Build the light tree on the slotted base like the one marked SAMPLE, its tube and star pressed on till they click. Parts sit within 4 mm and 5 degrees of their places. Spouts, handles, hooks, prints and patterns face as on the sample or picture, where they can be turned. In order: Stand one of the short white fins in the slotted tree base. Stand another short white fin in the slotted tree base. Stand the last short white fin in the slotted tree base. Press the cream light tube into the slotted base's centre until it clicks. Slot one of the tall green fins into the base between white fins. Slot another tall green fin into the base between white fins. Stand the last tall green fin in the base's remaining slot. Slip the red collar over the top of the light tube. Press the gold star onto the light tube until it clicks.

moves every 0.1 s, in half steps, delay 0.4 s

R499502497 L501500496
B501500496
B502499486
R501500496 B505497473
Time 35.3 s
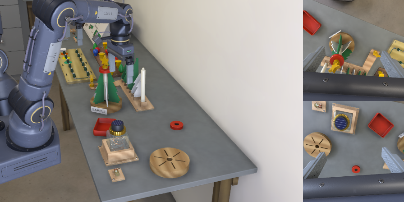C528 R475653581500600500442500582110e436574513 L420647656500600500442500582110e345573635

B507495459
B510494447
B511493437
B513493428
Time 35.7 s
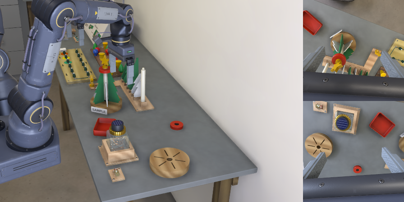C528 R477652577500600500445500584110e435574511 L425646654500600500445500584110e349573636

B513492424
B514492421
B514491420
L498500496 B513492424
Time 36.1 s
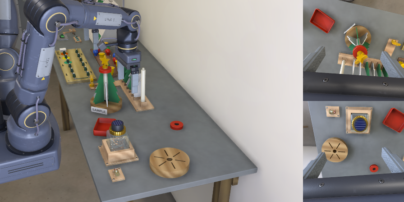C528 R484653558500600500460500592110e431574500 L446647643500600500460500592110e368573638

B512492429
B511493439
B509494449
B507496462
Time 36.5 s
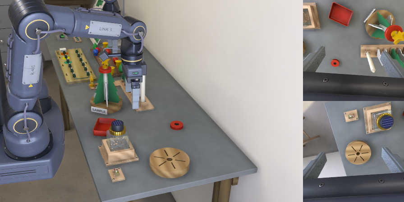C528 R488653532500600500482500598110e423574487 L469647623500600500482500598110e392573636

B505498475
B502499489
hold
hold
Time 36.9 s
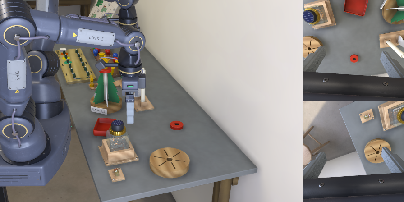C528 R487653514500600500497500600110e416574479 L483646607500600500497500600110e408573632

hold
hold
R493502488500502500500 L498494506500500500460
R487500477500504500500 L495488521500500500460
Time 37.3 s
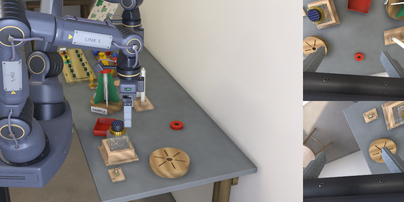C528 R486652512500600500499500600110e415574479 L484646605500600500499500600110e410573631

R479498457500510500500 L494488549500500500460
R471496439500514500500 L493496575500498500500
R467496427500516500500 L495510598500494500500
R465496423500518500500 L493520606501490498460
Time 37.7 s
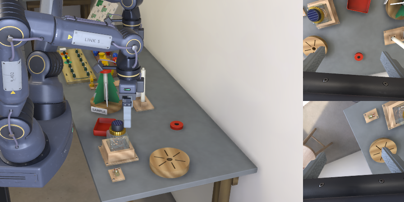C528 R486652510500600500500500600110e414574478 L484645607500600500499500600110e409573631

R464496420500518500500 L492528608503488499460
R461496418500520500500 L491532610502486501460
R463496419500518500500 L495534608500486500461
R463496419500518500500 L494534609501486498500
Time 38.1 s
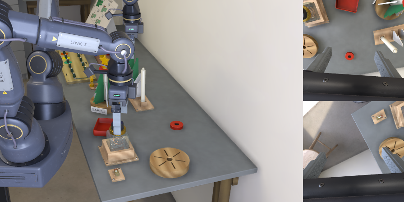C528 R480651497500600500511500599110e404573476 L483647626500600499495501600070e404573633

R467496424500516500500 L496534606501486498500
R469496431500516500500 L496534606503486499500
R475498447500512500500 L495536608502486501500
R483500464500508500500 L495538608500486500500
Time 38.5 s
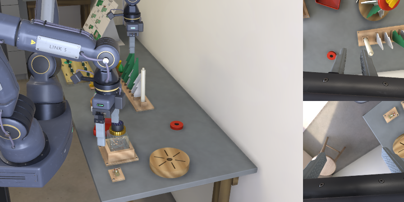C528 R473650481500600500524500597110e394573476 L482653649500600499486501599017e405573634

R491502482 L497540609500484500500
L497540609503484499500
L496542603503488499500
L493544599501492498500
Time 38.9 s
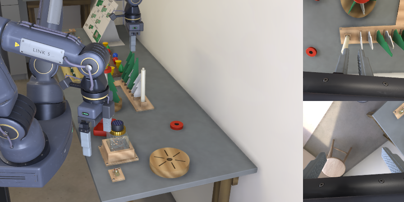C528 R468650470500600501532499595110e390573477 L482661671500600499476501597017e413575637

L496546592
L494546580
L496540553
L497530527
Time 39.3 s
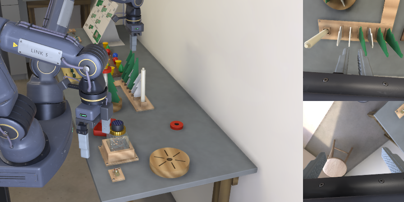C528 R468650470500600501533499594110e390573477 L481669693500600500467500595017e424582643

L498514503
L497504498
hold
hold
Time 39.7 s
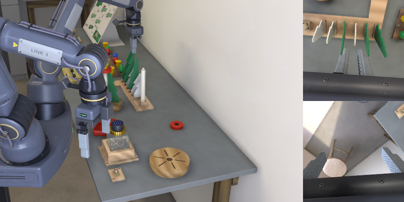C528 R468650470500600500533500594110e390573477 L481678706500600499467501594017e431588650

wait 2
L496498495
R496502495 L496498492
hold
R496502495
hold
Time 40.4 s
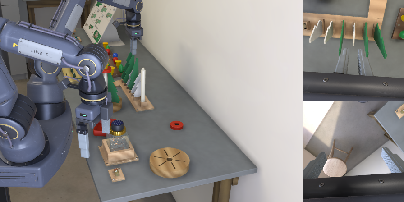C528 R468650470500600500533500594110e390573477 L481678706500600500467500594017e431588650

hold
L502508501502496501500
L505520503503494502500
L507540504503494502500
L503556502502494501500
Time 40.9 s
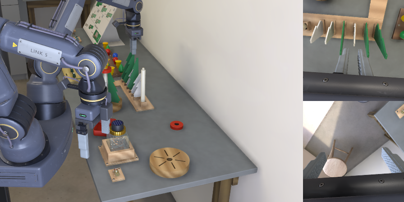C528 R467650470500600500533500594110e389573477 L481678706500600500467500594017e430588650

L500566500
L498566499
L497556498
L497546498
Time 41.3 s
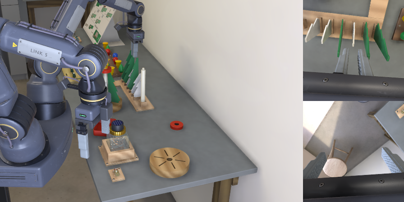C528 R467650469500600500533500594110e389573477 L482685707499600501463498593017e434591651

L497532498
L498524496
L497514498
hold
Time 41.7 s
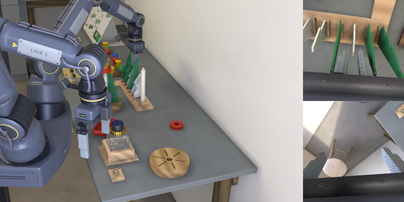C528 R467650470500600500533500594110e389573477 L482697707499600501463498593017e438596654

hold
hold
L498498496500500500483
hold
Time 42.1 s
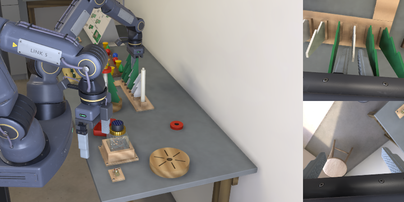C528 R467650469500600500533500594110e389573477 L482701707499600501463498593017e439597655

hold
hold
hold
hold
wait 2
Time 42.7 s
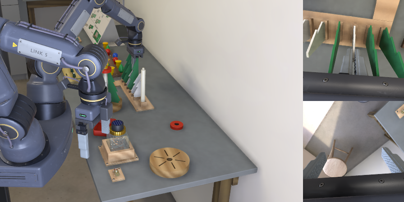C528 R467650470500600500533500594110e389573477 L482701707499600501463498593003e439597655

L497486498
L497470498
L495446497503500499500
L488432489
L469420472
L450418452
L448420431500498500500
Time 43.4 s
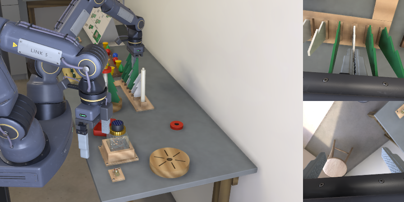C528 R467650470500600500533500594110e389573477 L482697707499600501463498593003e437595653

L459428417
L485448401499494502500
L511472391499492502500
L529486385499490502500
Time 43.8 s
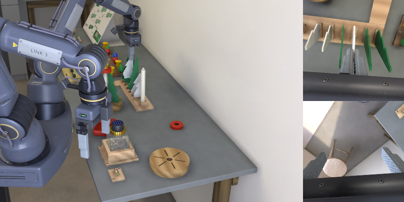C528 R467650469500600500533500594110e389573477 L475681701499600502463497593003e425583645

L535494384498490499500
L539496381498490499500
L538496383498490499500
L539496384500488500500
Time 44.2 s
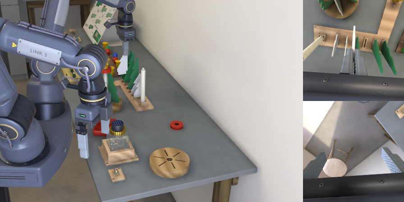C528 R467650469500600500533500594110e390573477 L474672681499600502459497591003e415576638

L538496383500488500500
L536496386500490500500
L535498384498490499500
L535498384498488499500
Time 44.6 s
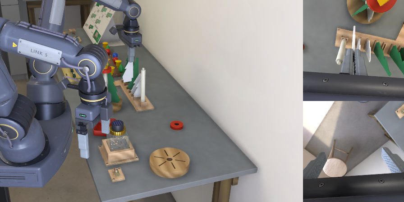C528 R467650470500600500533500594110e390573477 L482671657499600502452498588003e415575634

L533496383498486499500
L532496381498486499500
L530496380498486499500
L529498382500486500500
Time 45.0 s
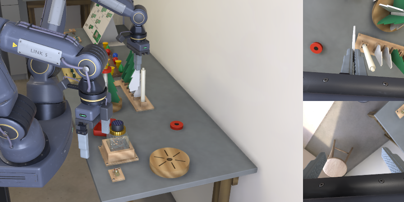C528 R467650470500600500533500594110e389573477 L490670634499600502445498584003e420575630

L529498382500486500500
L528500384498486499500
L527504381498486499500
L528512386498488499500
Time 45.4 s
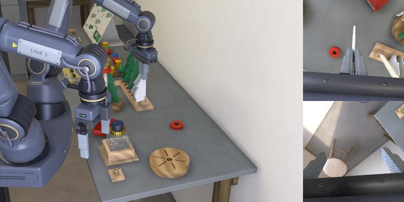C528 R467650470500600500533500594110e389573477 L497670610499600501437499578003e429575622

L530522388498490499500
L533534387499492497500
L533542394
L533552397500498500500
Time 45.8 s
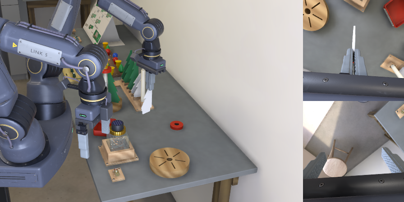C528 R467650469500600500533500594110e389573477 L504670587499600501430499571003e438578611

L533558404
L532560410
L528556422
L517548449
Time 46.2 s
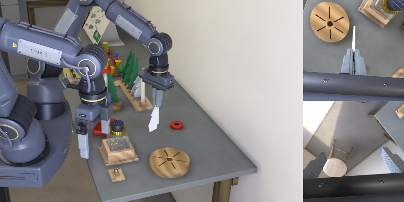C528 R467650469500600500533500594110e389573477 L511677564499600501427499568003e449586596

L507536476
R497502498 L501520496
hold
hold
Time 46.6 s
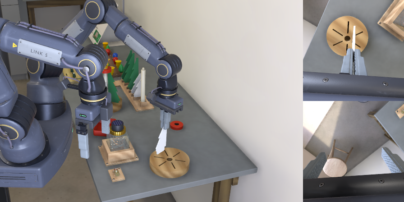C528 R467650469500600500533500594110e389573477 L517689547499600501426498568003e458596584

hold
hold
hold
hold
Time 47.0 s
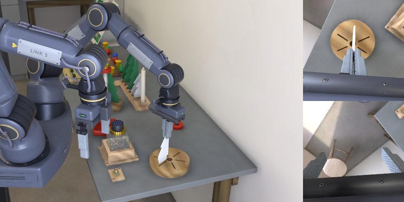C528 R467650470500600500533500594110e389573477 L518693546499600500426499568003e459598583

hold
L496502499
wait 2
L498500499
L498502499
L501506498
L501510498
L498512499
L497512498
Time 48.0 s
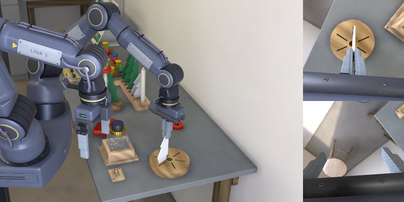C528 R467650469500600500533500594110e389573477 L518693546499600500426499568003e459597583

L497512498
L498514499
L498516499
L498518499
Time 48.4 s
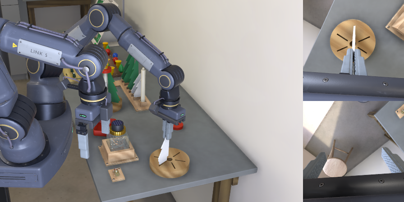C528 R467650469500600500533500594110e389573477 L518695546499600500426499568003e459598583

L498518499
L498514499
hold
hold
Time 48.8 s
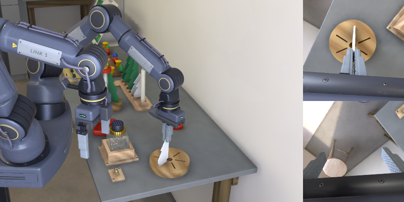C528 R467650469500600500533500594110e389573477 L518697546499600500426499568003e460600582

L498502499500498500514
hold
L497502498501500498500
hold
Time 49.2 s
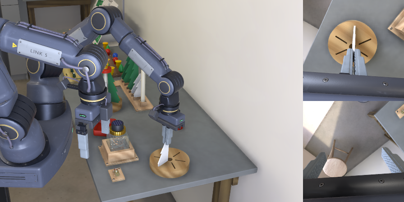C528 R467650469500600500533500594110e389573477 L518699546499600500426499568003e461600582

hold
hold
hold
hold
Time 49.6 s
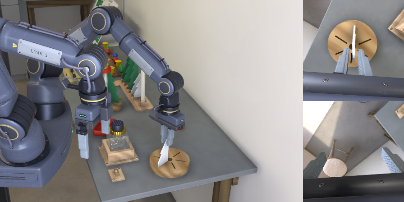C528 R467650469500600500533500594110e389573477 L518700546499600501426499568017e461600582

L498488499
L497472501
L496450507
L492438519
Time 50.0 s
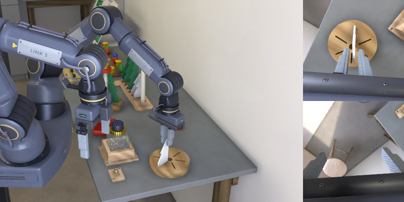C528 R467650469500600500533500594110e389573477 L518700546499600501426499567017e461600582

L488438550500502500500
L480450583500504500500
L476466604500506500500
L475478609500506500500
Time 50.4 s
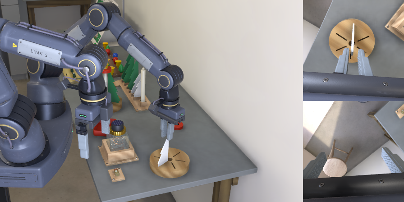C528 R467650469500600500533500594110e389573477 L518690548500600500426499567017e458596585

L475484609502508501500
L475484609502510501500
L474484610500510500500
L476484611500508500500
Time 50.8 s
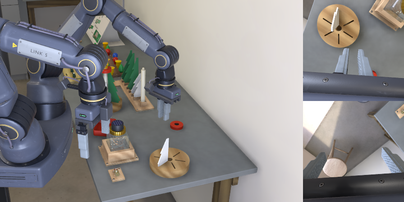C528 R467650470500600500533500594110e389573477 L514682568500600500429500570017e451586598

L476484611502508501500
L474484610502508501500
L473482612500508500500
L474482610500510500500
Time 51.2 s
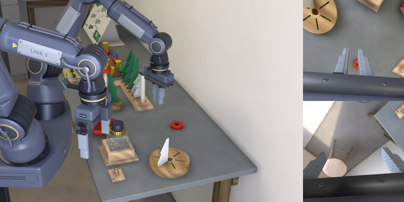C528 R467650470500600500533500594110e389573477 L509679591500600500434500575017e443581612

L474484610502510501500
L477486610502510501500
L474486613501510498500
L475488609501512498500
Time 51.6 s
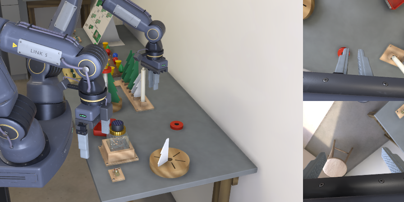C528 R467650470500600500533500594110e389573477 L504676615500600500438500579017e435578624

L473492612500514500500
L474496610500516500500
L474498610501520498500
L474500610503522499500
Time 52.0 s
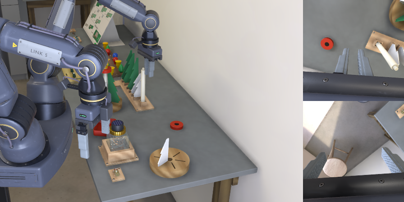C528 R467650470500600500533500594110e389573477 L499673638500600500445500583017e428578631

L472504609502520501500
L472508609500518500500
L472514602500514500500
L471520589
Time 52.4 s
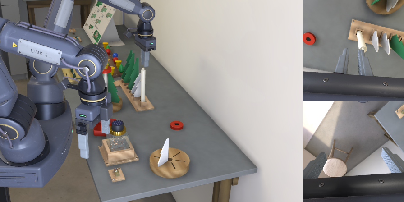C528 R467650470500600500533500594110e389573477 L494672662500600500456500590017e425579637

L478524558
L488522528
L494514508
hold
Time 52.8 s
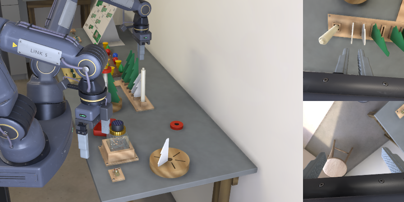C528 R467650470500600500533500594110e389573477 L489675683500600500465500594017e427582643

hold
hold
hold
hold
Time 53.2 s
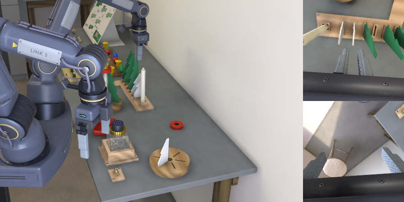C528 R467650469500600500533500594110e389573477 L488678687500600500465500594017e428584645

L498498496
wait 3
L503510499501502498500
L506522502500504500500
L504542501
L501554498
L498566496
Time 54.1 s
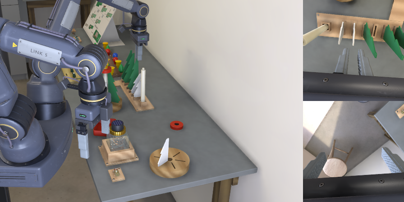C528 R467650469500600500533500594110e389573477 L488678687500600500466500594017e429584645

L497564498501500498500
L497554498
L498546496
L499532497
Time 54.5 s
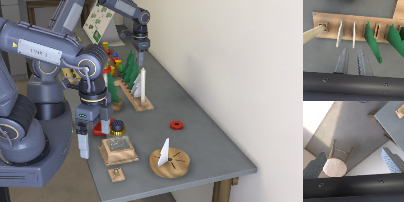C528 R467650470500600500533500594110e389573477 L489689687500600500467500594017e433588647

L497524498
L497512498
hold
hold
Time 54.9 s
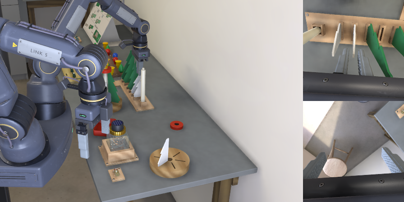C528 R467650469500600500533500594110e389573477 L489699687500600500467500594017e437591649

hold
L497500498500500500483
hold
hold
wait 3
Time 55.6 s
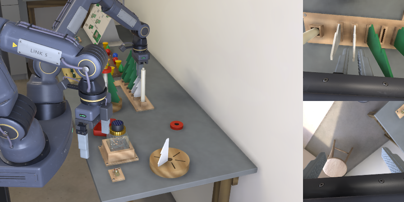C528 R467650469500600500533500594110e389573477 L489701687500600500467500594017e438592649

hold
hold
L499486497
L499472497
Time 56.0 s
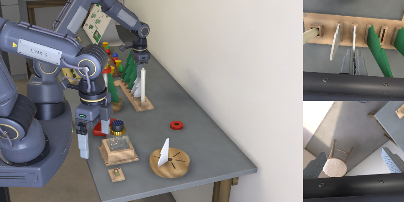C528 R467650469500600500533500594110e389573477 L489701687500600500467500594003e438592649

L498452496
L492438490
L477424473
L464420449500502500500
L462426428500506500500
L470434415500514500500
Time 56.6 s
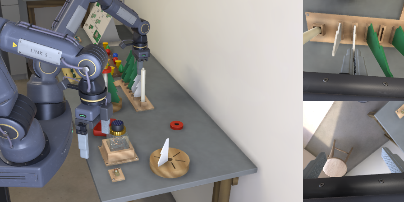C528 R467650470500600500533500594110e389573477 L489694687500600500467500594003e434588647

L489450401500524500500
L507468394499534502500
L522480389499540502500
L527484385500544500500
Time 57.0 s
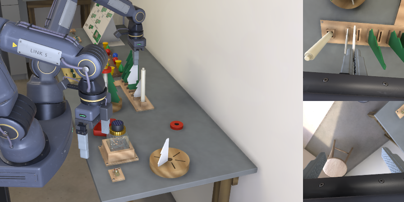C528 R467650469500600500533500594110e389573477 L483679676501600500470500595003e420578640

L527486385500544500500
L528488384500544500500
L530490388500544500500
L530492388500544500500
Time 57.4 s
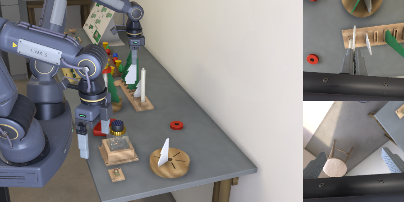C528 R467650469500600500533500594110e390573477 L486672655500600500494500600003e416576636

L532494389497546501500
L534496388498548499500
L538500390498550499500
L539504389500552500500
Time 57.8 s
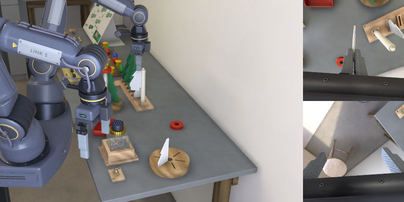C528 R467650469500600500533500594110e389573477 L492670632500600501525499597003e420576633

L542510391500554500500
L543512389500556500500
L544514392498556499500
L543516396498554499500
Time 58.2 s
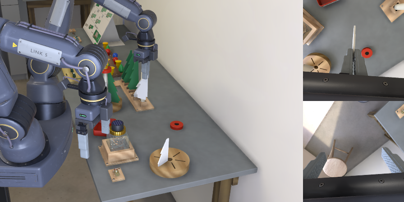C528 R467650469500600500533500594110e389573477 L500669610500600500556500583003e431578628

L542524398498548499500
L538534398498540499500
L533546401501526498500
L528556405501516498500
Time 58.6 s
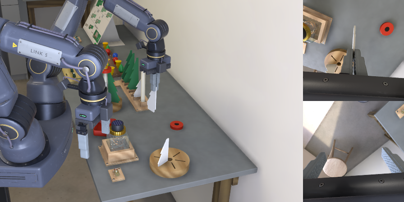C528 R467650469500600500533500594110e389573477 L509671588500600500584500554003e445584620

L522564414
L516562429
L509552455
L503536481
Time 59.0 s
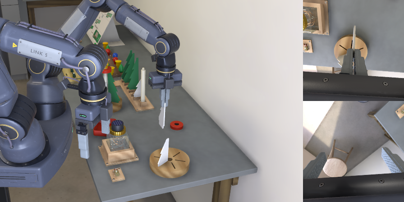C528 R467650470500600500533500594110e389573477 L517679568500600500595500531003e458592608

L498518496498500499500
hold
hold
hold
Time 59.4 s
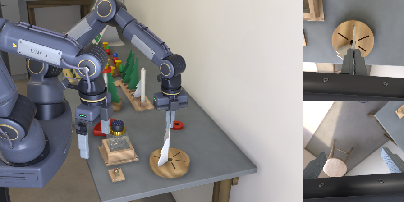C528 R467650469500600500533500594110e389573477 L520691556500600500595500530003e464599600

hold
hold
hold
hold
hold
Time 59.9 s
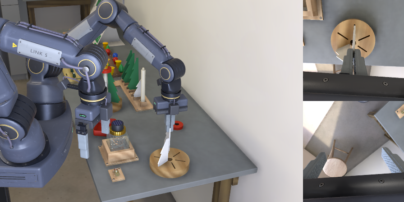C528 R467650469500600500533500594110e389573477 L520692556500600499595500530003e464600600

L497506501
L497510501503500499500
L497512501
L497512498
L497512501
L498514499
L498516499
L497518498
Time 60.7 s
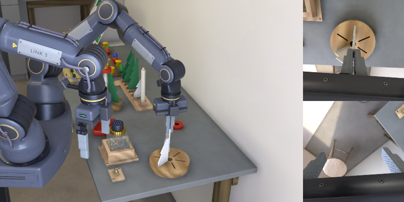C528 R467650469500600500533500594110e389573477 L520694556500600500595500530003e465600600

L496520499
L498518499
L498512499
hold
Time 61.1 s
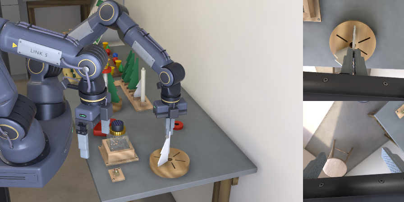C528 R467650469500600500533500594110e389573477 L520697556500600500595500530003e466601599

hold
L497502498500498500514
hold
hold
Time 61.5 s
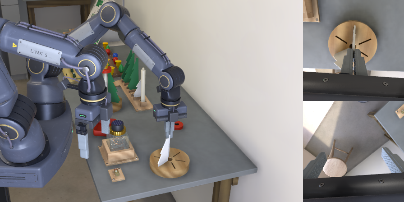C528 R467650469500600500533500594110e389573477 L520699556500600500595500530003e466602599

hold
hold
L498500499
hold
hold
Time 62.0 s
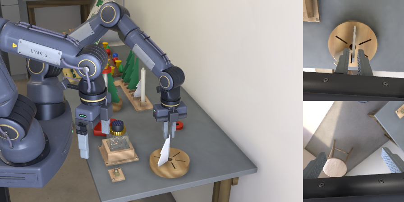C528 R467650469500600500533500594110e389573477 L520699556500600500595500531017e466602599

hold
L497488498
L497474498
L496452502500498500500
L494440516500492500500
L490438547501480503500e483478544
L485448576499466504500
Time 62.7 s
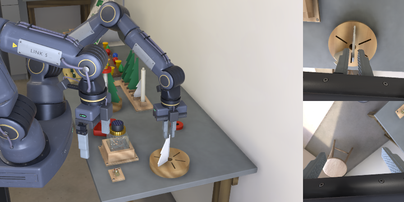C528 R467650469500600500533500594110e389573477 L520697556500600500595500531017e465601600

L482466599498460506500
L480484605501462506500
L480494612501462506500
L481496608501464506500
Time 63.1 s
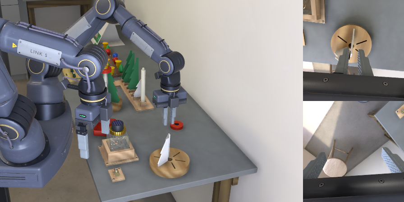C528 R467650469500600500533500594110e389573477 L519685565499600499590501543017e460595607

L481496608501462506500
L479496609501462506500
L480496612501462506500
L480496612503462507500
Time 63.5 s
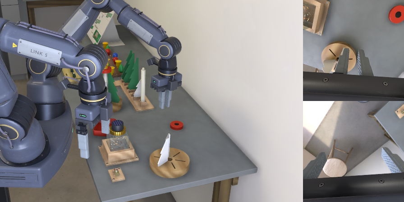C528 R467650470500600500533500594110e389573477 L515683588495600498575505566017e453589619

L481498608503462507500
L481498608503460507500
L479498609503460507500
L479500609503458507500
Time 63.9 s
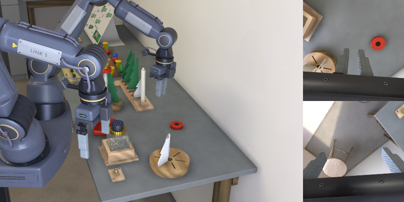C528 R467650470500600500533500594110e389573477 L512682611492600497555507584017e447587628

L479500609504458508500
L479500609504458508500
L479502609504458508500
L477504610506458506500
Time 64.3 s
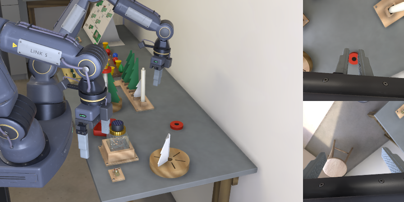C528 R467650469500600500533500594110e389573477 L508681634488599495528508596017e443587634

L471510604507458507500
L463514601507458507500
L458520587507462507500
L457524575506466506500
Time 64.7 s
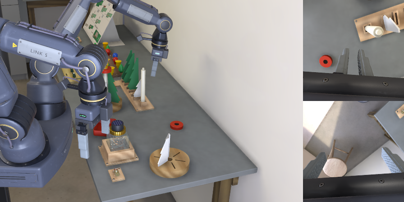C528 R467650470500600500533500594110e389573477 L504682656484599494498506600017e443589640

L469524546504478505500
L482522524503488502500
L494514506502496501500
hold
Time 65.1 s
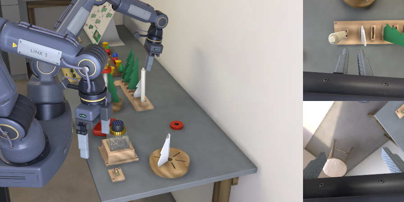C528 R467650470500600500533500594110e389573477 L497686675481598493471501596017e443593645

hold
hold
hold
hold
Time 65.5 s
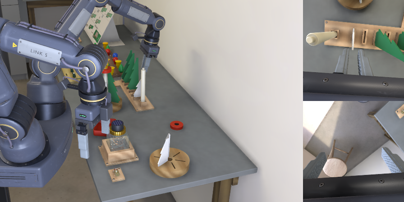C528 R467650469500600500533500594110e389573477 L495689679480598493465500594017e444594647

L498498496
hold
hold
L498500496
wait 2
L499508497
L501520498499502497500
L498536496
L492546494
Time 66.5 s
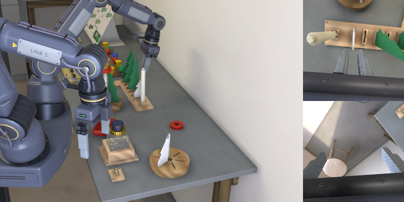C528 R467650469500600500533500594110e389573477 L495689679480598493465500594017e444594646

L490548493500502500500
L491540496
L491528496
L491520496
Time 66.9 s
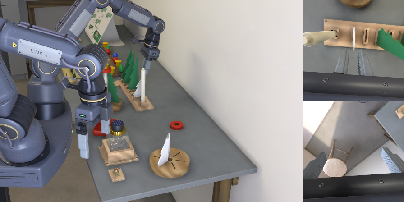C528 R467650470500600500533500594110e389573477 L495695678481598493466500594017e446596647

L495510497
L497504498
hold
hold
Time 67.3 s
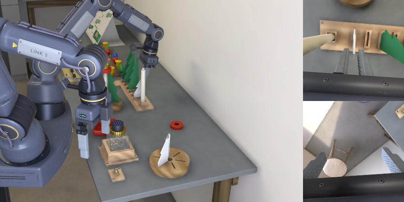C528 R467650469500600500533500594110e389573477 L493702678481598493467500594017e447598648

L498498496500500500483
hold
hold
L497500498
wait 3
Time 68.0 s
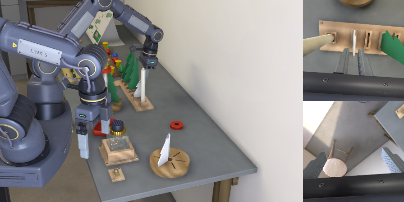C528 R467650469500600500533500594110e389573477 L493702678481598493467500594010e447599648

hold
L498488499
L498472499
L499450497
L499436497499506497500
L506416494496526495500
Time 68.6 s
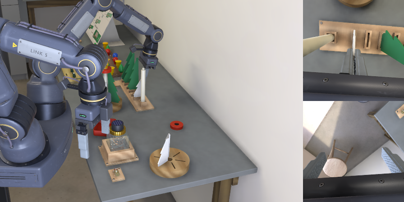C528 R467650469500600500533500594110e389573477 L493702678480598493467500594003e447598648

L511404491491546492500
L517394490490558491500
L518392488491562489500
L522400481491564489500
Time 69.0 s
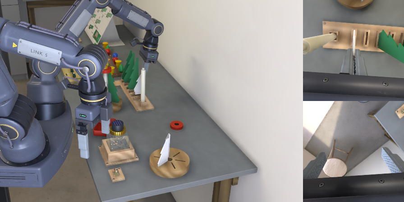C528 R467650469500600500533500594110e389573477 L494691678482598493470501595003e442593647

L526408472491566489500
L531426458493566488500
L536444447493564488500
L543462430493566488500
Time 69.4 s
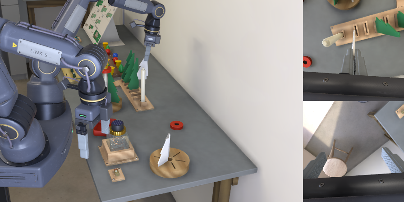C528 R467650470500600500533500594110e389573477 L498670676486599493511508599003e436588645

L548480419495566489500
L551494407495564489500
L555504400496564488500
L555508397496562488500
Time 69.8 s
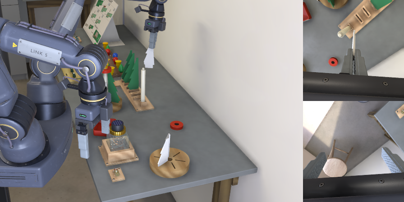C528 R467650469500600500533500594110e389573477 L505655668491599493555511583003e436587643

L553510393498564489500
L545510393498562489500
L541512393501564488500
L536514389501566488500
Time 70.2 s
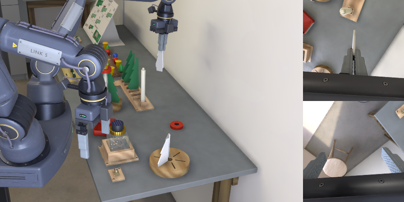C528 R467650469500600500533500594110e389573477 L517654649495600494587507548003e441588639

L531514390501564488500
L523518388501566488500
L517518389503566488500
L511520387503566488500
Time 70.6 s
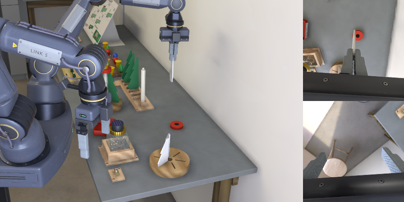C528 R467650469500600500533500594110e389573477 L527657627500600494600500505003e447590634

L506522384505564489500
L503522384505564489500
L502524386505564489500
L498528388507566490500
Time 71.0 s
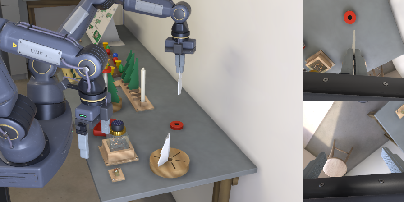C528 R467650469500600500533500594110e389573477 L532660605505600494591493459003e453592628

L495534393508564488500
L489546398508566488500
L484558410509566490500
L479570421509564490500
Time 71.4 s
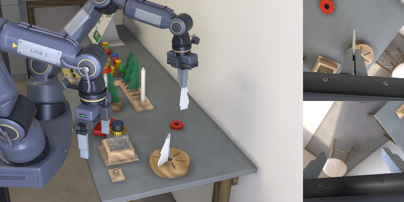C528 R467650469500600500533500594110e389573477 L533665582510599495562490422003e458594619

L475576426509562490500
L475578437509556490500e532538481
L477572448510548492500
L486554471506530494500
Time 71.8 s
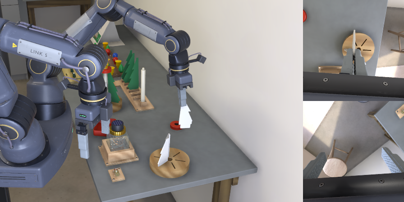C528 R467650469500600500533500594110e389573477 L531675562515599495519493402003e463598611

L491540484
L496520495500502500500
hold
L498498499500500500500
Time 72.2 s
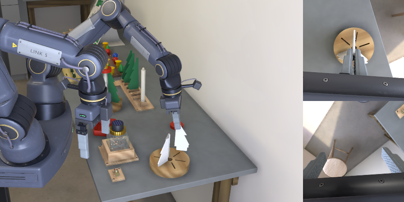C528 R467650469500600500533500594110e389573477 L527690550519598496481500402003e467604607

hold
hold
hold
L497502501
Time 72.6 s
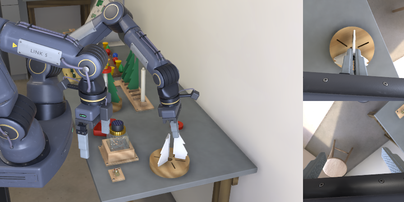C528 R467650470500600500533500594110e389573477 L527694549520598496478500402003e468605606

hold
hold
hold
L497504498
L498508496
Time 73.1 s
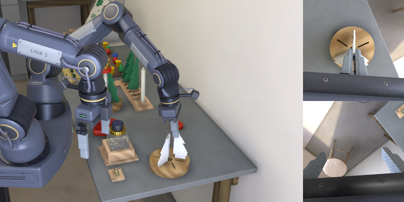C528 R467650469500600500533500594110e389573477 L527694550520598495478500402003e468605606

L498512496499500497500
L499512497
L498512499
L498514499
L497516498
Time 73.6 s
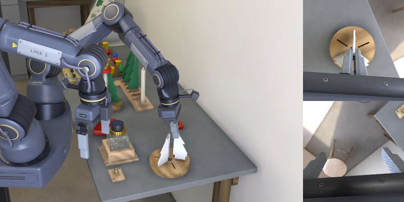C528 R467650469500600500533500594110e389573477 L527695550520598495478500402003e468605606

L497518498
L497520498
L498518499
hold
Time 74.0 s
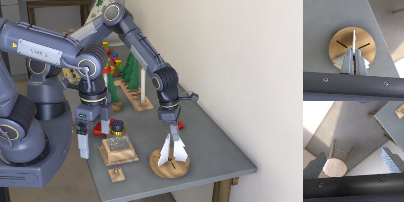C528 R467650469500600500533500594110e389573477 L527698550521598495478500402003e469606606

hold
hold
hold
L497502498502500501514
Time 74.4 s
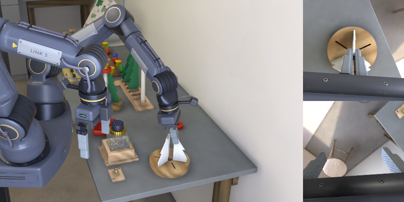C528 R467650469500600500533500594110e389573477 L527701550521598495478500402003e470607606

hold
hold
hold
hold
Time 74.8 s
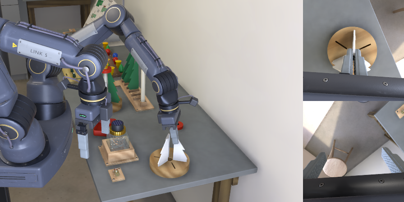C528 R467650469500600500533500594110e389573477 L527701550521598495478500402003e470607605

hold
hold
hold
hold
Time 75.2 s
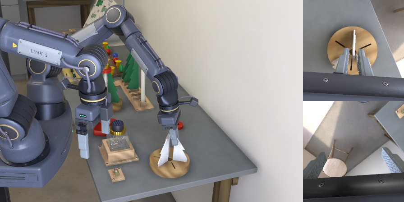C528 R467650469500600500533500594110e389573477 L527701550520598496478500402017e470607605

L498488499500500500516
L498474499
L497452505
L492436516
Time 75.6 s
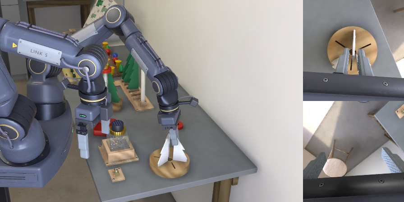C528 R467650469500600500533500594110e389573477 L527701550520598496478500402017e470607605

L483432544497494501500
L475440573496484502500
L470454595495468504500
L468470601494454508500
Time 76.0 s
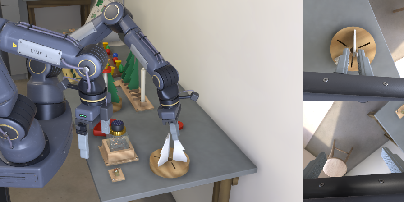C528 R467650469500600500533500594110e389573477 L526692551520598495478500402017e467603608

L466478607493444510500
L469480607493444510500
L468478609493442510500
L466480607493442510500
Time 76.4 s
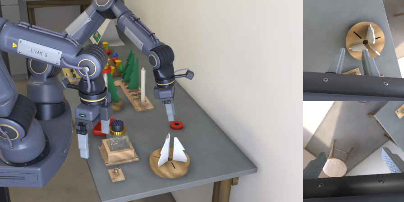C528 R467650470500600500533500594110e389573477 L521682569519598496499496400033e457593621

L466482607494442508500
L467482606496444509500
L467484606496444509500
L467484606497442508500
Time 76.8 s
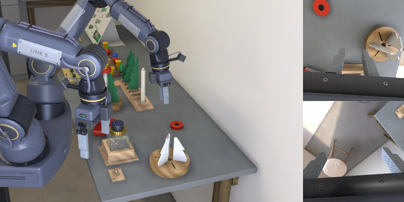C528 R467650469500600500533500594110e389573477 L515678592513599497539492408033e445587631

L465486609499442509500
L463486608499442509500
L465488606499442509500
L465488606500442507500
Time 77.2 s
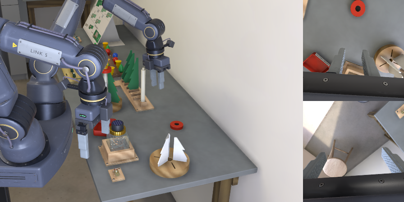C528 R467650469500600500533500594110e389573477 L508674614509600498573492432033e434583638

L465490609500444507500
L465494606501452506500
L466500600502468504500
L472508585502486501500
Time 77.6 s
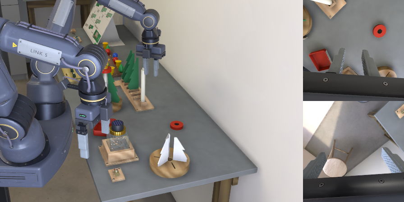C528 R467650469500600500533500594110e389573477 L501671637503600499595496468033e426581641

L481514557502496501500
L489518531
L494512508
L496506499500500500500
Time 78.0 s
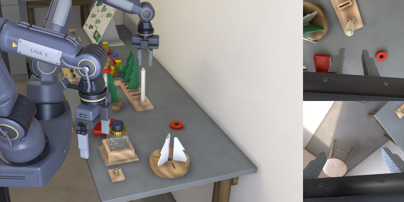C528 R467650470500600500533500594110e389573477 L495671657501600499600499492033e422581643

hold
hold
hold
hold
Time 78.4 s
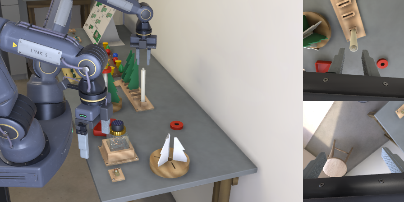C528 R467650469500600500533500594110e389573477 L494674662500600500600500492033e422581644

hold
L498498496
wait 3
L499510497
L499520497
L498538499
L498550499
L497556498
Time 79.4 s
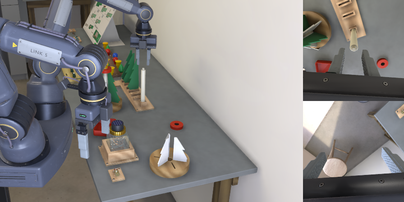C528 R467650469500600500533500594110e389573477 L494674661500600500600500492033e423581644

L497556498
L497546498
L498538496
L498526496
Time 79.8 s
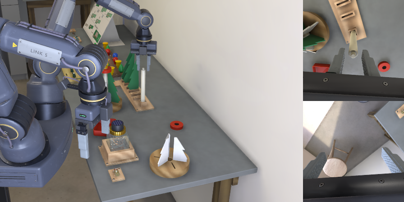C528 R467650470500600500533500594110e389573477 L494684662500600499600500492033e426584646

L497520498
L498512499
hold
hold
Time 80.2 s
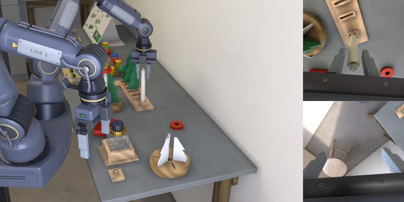C528 R467650469500600500533500594110e389573477 L494692661500600500600500492033e430586648

hold
L497498498500500500467
hold
hold
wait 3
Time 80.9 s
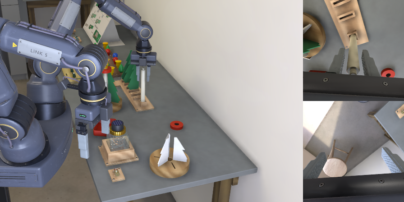C528 R467650469500600500533500594110e389573477 L494693662500600500600500492033e430587648

hold
hold
L498486496
L498470496
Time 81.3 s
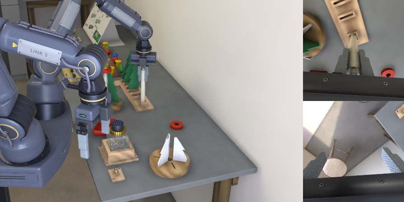C528 R467650469500600500533500594110e389573477 L494693662500600499600500492019e430587648

L500448493
L503436485
L509424458
L514424430
L520426410500502500500
L521436401500504500500
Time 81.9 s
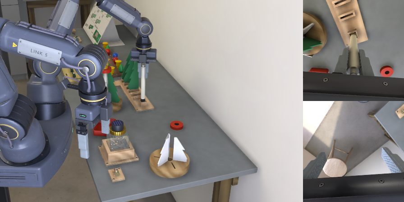C528 R467650470500600500533500594110e389573477 L494686661500600500600500492019e427584646

L521452394500508500500
L523464388500510500500
L525472384500512500500
L525476384500512500500
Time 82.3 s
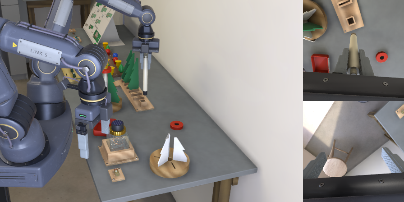C528 R467650469500600500533500594110e389573477 L498671647500600500600500491019e424580641

L526476383498514499500
L525476384498514499500
L523474383500512500500
L523476383500512500500
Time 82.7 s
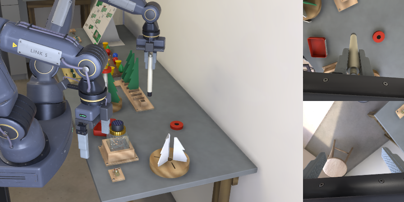C528 R467650469500600500533500594110e389573477 L503663625500600500599500484019e429580636

L525478384500514500500
L527480385500518500500
L527484385500522500500
L528488384498526499500
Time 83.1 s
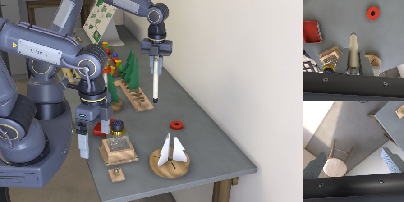C528 R467650469500600500533500594110e389573477 L509658601500600500597500475019e438582629

L527490381499530497500
L528496386501532498500
L524512396501538498500
L520530412500540500500
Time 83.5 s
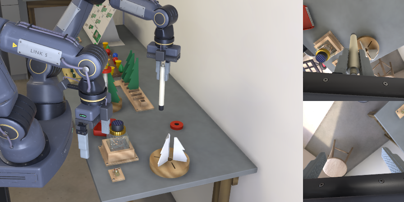C528 R467650469500600500533500594110e389573477 L515654578500600500592500462019e450586617

L511536445498530499500
L503532473498516499500
L499518494
hold
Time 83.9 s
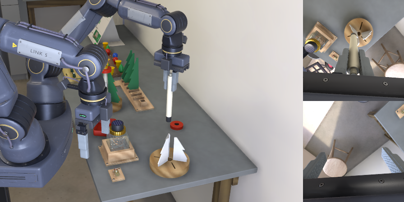C528 R467650469500600500533500594110e389573477 L521655556500600500580500440019e459594602

L497502498
hold
hold
hold
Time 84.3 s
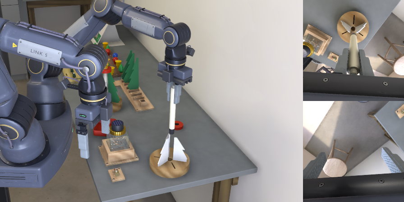C528 R467650470500600500533500594110e389573477 L522660551500600499574499432019e461596601

hold
hold
L496500499
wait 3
L498504496
L498510496502500501500
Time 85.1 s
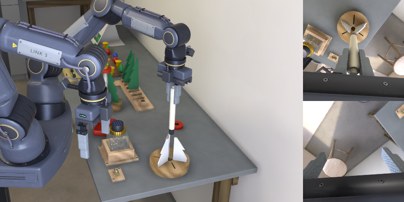C528 R467650469500600500533500594110e389573477 L522660551500600500574499432019e461596601

L498520496
L497530498
L497544498
L497552498
L497558498
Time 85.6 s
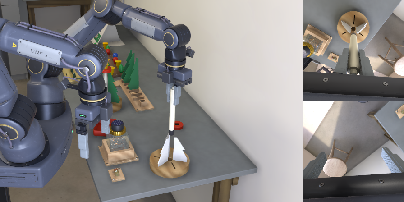C528 R467650469500600500533500594110e389573477 L522662550500600500574500432019e462596600

L497558498
L498558499
L498556499
L497552498
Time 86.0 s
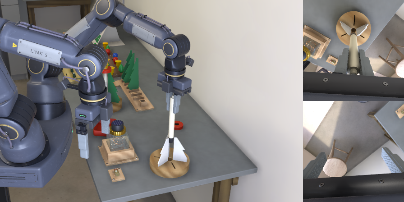C528 R467650469500600500533500594110e389573477 L522672550500600500574500432019e463599601

L497544498
L497532498
L498522499
L497518498
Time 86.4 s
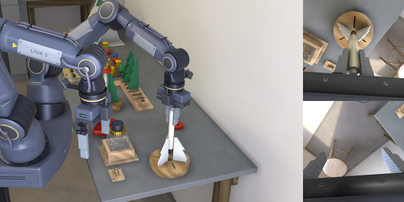C528 R467650469500600500533500594110e389573477 L522684550500600500574500432019e466602600

L497520498
L497520498
L498518499
L498510499
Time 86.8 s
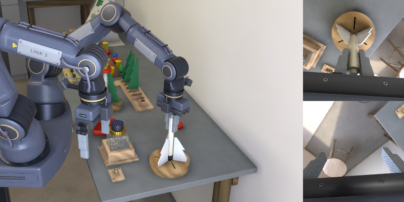C528 R467650469500600500533500594110e389573477 L522689550500600500574500432019e467604600

hold
hold
hold
L497514498
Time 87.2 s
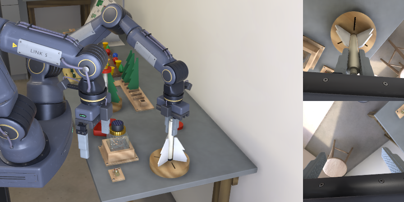C528 R467650469500600500533500594110e389573477 L522692550500600500574500432019e468605600

L497520498
L497530498e516524508
L498538499
L497546501
L497550498
L497552498
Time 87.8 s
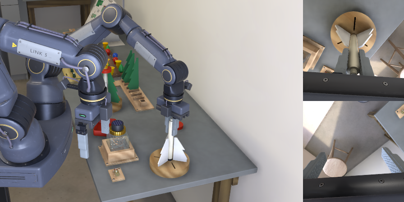C528 R467650470500600500533500594110e389573477 L522692550500600500574500432019e468605600

hold
hold
hold
hold
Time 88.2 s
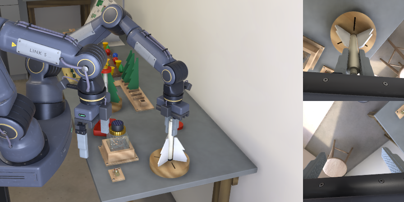C528 R467650470500600500533500594110e390573477 L522692551500600500574500432019e469606600

L497538498
L497530498
L497520498
L497510498
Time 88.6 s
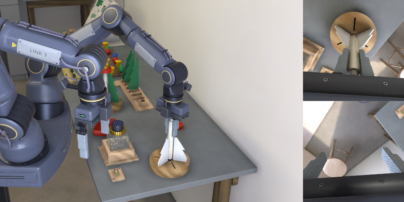C528 R467650470500600500533500594110e390573477 L522693551500600500574500432019e469606600

L497504498
L497496498
hold
hold
L497498498500500500511
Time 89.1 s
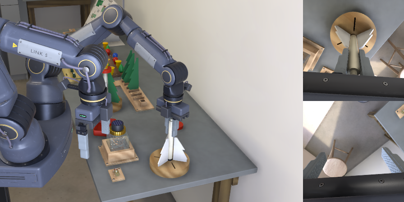C528 R467650469500600500533500594110e390573477 L522693551500600500574500432019e469606601

L497500498
L498502496
hold
hold
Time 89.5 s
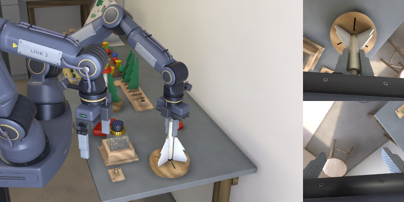C528 R467650469500600500533500594110e389573477 L522693551500600500574500432019e469605601

hold
hold
hold
hold
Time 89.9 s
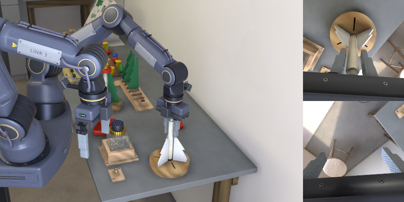C528 R467650469500600500533500594110e389573477 L522693550500600500574500432030e469605601

L496488499
L497472498
L497452498
L498438499
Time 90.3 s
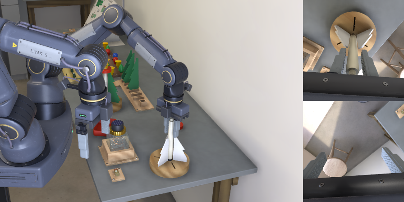C528 R467650469500600500533500594110e389573477 L522693550500600500574500432030e469606601

L498428503
L495428511
L488432540500492500500
L479442570500478500500
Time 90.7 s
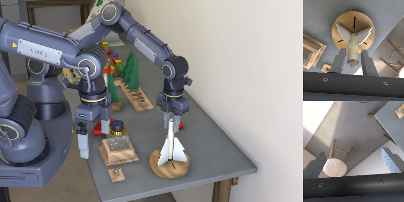C528 R467650469500600500533500594110e389573477 L522684551500600500574500432030e466602601

L470464598500460500500
L462482607500444500500
L459494607500436500500
L460494606499434502500
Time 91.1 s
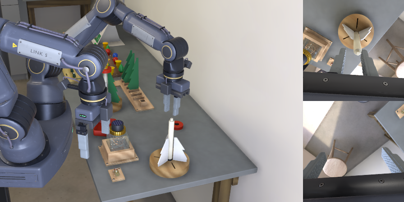C528 R467650469500600500533500594110e389573477 L520670558500600500578500437030e460595607

L460494606499434502500
L462494607499434502500
L460496606500436500500
L462496607500434500500
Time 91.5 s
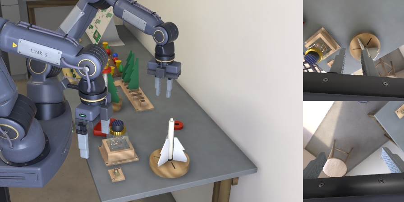C528 R467650470500600500533500594110e389573477 L513667581500600499597499475030e448586621

L462498610499434502500
L465498609499434502500
L464500611499434502500
L464502611499434502500
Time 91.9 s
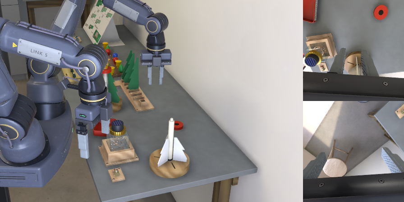C528 R467650469500600500533500594110e389573477 L505666604501600498597500523030e434580630

L467504610499434502500
L469504607499434502500
L470504612499432502500
L469506610498434503500
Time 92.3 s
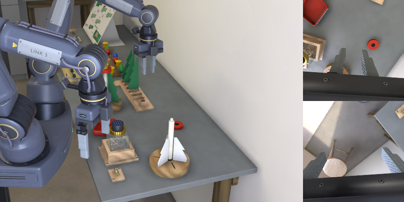C528 R467650469500600500533500594110e389573477 L498666627501600497576501565030e423577635

L471508611498434503500
L471510611499434502500
L471510611499432502500
L471510611498434503500
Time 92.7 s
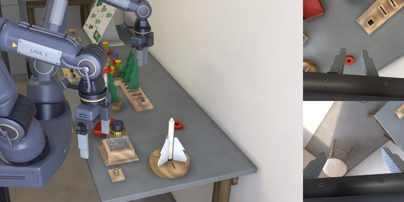C528 R467650469500600500533500594110e389573477 L492667650501600495537504593030e418577638

L471514611498440503500
L472518606499452502500
L470526598502468501500
L472532585502484501500
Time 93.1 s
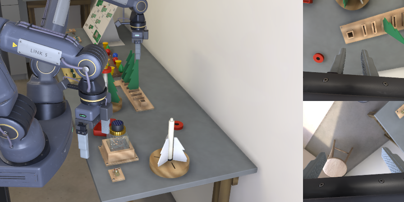C528 R467650469500600500533500594110e389573477 L487669674502600494490506599030e420579641

L481532553
L489528527
L494516508
hold
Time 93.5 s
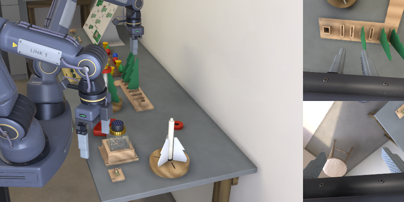C528 R467650470500600500533500594110e389573477 L481674694502600494466506594030e425584647

hold
L498500496
hold
L502504497500500500488
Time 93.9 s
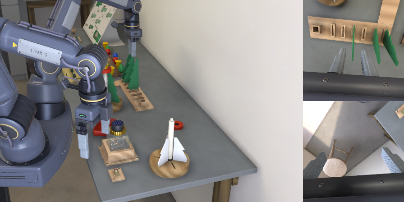C528 R467650469500600500533500594110e390573477 L480678698502600494466506594030e427586649

L510510499
L516524501501502498500
L518542502
L512552501
L505548496
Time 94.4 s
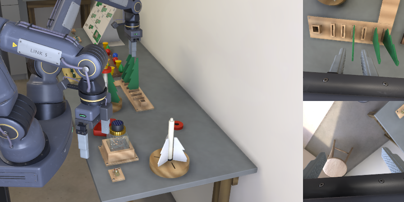C528 R467650469500600500533500594110e390573477 L481679698502600494466506594030e428586650

L499538494
L497528493
L498518496
hold
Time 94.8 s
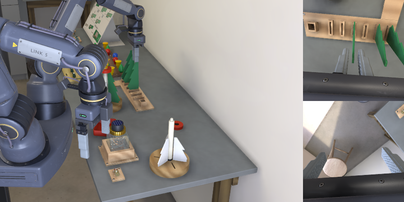C528 R467650470500600500533500594110e390573477 L484688699502600494467506594018e432590652

hold
L497500498
hold
L497500498500500500483
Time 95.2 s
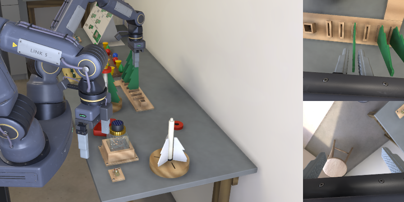C528 R467650469500600500533500594110e389573477 L484692699502600494467506594018e433592653

hold
hold
hold
hold
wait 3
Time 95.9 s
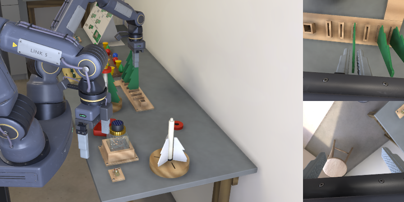C528 R467650469500600500533500594110e389573477 L484692699502600494467506594004e433592653

L498486499
L498472499
L498454496
L498440489
L505432465
L510430435
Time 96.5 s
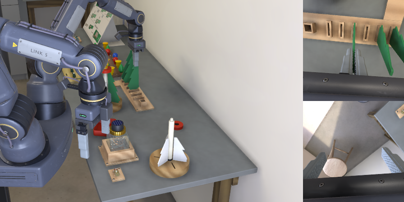C528 R467650470500600500533500594110e389573477 L484690699502600494467506594003e433591652

L512434414
L512436407
L517442400500502500500
L518452399500504500500
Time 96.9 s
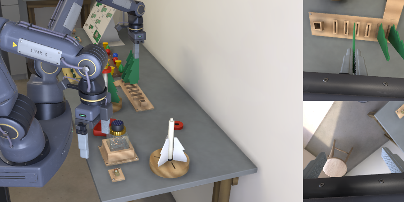C528 R467650470500600500533500594110e389573477 L486677692502600495467506594003e428585647

L518462394500506500500
L518472391500508500500
L517484389500510500500
L519492385500512500500
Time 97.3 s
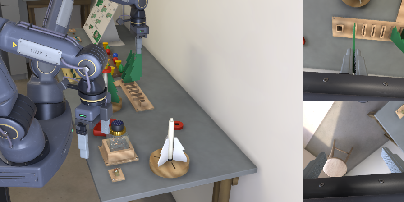C528 R467650469500600500533500594110e390573477 L489665673502600495468506595003e421578640

L519496385500512500500
L520496388502512501500
L520496388502512501500
L519498385500514500500
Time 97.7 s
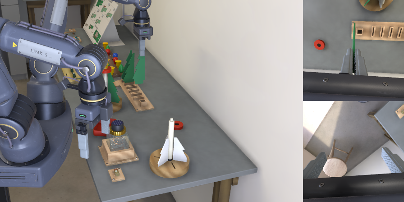C528 R467650469500600500533500594110e390573477 L494661651502600495475505597003e418576636

L518498387501514498500
L521500384501514498500
L521502384501514498500
L521506386500516500500
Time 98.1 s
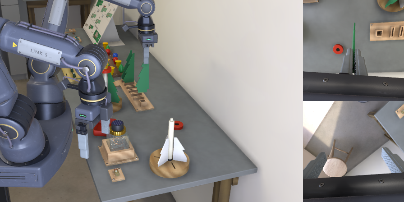C528 R467650469500600500533500594110e389573477 L498660628501600496483504598003e421576632

L519510390502518501500
L520514388503520499500
L519516390503520499500
L519520390501520498500
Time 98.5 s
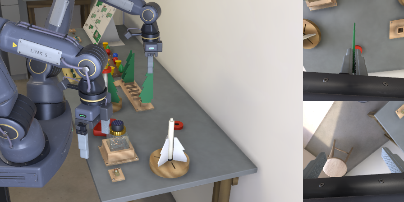C528 R467650469500600500533500594110e389573477 L503661605501600497493503600003e429576626

L521526391500520500500
L521532391500520500500
L520542398502516501500
L520554405501512498500
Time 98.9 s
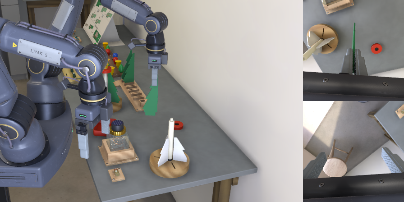C528 R467650469500600500533500594110e389573477 L507664583501600499508501600003e439579616

L518560416501508498500
L515558431500506500500
L507548457
L502536479
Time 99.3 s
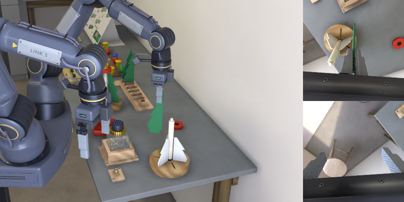C528 R467650469500600500533500594110e389573477 L512672562500600500519500598003e451586603

L499518494
hold
hold
hold
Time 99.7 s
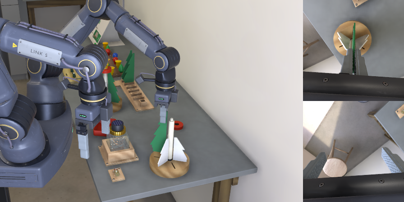C528 R467650469500600500533500594110e389573477 L515682552500600500522500598003e457592596

L498504499501500498500
L501508498
L501512498
L501512498
L498512499
L497510498
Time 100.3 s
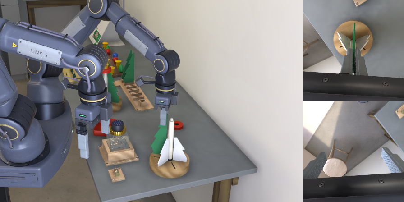C528 R467650469500600500533500594110e389573477 L515683552500600500522500598003e457592595

L497512498
L497512498
L498514499
L498516499
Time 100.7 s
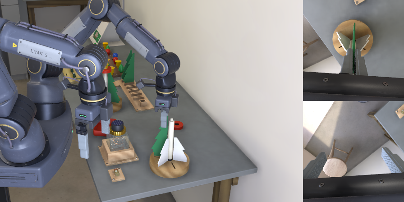C528 R467650469500600500533500594110e389573477 L515686552500600500522500598003e458593595

L498518499e517518507
L497516498e517518507
L497510498
hold
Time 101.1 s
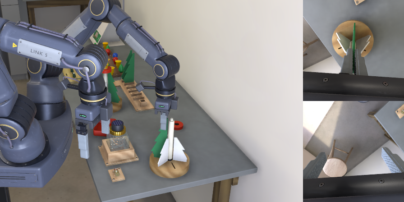C528 R467650469500600500533500594110e389573477 L515688552500600500522500598003e459594594

hold
L497502498501500498514
hold
hold
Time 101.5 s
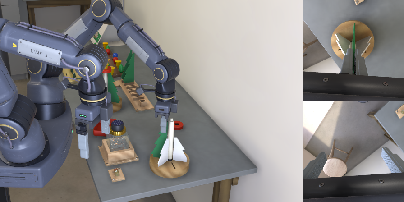C528 R467650469500600500533500594110e389573477 L515691552500600500522500598003e460595595

hold
hold
hold
hold
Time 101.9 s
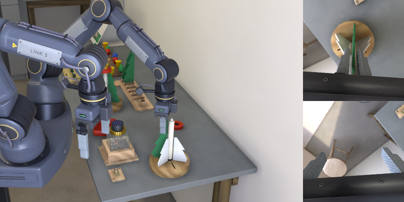C528 R467650469500600500533500594110e389573477 L515691552501600500522499598017e460595595

L498486499
L498470499
L498450496
L496438502
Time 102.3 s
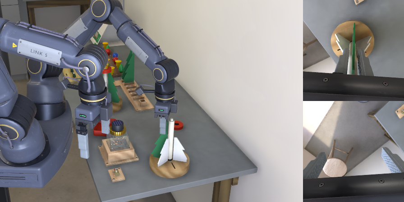C528 R467650469500600500533500594110e389573477 L515691552501600500522499598017e460595595

L492432523502498501500
L486436553502494501500
L477456584502492501500
L471478604502488501500
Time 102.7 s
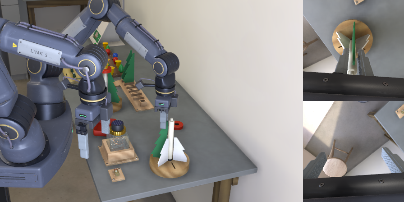C528 R467650469500600500533500594110e389573477 L515682552501600500522500598017e457592596

L467492613502486501500
L469494614502486501500
L468496616502488501500
L468498611502488501500
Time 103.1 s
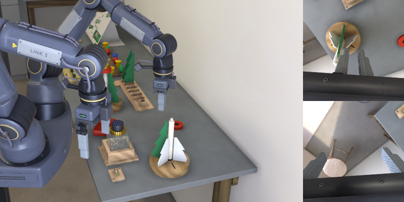C528 R467650470500600500533500594110e389573477 L512672568501600501517499599017e449585607

L468498611503486499500
L469498614503486499500
L467498613502486501500
L467498613502486501500
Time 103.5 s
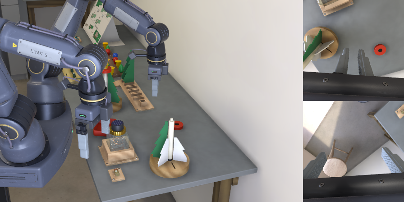C528 R467650470500600500533500594110e389573477 L505671591500600501507499600017e439580619

L469498614502488501500
L470500612503488499500
L469500610503488499500
L467500613503488499500
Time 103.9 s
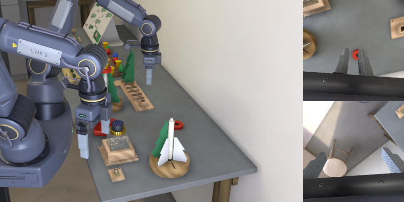C528 R467650469500600500533500594110e389573477 L499671615500600502497498600017e429577628

L469500614502488501500
L471502611502488501500
L471504611503488499500
L468504611503488499500
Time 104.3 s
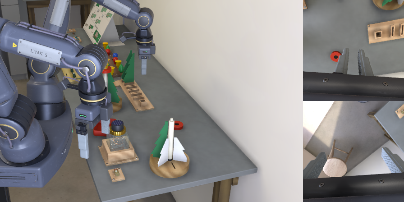C528 R467650469500600500533500594110e389573477 L493671639500600503489497599017e421576634

L467502613503488499500
L469502614503488499500
L469502614503488499500
L470504612502490501500
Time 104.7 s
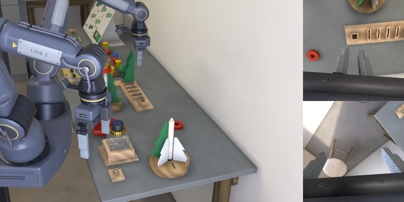C528 R467650469500600500533500594110e389573477 L488672663499600504480496598017e419577637

L470504612502490501500
L471506608503490499500
L471512601503492499500
L471518589503494499500
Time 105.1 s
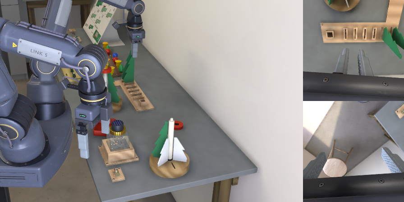C528 R467650469500600500533500594110e389573477 L482672687498600505472495596017e421580642

L480524561
L489524531
L496514507
hold
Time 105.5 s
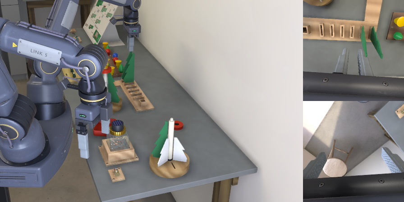C528 R467650470500600500533500594110e389573477 L476674708498600506467494594017e426586649

hold
L498500496
hold
hold
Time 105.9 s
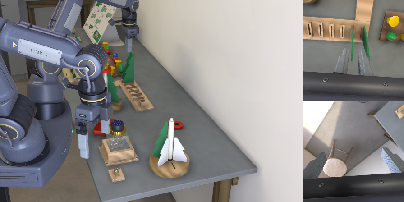C528 R467650469500600500533500594110e389573477 L475678713498600506467494594017e428588651

L499500494
hold
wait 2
L504506501
L512516503
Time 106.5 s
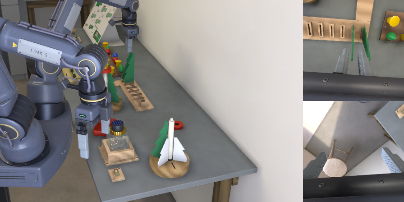C528 R467650469500600500533500594110e389573477 L475678712498600506467493594017e428588651

L516534506498500499500
L513548506
L505550503
L500544500
L497530498
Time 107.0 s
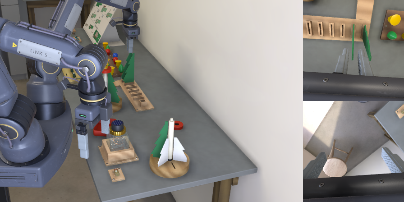C528 R467650469500600500533500594110e389573477 L477680713498600506467494594017e430590653

L497522498
L497512498
hold
hold
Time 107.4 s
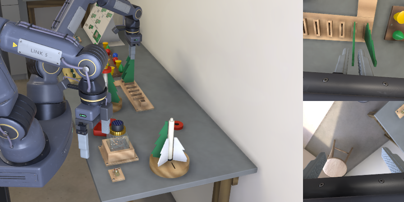C528 R467650470500600500533500594110e389573477 L479690714498600505467494594017e433594655

hold
hold
hold
L497498498
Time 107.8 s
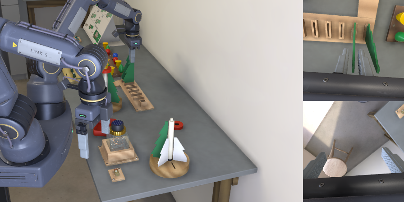C528 R467650469500600500533500594110e389573477 L478692714499600505467494594017e434595656

hold
hold
hold
L498500499500500500483
hold
L497500498
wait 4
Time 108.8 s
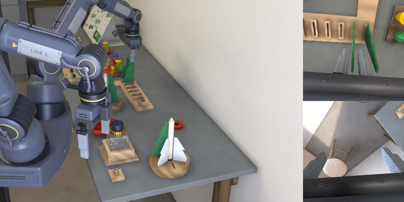C528 R467650470500600500533500594110e389573477 L479692715498600505467494594012e434595656

hold
L498486496
L499472494
L499452490
L501440484500498500500
L511432459500496500500
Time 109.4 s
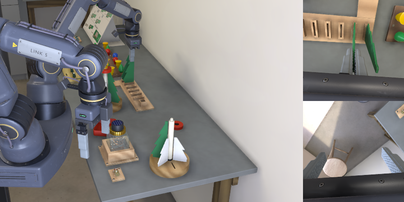C528 R467650470500600500533500594110e389573477 L478691715498600505467495594003e434595656

L520434431500492500500
L526436411500490500500
L527436407500490500500
L526438404500490500500
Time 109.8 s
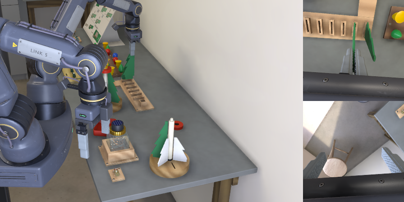C528 R467650470500600500533500594110e389573477 L480680711499600505465494594003e431590652

L525442401500488500500
L524450400498484499500
L521454394498480499500
L518462391498476499500
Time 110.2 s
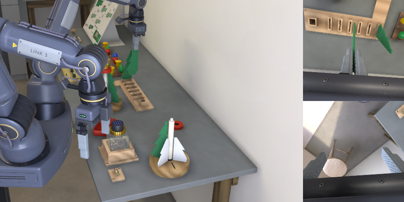C528 R467650469500600500533500594110e389573477 L486667693498600506459494591003e425582643

L514468386498472499500
L510478389498468499500
L508484385499466497500
L506492384499464497500
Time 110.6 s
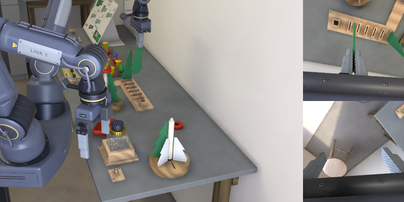C528 R467650470500600500533500594110e389573477 L491657672499600505447495585003e420577636

L504494382498462499500
L506494384498462499500
L508492385498462499500
L511490384498464499500
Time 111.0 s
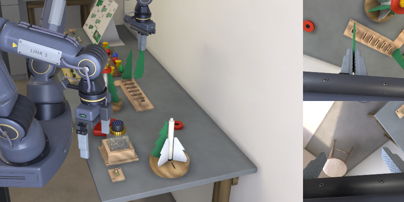C528 R467650469500600500533500594110e389573477 L493654649499600504429496570003e416575633

L512490385498466499500
L517490386499466497500
L518488387499466497500
L520486388498468499500
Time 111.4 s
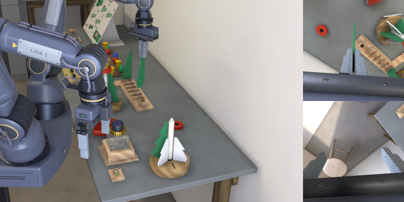C528 R467650469500600500533500594110e389573477 L495652625498600503413497548003e418574629

L524484386498470499500
L526482387498472499500
L527482388499472497500
L528482391498472499500
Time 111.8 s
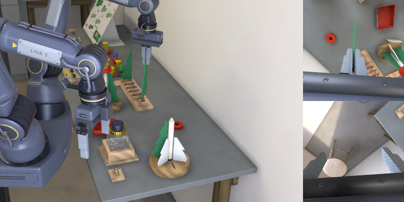C528 R467650469500600500533500594110e389573477 L499649602499600502404498527003e425574621

L530482388498472499500
L530482388498472499500
L529482389499472497500e557534433
L530484388498472499500
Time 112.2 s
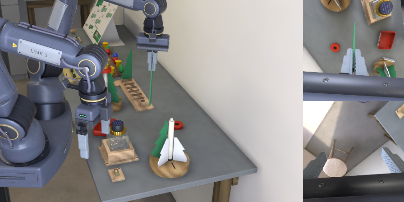C528 R467650469500600500533500594110e389573477 L505646580499600502400499507003e433576610

L531494393498474499500
L533520401498474499500
L533548416500478500500
L530580445500484500500
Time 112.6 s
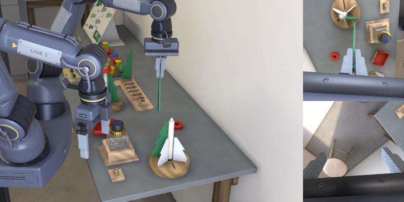C528 R467650469500600500533500594110e389573477 L512642557499600501401499487003e443581595

L525602474498490499500
L521612502
L515608513
L512602515501500498500
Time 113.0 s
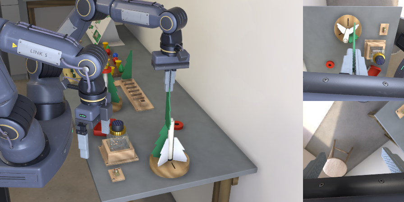C528 R467650469500600500533500594110e389573477 L519650540499600501404499472003e452592580

L509592511
L506570506
L501544503
L497520501
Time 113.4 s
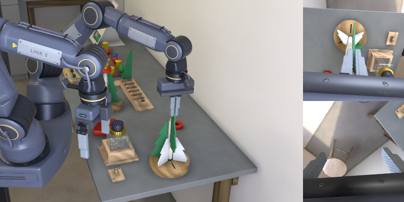C528 R467650470500600500533500594110e389573477 L523672542499600500405499470003e456596580

L497506498
hold
hold
L496504502
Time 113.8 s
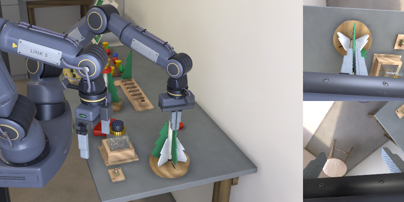C528 R467650469500600500533500594110e389573477 L524683543500600500405500470003e459599579

L494508506
L496512507
L497512501
L497514498
L497514498
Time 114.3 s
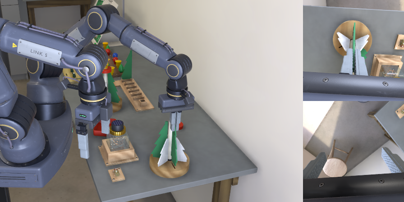C528 R467650469500600500533500594110e389573477 L524684544499600500405500470003e458599580

L497516498
L498518499
L497520498
L497516498
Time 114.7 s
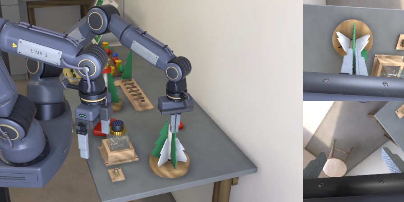C528 R467650469500600500533500594110e389573477 L524686544500600500405500470003e459599580

L497510498
hold
hold
hold
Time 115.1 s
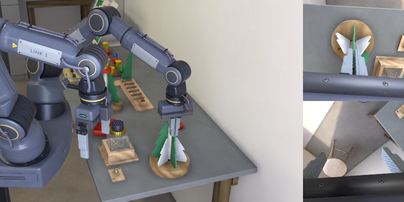C528 R467650469500600500533500594110e389573477 L524690544500600500405500470003e460600579

hold
hold
L497502498
hold
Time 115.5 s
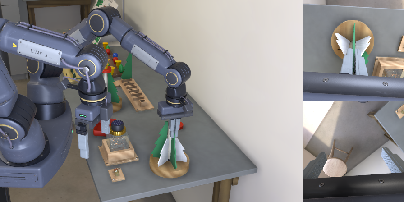C528 R467650469500600500533500594110e389573477 L524690544500600500405500470003e460601579

hold
hold
hold
L497502498500502500514
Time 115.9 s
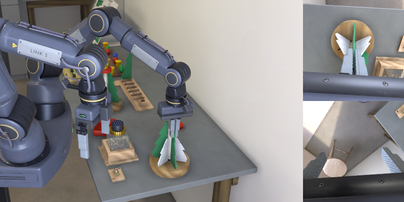C528 R467650469500600500533500594110e389573477 L524690544500600500405500470003e460601579

hold
hold
hold
hold
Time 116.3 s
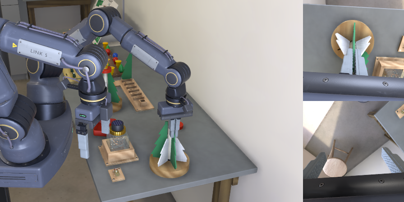C528 R467650469500600500533500594110e389573477 L524690544500600500405500470003e460601579

hold
hold
hold
L498486499
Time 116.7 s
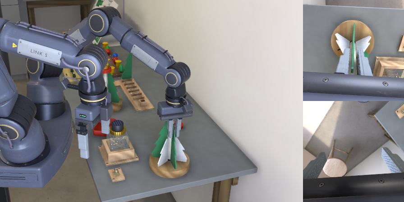C528 R467650469500600500533500594110e389573477 L524690544500600500404500470017e460601579

L498472499
L497452498
L497436501
L492424516
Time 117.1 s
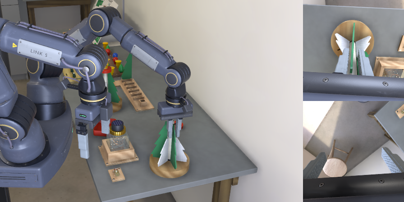C528 R467650469500600500533500594110e389573477 L524690544500600500404500470017e460600579

L483426539502502501500
L474448571502510501500e484462564
L470474595502520501500
L467492610502528501500
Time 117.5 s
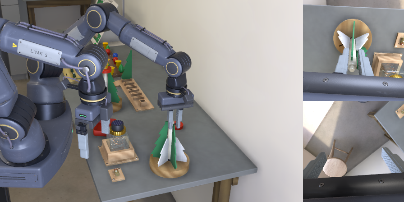C528 R467650469500600500533500594110e389573477 L523678545500600500404500471017e456596581

L464500611502530501500
L465502609502530501500
L464502611502532501500
L466500607502532501500
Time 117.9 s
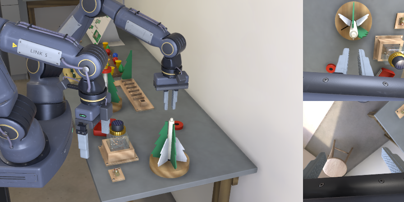C528 R467650470500600500533500594110e389573477 L518670564499600501402500483017e450586595

L465500609502530501500
L465502609502530501500
L464502611502530501500
L465502609502530501500
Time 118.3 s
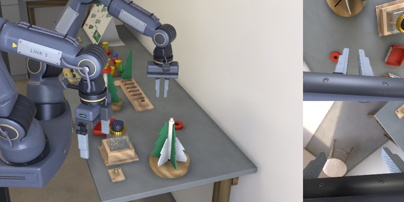C528 R467650469500600500533500594110e389573477 L511671587499600502400499505017e442580610

L468502609502530501500
L466502607501530503500
L465502609501530503500
L464502611502530501500
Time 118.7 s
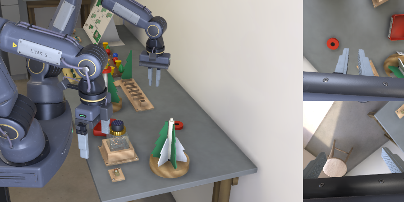C528 R467650470500600500533500594110e389573477 L504671610499600502404499526017e434577622

L464502611502532501500
L466502607502532501500
L467502610502532501500
L466502607502530501500
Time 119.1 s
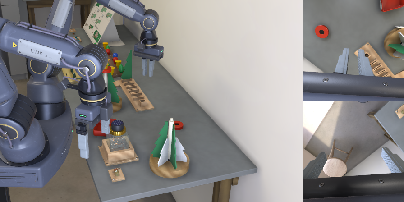C528 R467650470500600500533500594110e389573477 L498671633499600503411498546017e426577631

L463502608502530501500
L464502611502530501500
L463504608502530501500
L464504611501530503500
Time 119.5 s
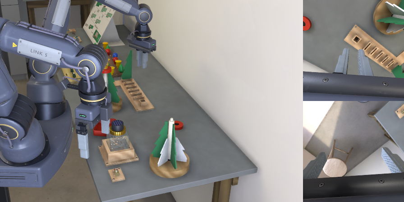C528 R467650470500600500533500594110e389573477 L491672656499600503424497565017e422577636

L465504609501532503500
L465502609502532501500
L462504610502532501500
L462504610502530501500
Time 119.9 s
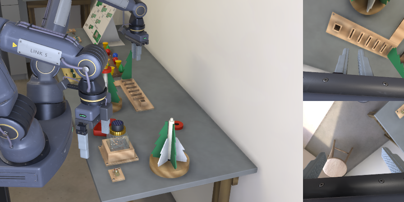C528 R467650469500600500533500594110e389573477 L484673679498600504439496579017e421579641

L465506609502528501500
L468510601502518501500
L471514589502510501500
L479518556
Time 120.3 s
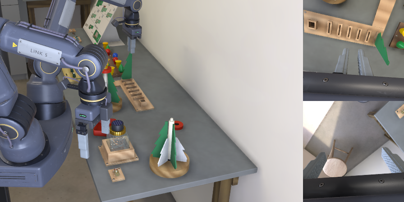C528 R467650469500600500533500594110e389573477 L477673702498600505458495591017e423584648

L488520528
L494514508
hold
hold
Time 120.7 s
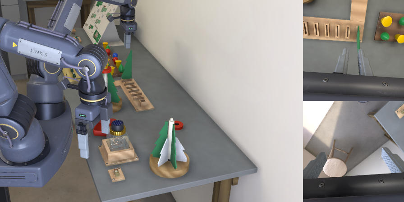C528 R467650470500600500533500594110e390573477 L472676721498600505466495594017e427591656

hold
hold
hold
L499498494
hold
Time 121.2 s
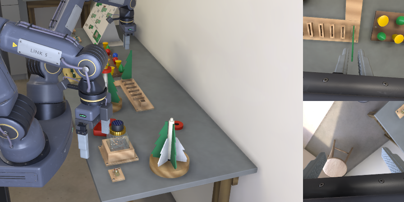C528 R467650469500600500533500594110e390573477 L471678722498600505466494594017e427592657

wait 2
L504506501
L512516503
L516536506
L514548507
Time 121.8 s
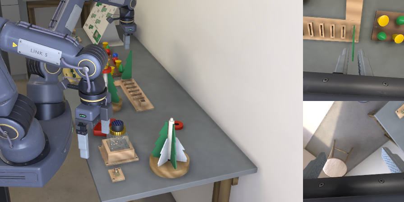C528 R467650469500600500533500594110e390573477 L471678722498600505466494594017e427592657

L507552504
L501542503501502498500
L496534499
L497524498
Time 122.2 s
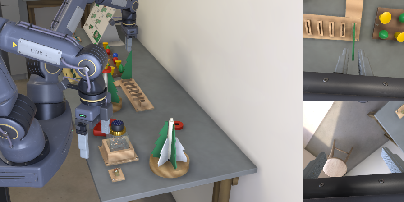C528 R467650469500600500533500594110e390573477 L475684723498600505466494594017e431596659

L497512498
hold
hold
L498500496500500500483
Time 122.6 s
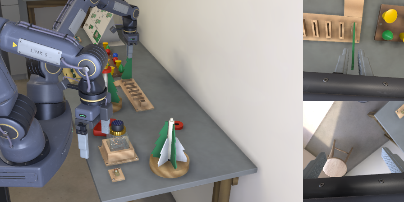C528 R467650469500600500533500594110e389573477 L475692724498600506467494594017e432599661

hold
hold
hold
hold
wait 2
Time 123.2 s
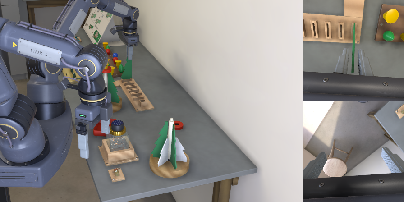C528 R467650469500600500533500594110e390573477 L475692724498600505467494594011e432599662

hold
L498486496
L496472495
L497452493
L500438486
L510428461
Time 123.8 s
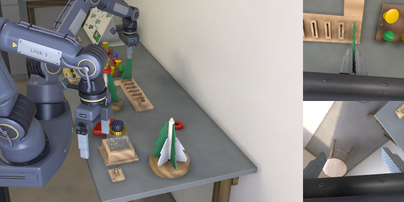C528 R467650470500600500533500594110e390573477 L475692724498600505467494594003e432599661

L518428435
L523430416500502500500
L524434410500506500500
L525444406500514500500
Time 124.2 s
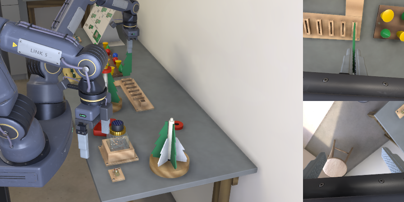C528 R467650470500600500533500594110e390573477 L476680721498600505467494594003e430594657

L527454400499526502500
L528468394498540503500
L529478389498550503500
L530488388496556502500
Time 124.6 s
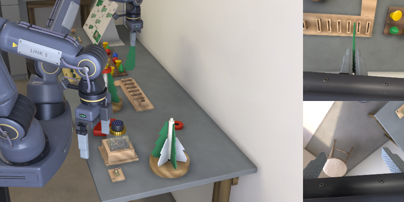C528 R467650469500600500533500594110e390573477 L481667703499600506472494596003e424584648

L529490389496558502500
L531492390496560502500
L531492386497562501500
L530496388499560502500
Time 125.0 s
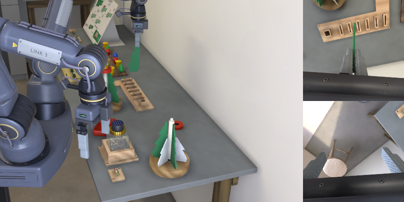C528 R467650469500600500533500594110e390573477 L488661682499600505505495600003e420579642

L530496388499560502500
L531498386497560501500
L532500389496560502500
L532500389497560501500e549516499
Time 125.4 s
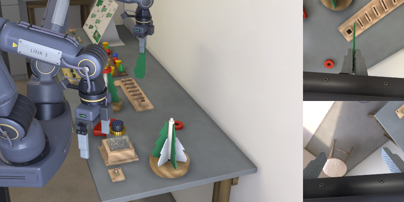C528 R467650469500600500533500594110e390573477 L495660659499600504546497589003e420578639

L532502389497560501500
L530504388497560501500
L530506388497560501500
L530508388497560501500
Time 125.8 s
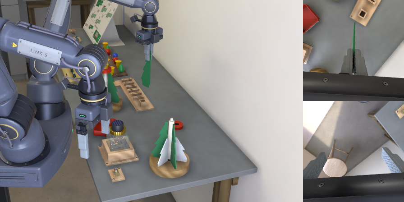C528 R467650469500600500533500594110e389573477 L502660637499600503579499561003e425578637

L531510390497558501500
L531512390498558499500
L530512388498558499500
L530512388498558499500
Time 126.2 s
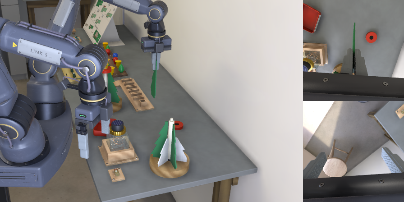C528 R467650469500600500533500594110e389573477 L508661614499600501598500522003e434581633

L531514390498558499500
L529520392498556499500
L530528395498550499500
L530542398498544499500
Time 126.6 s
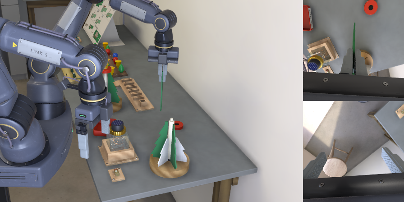C528 R467650469500600500533500594110e389573477 L515663591500600500598500480003e447586626

L527554407500536500500
L524560417500528500500
L520560431498522499500
L511548459498512499500
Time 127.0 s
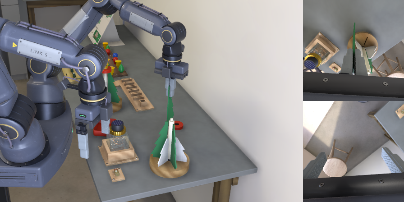C528 R467650469500600500533500594110e389573477 L522669570500600500584500446003e459594615

L503536481498506499500
L499518494
hold
hold
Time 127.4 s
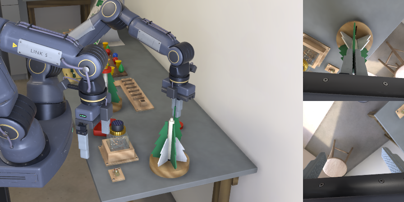C528 R467650469500600500533500594110e389573477 L527681556499600499574500433003e468604605

hold
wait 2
L496502499
hold
hold
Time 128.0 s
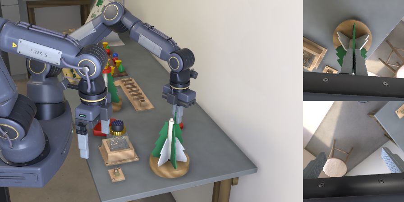C528 R467650469500600500533500594110e389573477 L527683556499600499574500433003e468605605

L498500499
hold
L497502498501500498500
L493506496
L493510496
L495512497
L497514498
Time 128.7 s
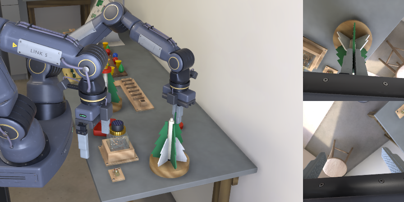C528 R467650469500600500533500594110e389573477 L527683556500600499574500433003e468604605

L497514498
L497516498
L497518498
L498518499
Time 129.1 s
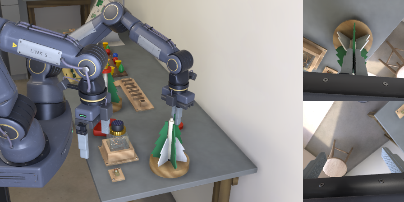C528 R467650469500600500533500594110e389573477 L526685555500600499574499433003e468605605

L498518499
L498514499
L497508498503500499500
hold
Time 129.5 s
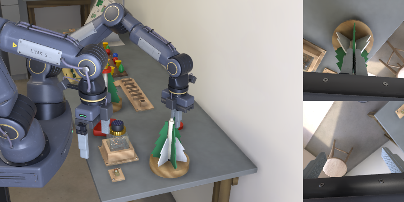C528 R467650469500600500533500594110e389573477 L526688555500600499574499433003e469606605

hold
hold
L498500499500500500514
hold
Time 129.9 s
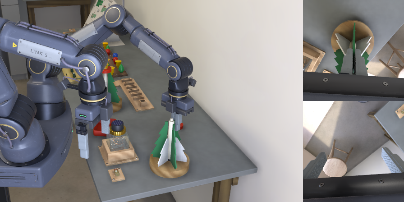C528 R467650469500600500533500594110e389573477 L526691555500600500574500433003e470607604

hold
hold
hold
hold
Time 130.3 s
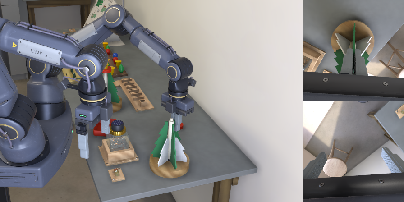C528 R467650469500600500533500594110e389573477 L526691555500600500574500433003e470607604

hold
hold
hold
L497490498500500500540
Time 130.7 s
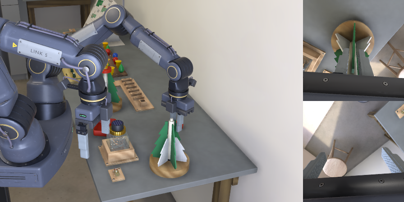C528 R467650469500600500533500594110e389573477 L526691555500600500574500433017e470607604

L497474498500500500540
L497454498501500498540
L499440502501500498540
L501438520500500500540
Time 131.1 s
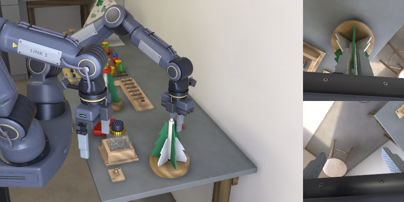C528 R467650469500600500533500594110e389573477 L526691555500600500574500433017e470607604

L506444545500500500539
L509472573500498500500
L508502592500494500500
L507530601500492500500
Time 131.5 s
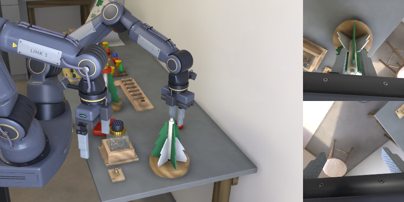C528 R467650469500600500533500594110e389573477 L526681556501600500574500433040e467602605

L505542600500490500500
L506550598502490501500
L508552595502490501500e507530553
L508556595500490500500e510536553
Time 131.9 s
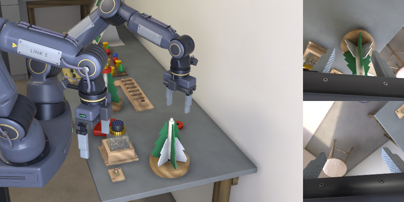C528 R467650470500600500533500594110e389573477 L528677572501600500576500435072e464600616

L508560592500492500500e510538550
L506566588501494498500
L503568582
L500568575
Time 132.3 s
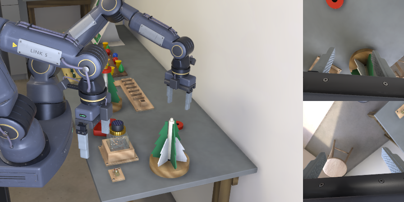C528 R467650469500600500533500594110e389573477 L530687593500600500580500440072e463603627

L498564564
L496550541
L497532519
L498516503
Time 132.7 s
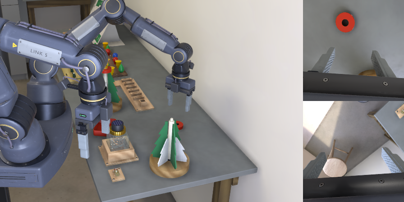C528 R467650469500600500533500594110e389573477 L532700611500600500582500443072e464608635

hold
hold
hold
hold
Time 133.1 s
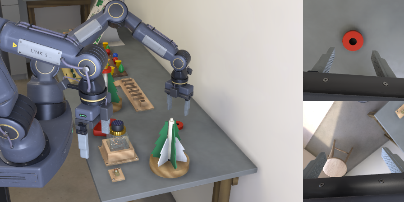C528 R467650470500600500533500594110e389573477 L532709619500600500582500443072e465612638

L497510498
L496524499500498500500
L496544499
L497558498
L497558498
L498546499
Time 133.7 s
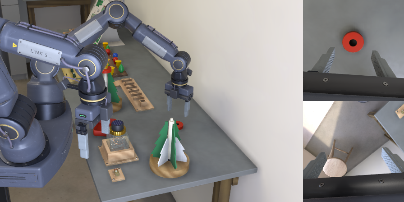C528 R467650469500600500533500594110e389573477 L532711619500600500582500443072e465613638

L498534499500500500500
L497524498
L497514498
hold
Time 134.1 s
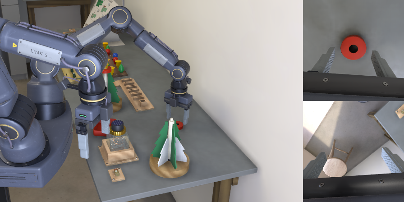C528 R467650469500600500533500594110e389573477 L532722619500600500583500444072e469619638

hold
hold
hold
L498498496500500500460
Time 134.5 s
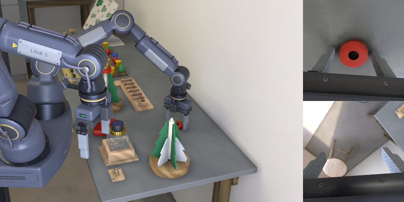C528 R467650469500600500533500594110e389573477 L532727619500600500583500444072e470621638

L497498498500500500460
L497500498500500500460
L497500498500500500460
L497500498500500500490
L497500498500500500490
L497500498500500500490
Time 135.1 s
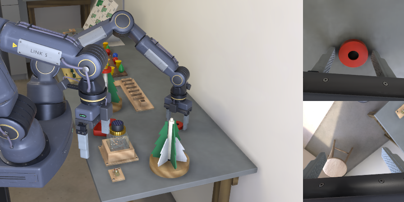C528 R467650469500600500533500594110e389573477 L532726619500600500583500444058e470621638

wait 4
L498488496501500498500
L498474492
L497452472503500499500
L494436452
L493420435
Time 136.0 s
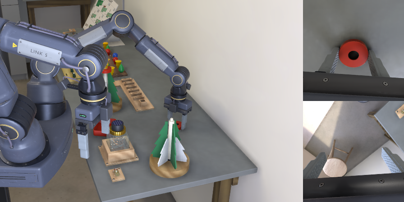C528 R467650470500600500533500594110e389573477 L532726619500600500583500444056e470620638

L491416431
L490412426
L488414425
L488416422
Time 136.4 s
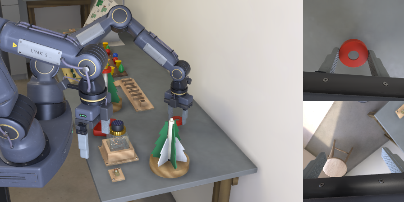C528 R467650469500600500533500594110e389573477 L531713611500600501583500444056e467613633

L486420421
L483422414
L482428413
L480432407
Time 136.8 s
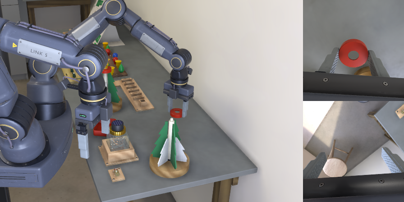C528 R467650469500600500533500594110e389573477 L529696596500600501583501444056e464604626

L480438407
L481444400
L483454400
L484476402
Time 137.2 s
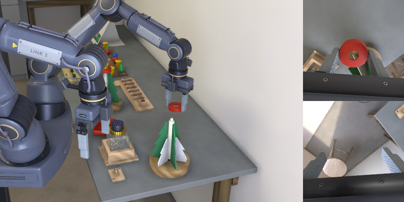C528 R467650469500600500533500594110e389573477 L526680578500600501583500444056e462598618

L486500413
L489520442
L495526472e519524493
L497518493
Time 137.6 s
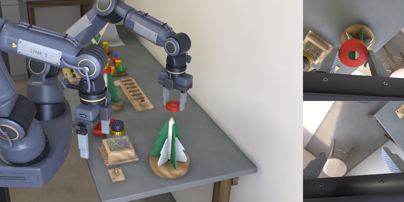C528 R467650469500600500533500594110e389573477 L523671558500600501583501444056e463598606

L497508498
hold
hold
L497504498498502499500
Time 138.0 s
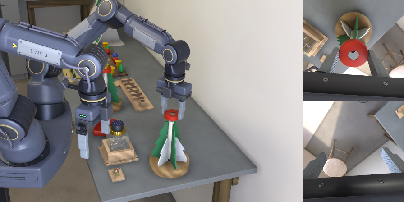C528 R467650470500600500533500594110e389573477 L522675551500600501583501444056e465600601

L495510497
L495514497
L497518498
L498518499
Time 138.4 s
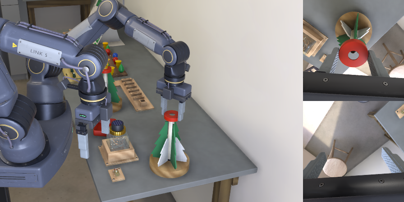C528 R467650469500600500533500594110e389573477 L522675550500600500582500443056e465600602

L498516499
L497516498
L497514498
L497514498
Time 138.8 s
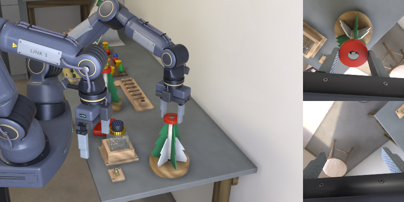C528 R467650469500600500533500594110e389573477 L522678550500600500582500443056e465601602

L497514498
hold
hold
hold
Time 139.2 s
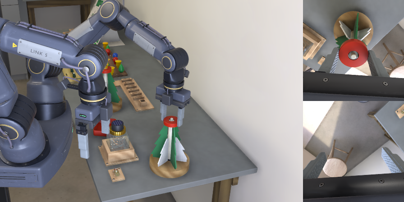C528 R467650469500600500533500594110e389573477 L522681550500600500582500443056e466602602

hold
L497504498500500500512
hold
hold
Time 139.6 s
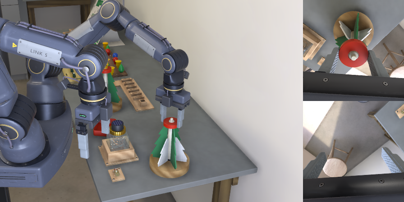C528 R467650469500600500533500594110e389573477 L522682550500600500582500443056e466602602

hold
hold
hold
L498486499
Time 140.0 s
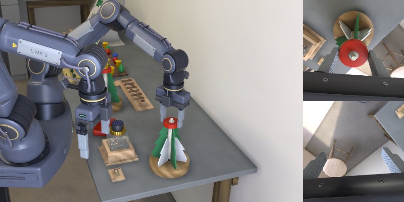C528 R467650469500600500533500594110e389573477 L522682550500600500582500443068e466602602

L496472502
L488456518
L479450541
L472464570500496500500
L466488593500490500500
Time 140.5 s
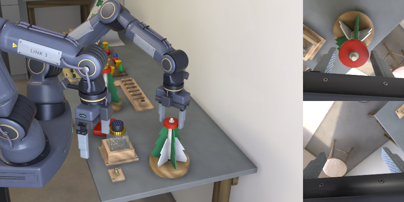C528 R467650469500600500533500594110e389573477 L522680551500600500582500443068e466601602

L466506605500488500500
L467510606500488500500
L466514607500486500500
L466514607500486500500
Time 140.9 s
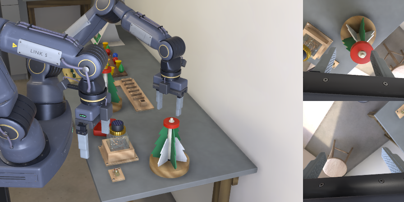C528 R467650469500600500533500594110e389573477 L517673561500600500583500444068e458593613

L466514607502486501500
L466514607502486501500
L466514607500486500500
L465514609500488500500
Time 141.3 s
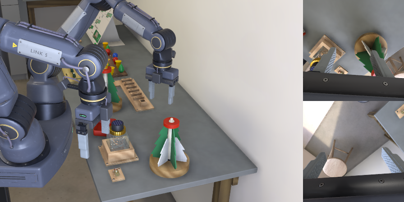C528 R467650470500600500533500594110e389573477 L511675584501600499588499453068e448588627

L467512606502488501500
L467514606502486501500
L467514603500486500500
L467514606500486500500
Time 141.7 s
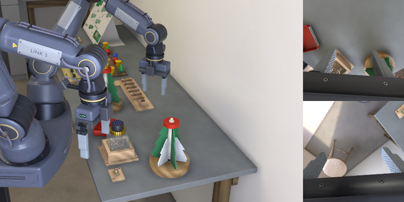C528 R467650470500600500533500594110e389573477 L505678606501600499592499462068e437584637

L465514606500486500500
L461514601502486501500
L453514601503484499500
L448516598501484498500
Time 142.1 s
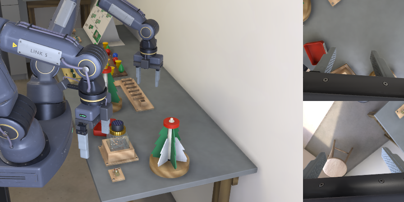C528 R467650469500600500533500594110e389573477 L498680629500600499595499470068e428582642

L441516595500482500500
L436518592500480500500
L430518586500478500500
L426518581502478501500
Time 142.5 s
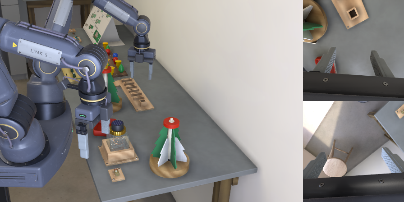C528 R467650469500600500533500594110e389573477 L490683650501600500598499481068e421581645

L419518578502478501500
L415520573500478500500
L411520571501476498500
L410520569500476500500
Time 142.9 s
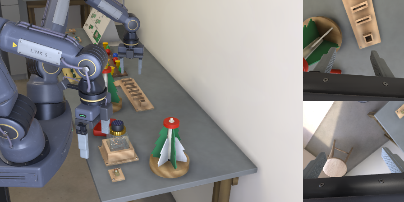C528 R467650470500600500533500594110e390573477 L477687669501600499600499495068e415581647

L410520565502476501500
L410522565502478501500
L408526566500482500500
L410530565500488500500
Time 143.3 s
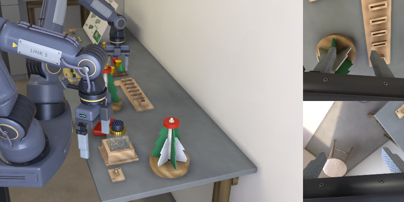C528 R467650470500600500533500594110e390573477 L460691685501600500599499512068e410580648

L419534556500494500500
L428534546
L449530529
L471526514
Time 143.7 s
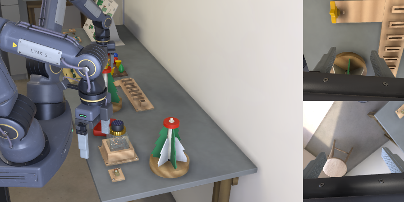C528 R467650469500600500533500594110e390573477 L441696699501600500597499526068e408582652

L491514503
hold
hold
L498500496
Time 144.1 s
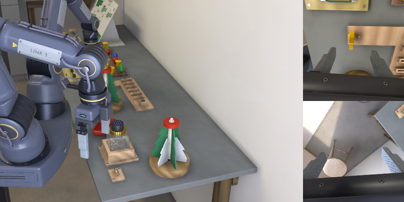C528 R467650470500600500533500594110e390573477 L429703708501600499596500527068e407586657

hold
hold
L499500497
hold
hold
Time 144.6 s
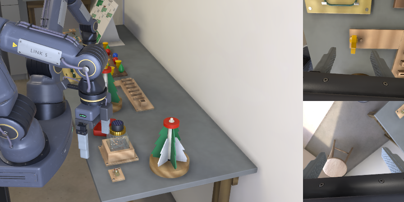C528 R467650470500600500533500594110e390573477 L428704708500600500596500527068e407586657

hold
L497512501502498501460
L497526501502496501460
L497546501500496500460
L497558501500498500461
L497558498
L498548496
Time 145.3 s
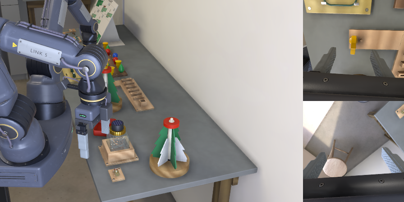C528 R467650469500600500533500594110e390573477 L429707708500600500596500529066e408588659

L498538496
L497526498
L497514498
hold
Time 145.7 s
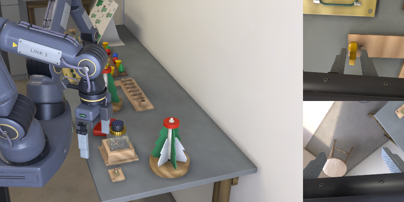C528 R467650470500600500533500594110e390573477 L429718708500600500596500529027e410594665

hold
hold
L498500499501500498474
hold
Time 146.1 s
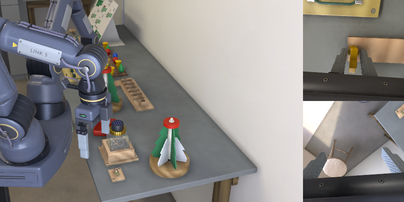C528 R467650469500600500533500594110e390573477 L428722708500600500596500530027e411596667

hold
L497498498
hold
hold
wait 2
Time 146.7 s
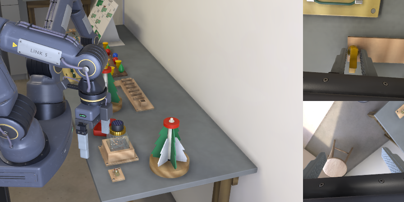C528 R467650470500600500533500594110e390573477 L428721708500600501596500529027e410596667

hold
hold
hold
hold
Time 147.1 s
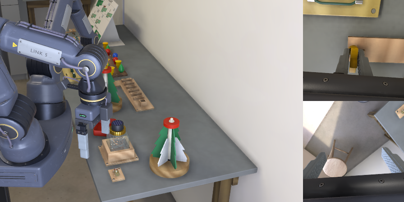C528 R467650469500600500533500594110e390573477 L428721708500600501596500530012e410596667

L499488497
L501472496499500502500
L510450485
L523432472
L539420456
L547416448
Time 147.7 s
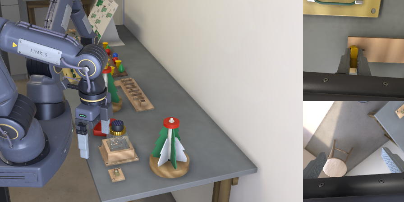C528 R467650470500600500533500594110e390573477 L429720708500600501596500530012e410594666

L552418444
L554420442
L557426440
L563432439
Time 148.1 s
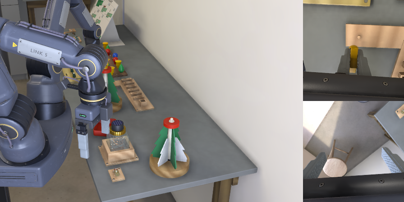C528 R467650469500600500533500594110e390573477 L435706702499600500596500530012e409584654

L568442435
L573450431
L579460430
L582466428
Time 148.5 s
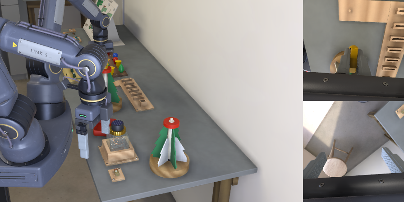C528 R467650469500600500533500594110e390573477 L447690690500600500596500530012e406577644

L581474427
L577478424
L574478415
L569480412
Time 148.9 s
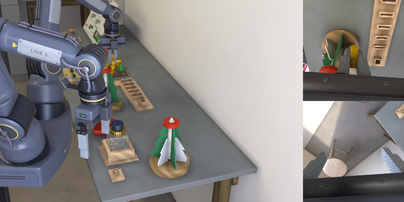C528 R467650469500600500533500594110e390573477 L463680677499600500596501530012e406576641

L561480406
L557482401
L548482397
L540484394
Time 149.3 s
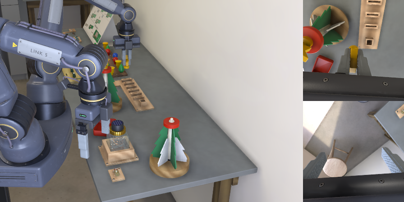C528 R467650470500600500533500594110e390573477 L479675661499600500596501530012e412577642

L537484392e550514500
L534484393
L532486389
L532486389
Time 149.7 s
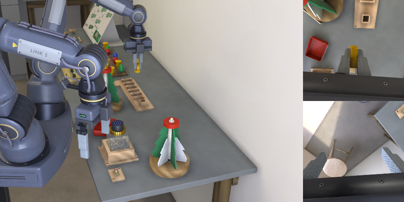C528 R467650469500600500533500594110e389573477 L490671641499600500596501530012e419578640

L532486389
L532486391
L532484389
L532484391
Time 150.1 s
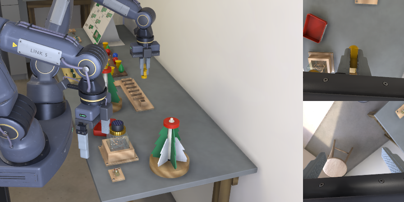C528 R467650470500600500533500594110e389573477 L498668619499600500596500530012e428580637

L531486390
L532486391
L532486389
L533488390
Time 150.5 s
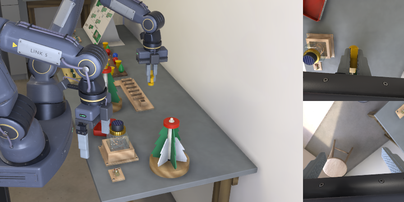C528 R467650469500600500533500594110e389573477 L505665597499600500596501530012e439582630

L534500393
L538514398
L537528406
L533538423
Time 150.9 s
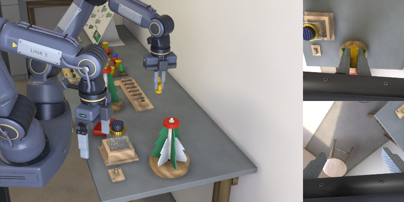C528 R467650469500600500533500594110e389573477 L512662574499600500596501530012e451587617

L520538453
L509532480
L501518496
hold
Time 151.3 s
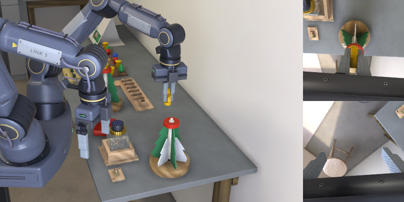C528 R467650469500600500533500594110e389573477 L520665555499600500596501529012e461595603

hold
hold
L497504498501500498500
L497508498
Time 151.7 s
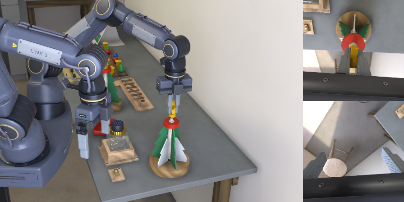C528 R467650470500600500533500594110e389573477 L522670551499600500596501529012e463598601

L497510498
L497512498
L498512499
L498514499
L498514499
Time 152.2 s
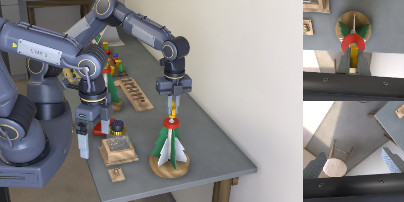C528 R467650469500600500533500594110e389573477 L522671551500600500596500530012e463598600

L497514498
hold
L497504498
hold
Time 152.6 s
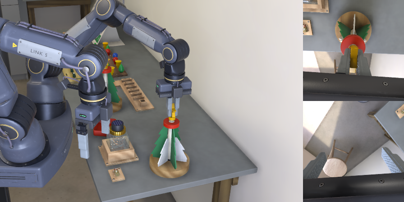C528 R467650469500600500533500594110e389573477 L522674551500600500596500529012e463598600

hold
L497512498
L497520498
L498528499
L498536499
L498544499
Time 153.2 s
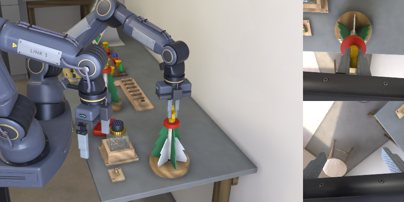C528 R467650469500600500533500594110e389573477 L522675551500600500596500530012e463598600

L498550499
L498552499
L501502498500500500500
hold
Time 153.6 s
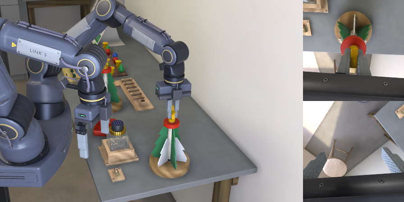C528 R467650470500600500533500594110e390573477 L522675551501600500595499530012e464599600

hold
hold
hold
hold
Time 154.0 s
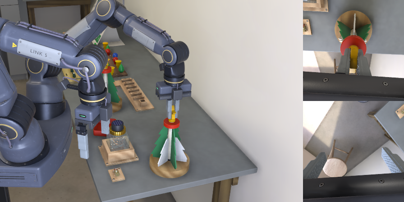C528 R468650469500600500533500594110e390573477 L523675551500600499595500530012e464599600

L495498497
L495496497
hold
hold
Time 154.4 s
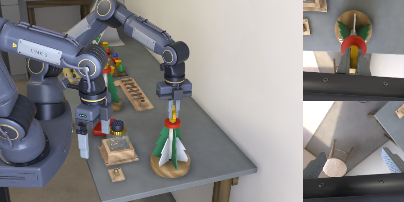C528 R467650469500600500533500594110e389573477 L523675551501600499595499530012e463599601

hold
hold
L497498498500500500519
L497500498
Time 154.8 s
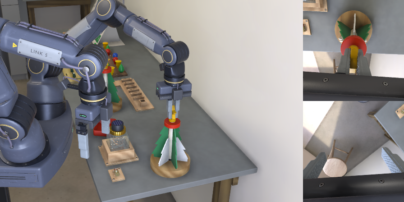C528 R467650469500600500533500594110e389573477 L522675550501600499595499530012e463598600

hold
hold
hold
L498502499
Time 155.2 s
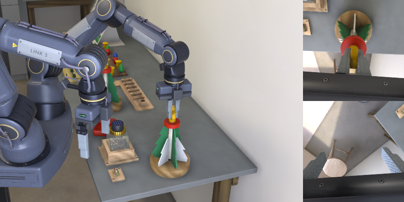C528 R467650469500600500533500594110e389573477 L522675550501600499595499530012e463598601

hold
hold
hold
hold
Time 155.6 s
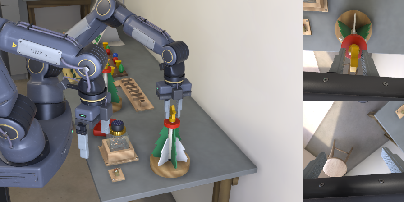C528 R467650469500600500533500594110e389573477 L522675550501600499595499530031e463598601

hold
L497502498
L496502499
hold
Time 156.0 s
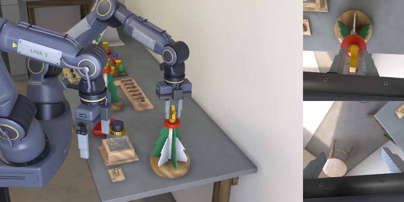C528 R467650469500600500533500594110e389573477 L522675551501600499595499530031e463598601

R497502498
hold
hold
hold
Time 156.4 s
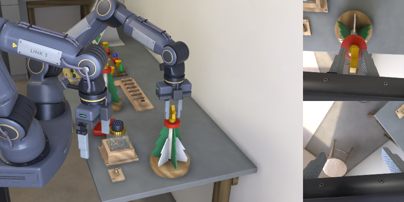C528 R467650469500600500533500594110e389573477 L522675551501600499595500530031e463598601

L497488498500500500540
L497472498500500500540
L496448499500500500540
L494432506500500500540
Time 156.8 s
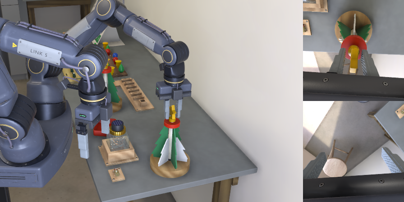C528 R467650470500600500533500594110e389573477 L522675551501600499595500530031e463598601

L489424519500500500540
L486430532502500501540
L487450530502500501540
L490468522
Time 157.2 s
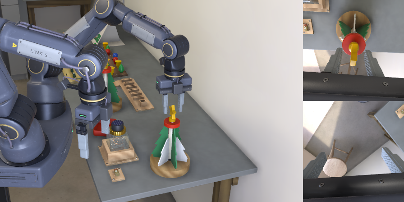C528 R467650470500600500533500594110e389573477 L522666551501600499595500530057e461596601

L493488510
hold
hold
L497500498
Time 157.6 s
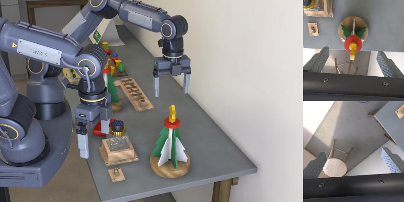C528 R467650470500600500533500594110e389573477 L520654557500600499595500530109e457591605

hold
hold
hold
hold
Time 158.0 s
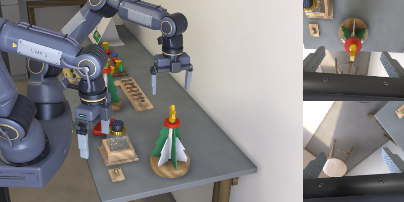C528 R467650470500600500533500594110e389573477 L520654558500600500595500530110e457591605

hold
hold
hold
hold
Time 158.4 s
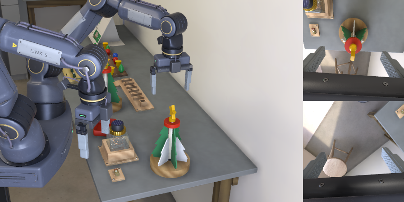C528 R467650470500600500533500594110e389573477 L520654558500600500595500530110e457591605

done
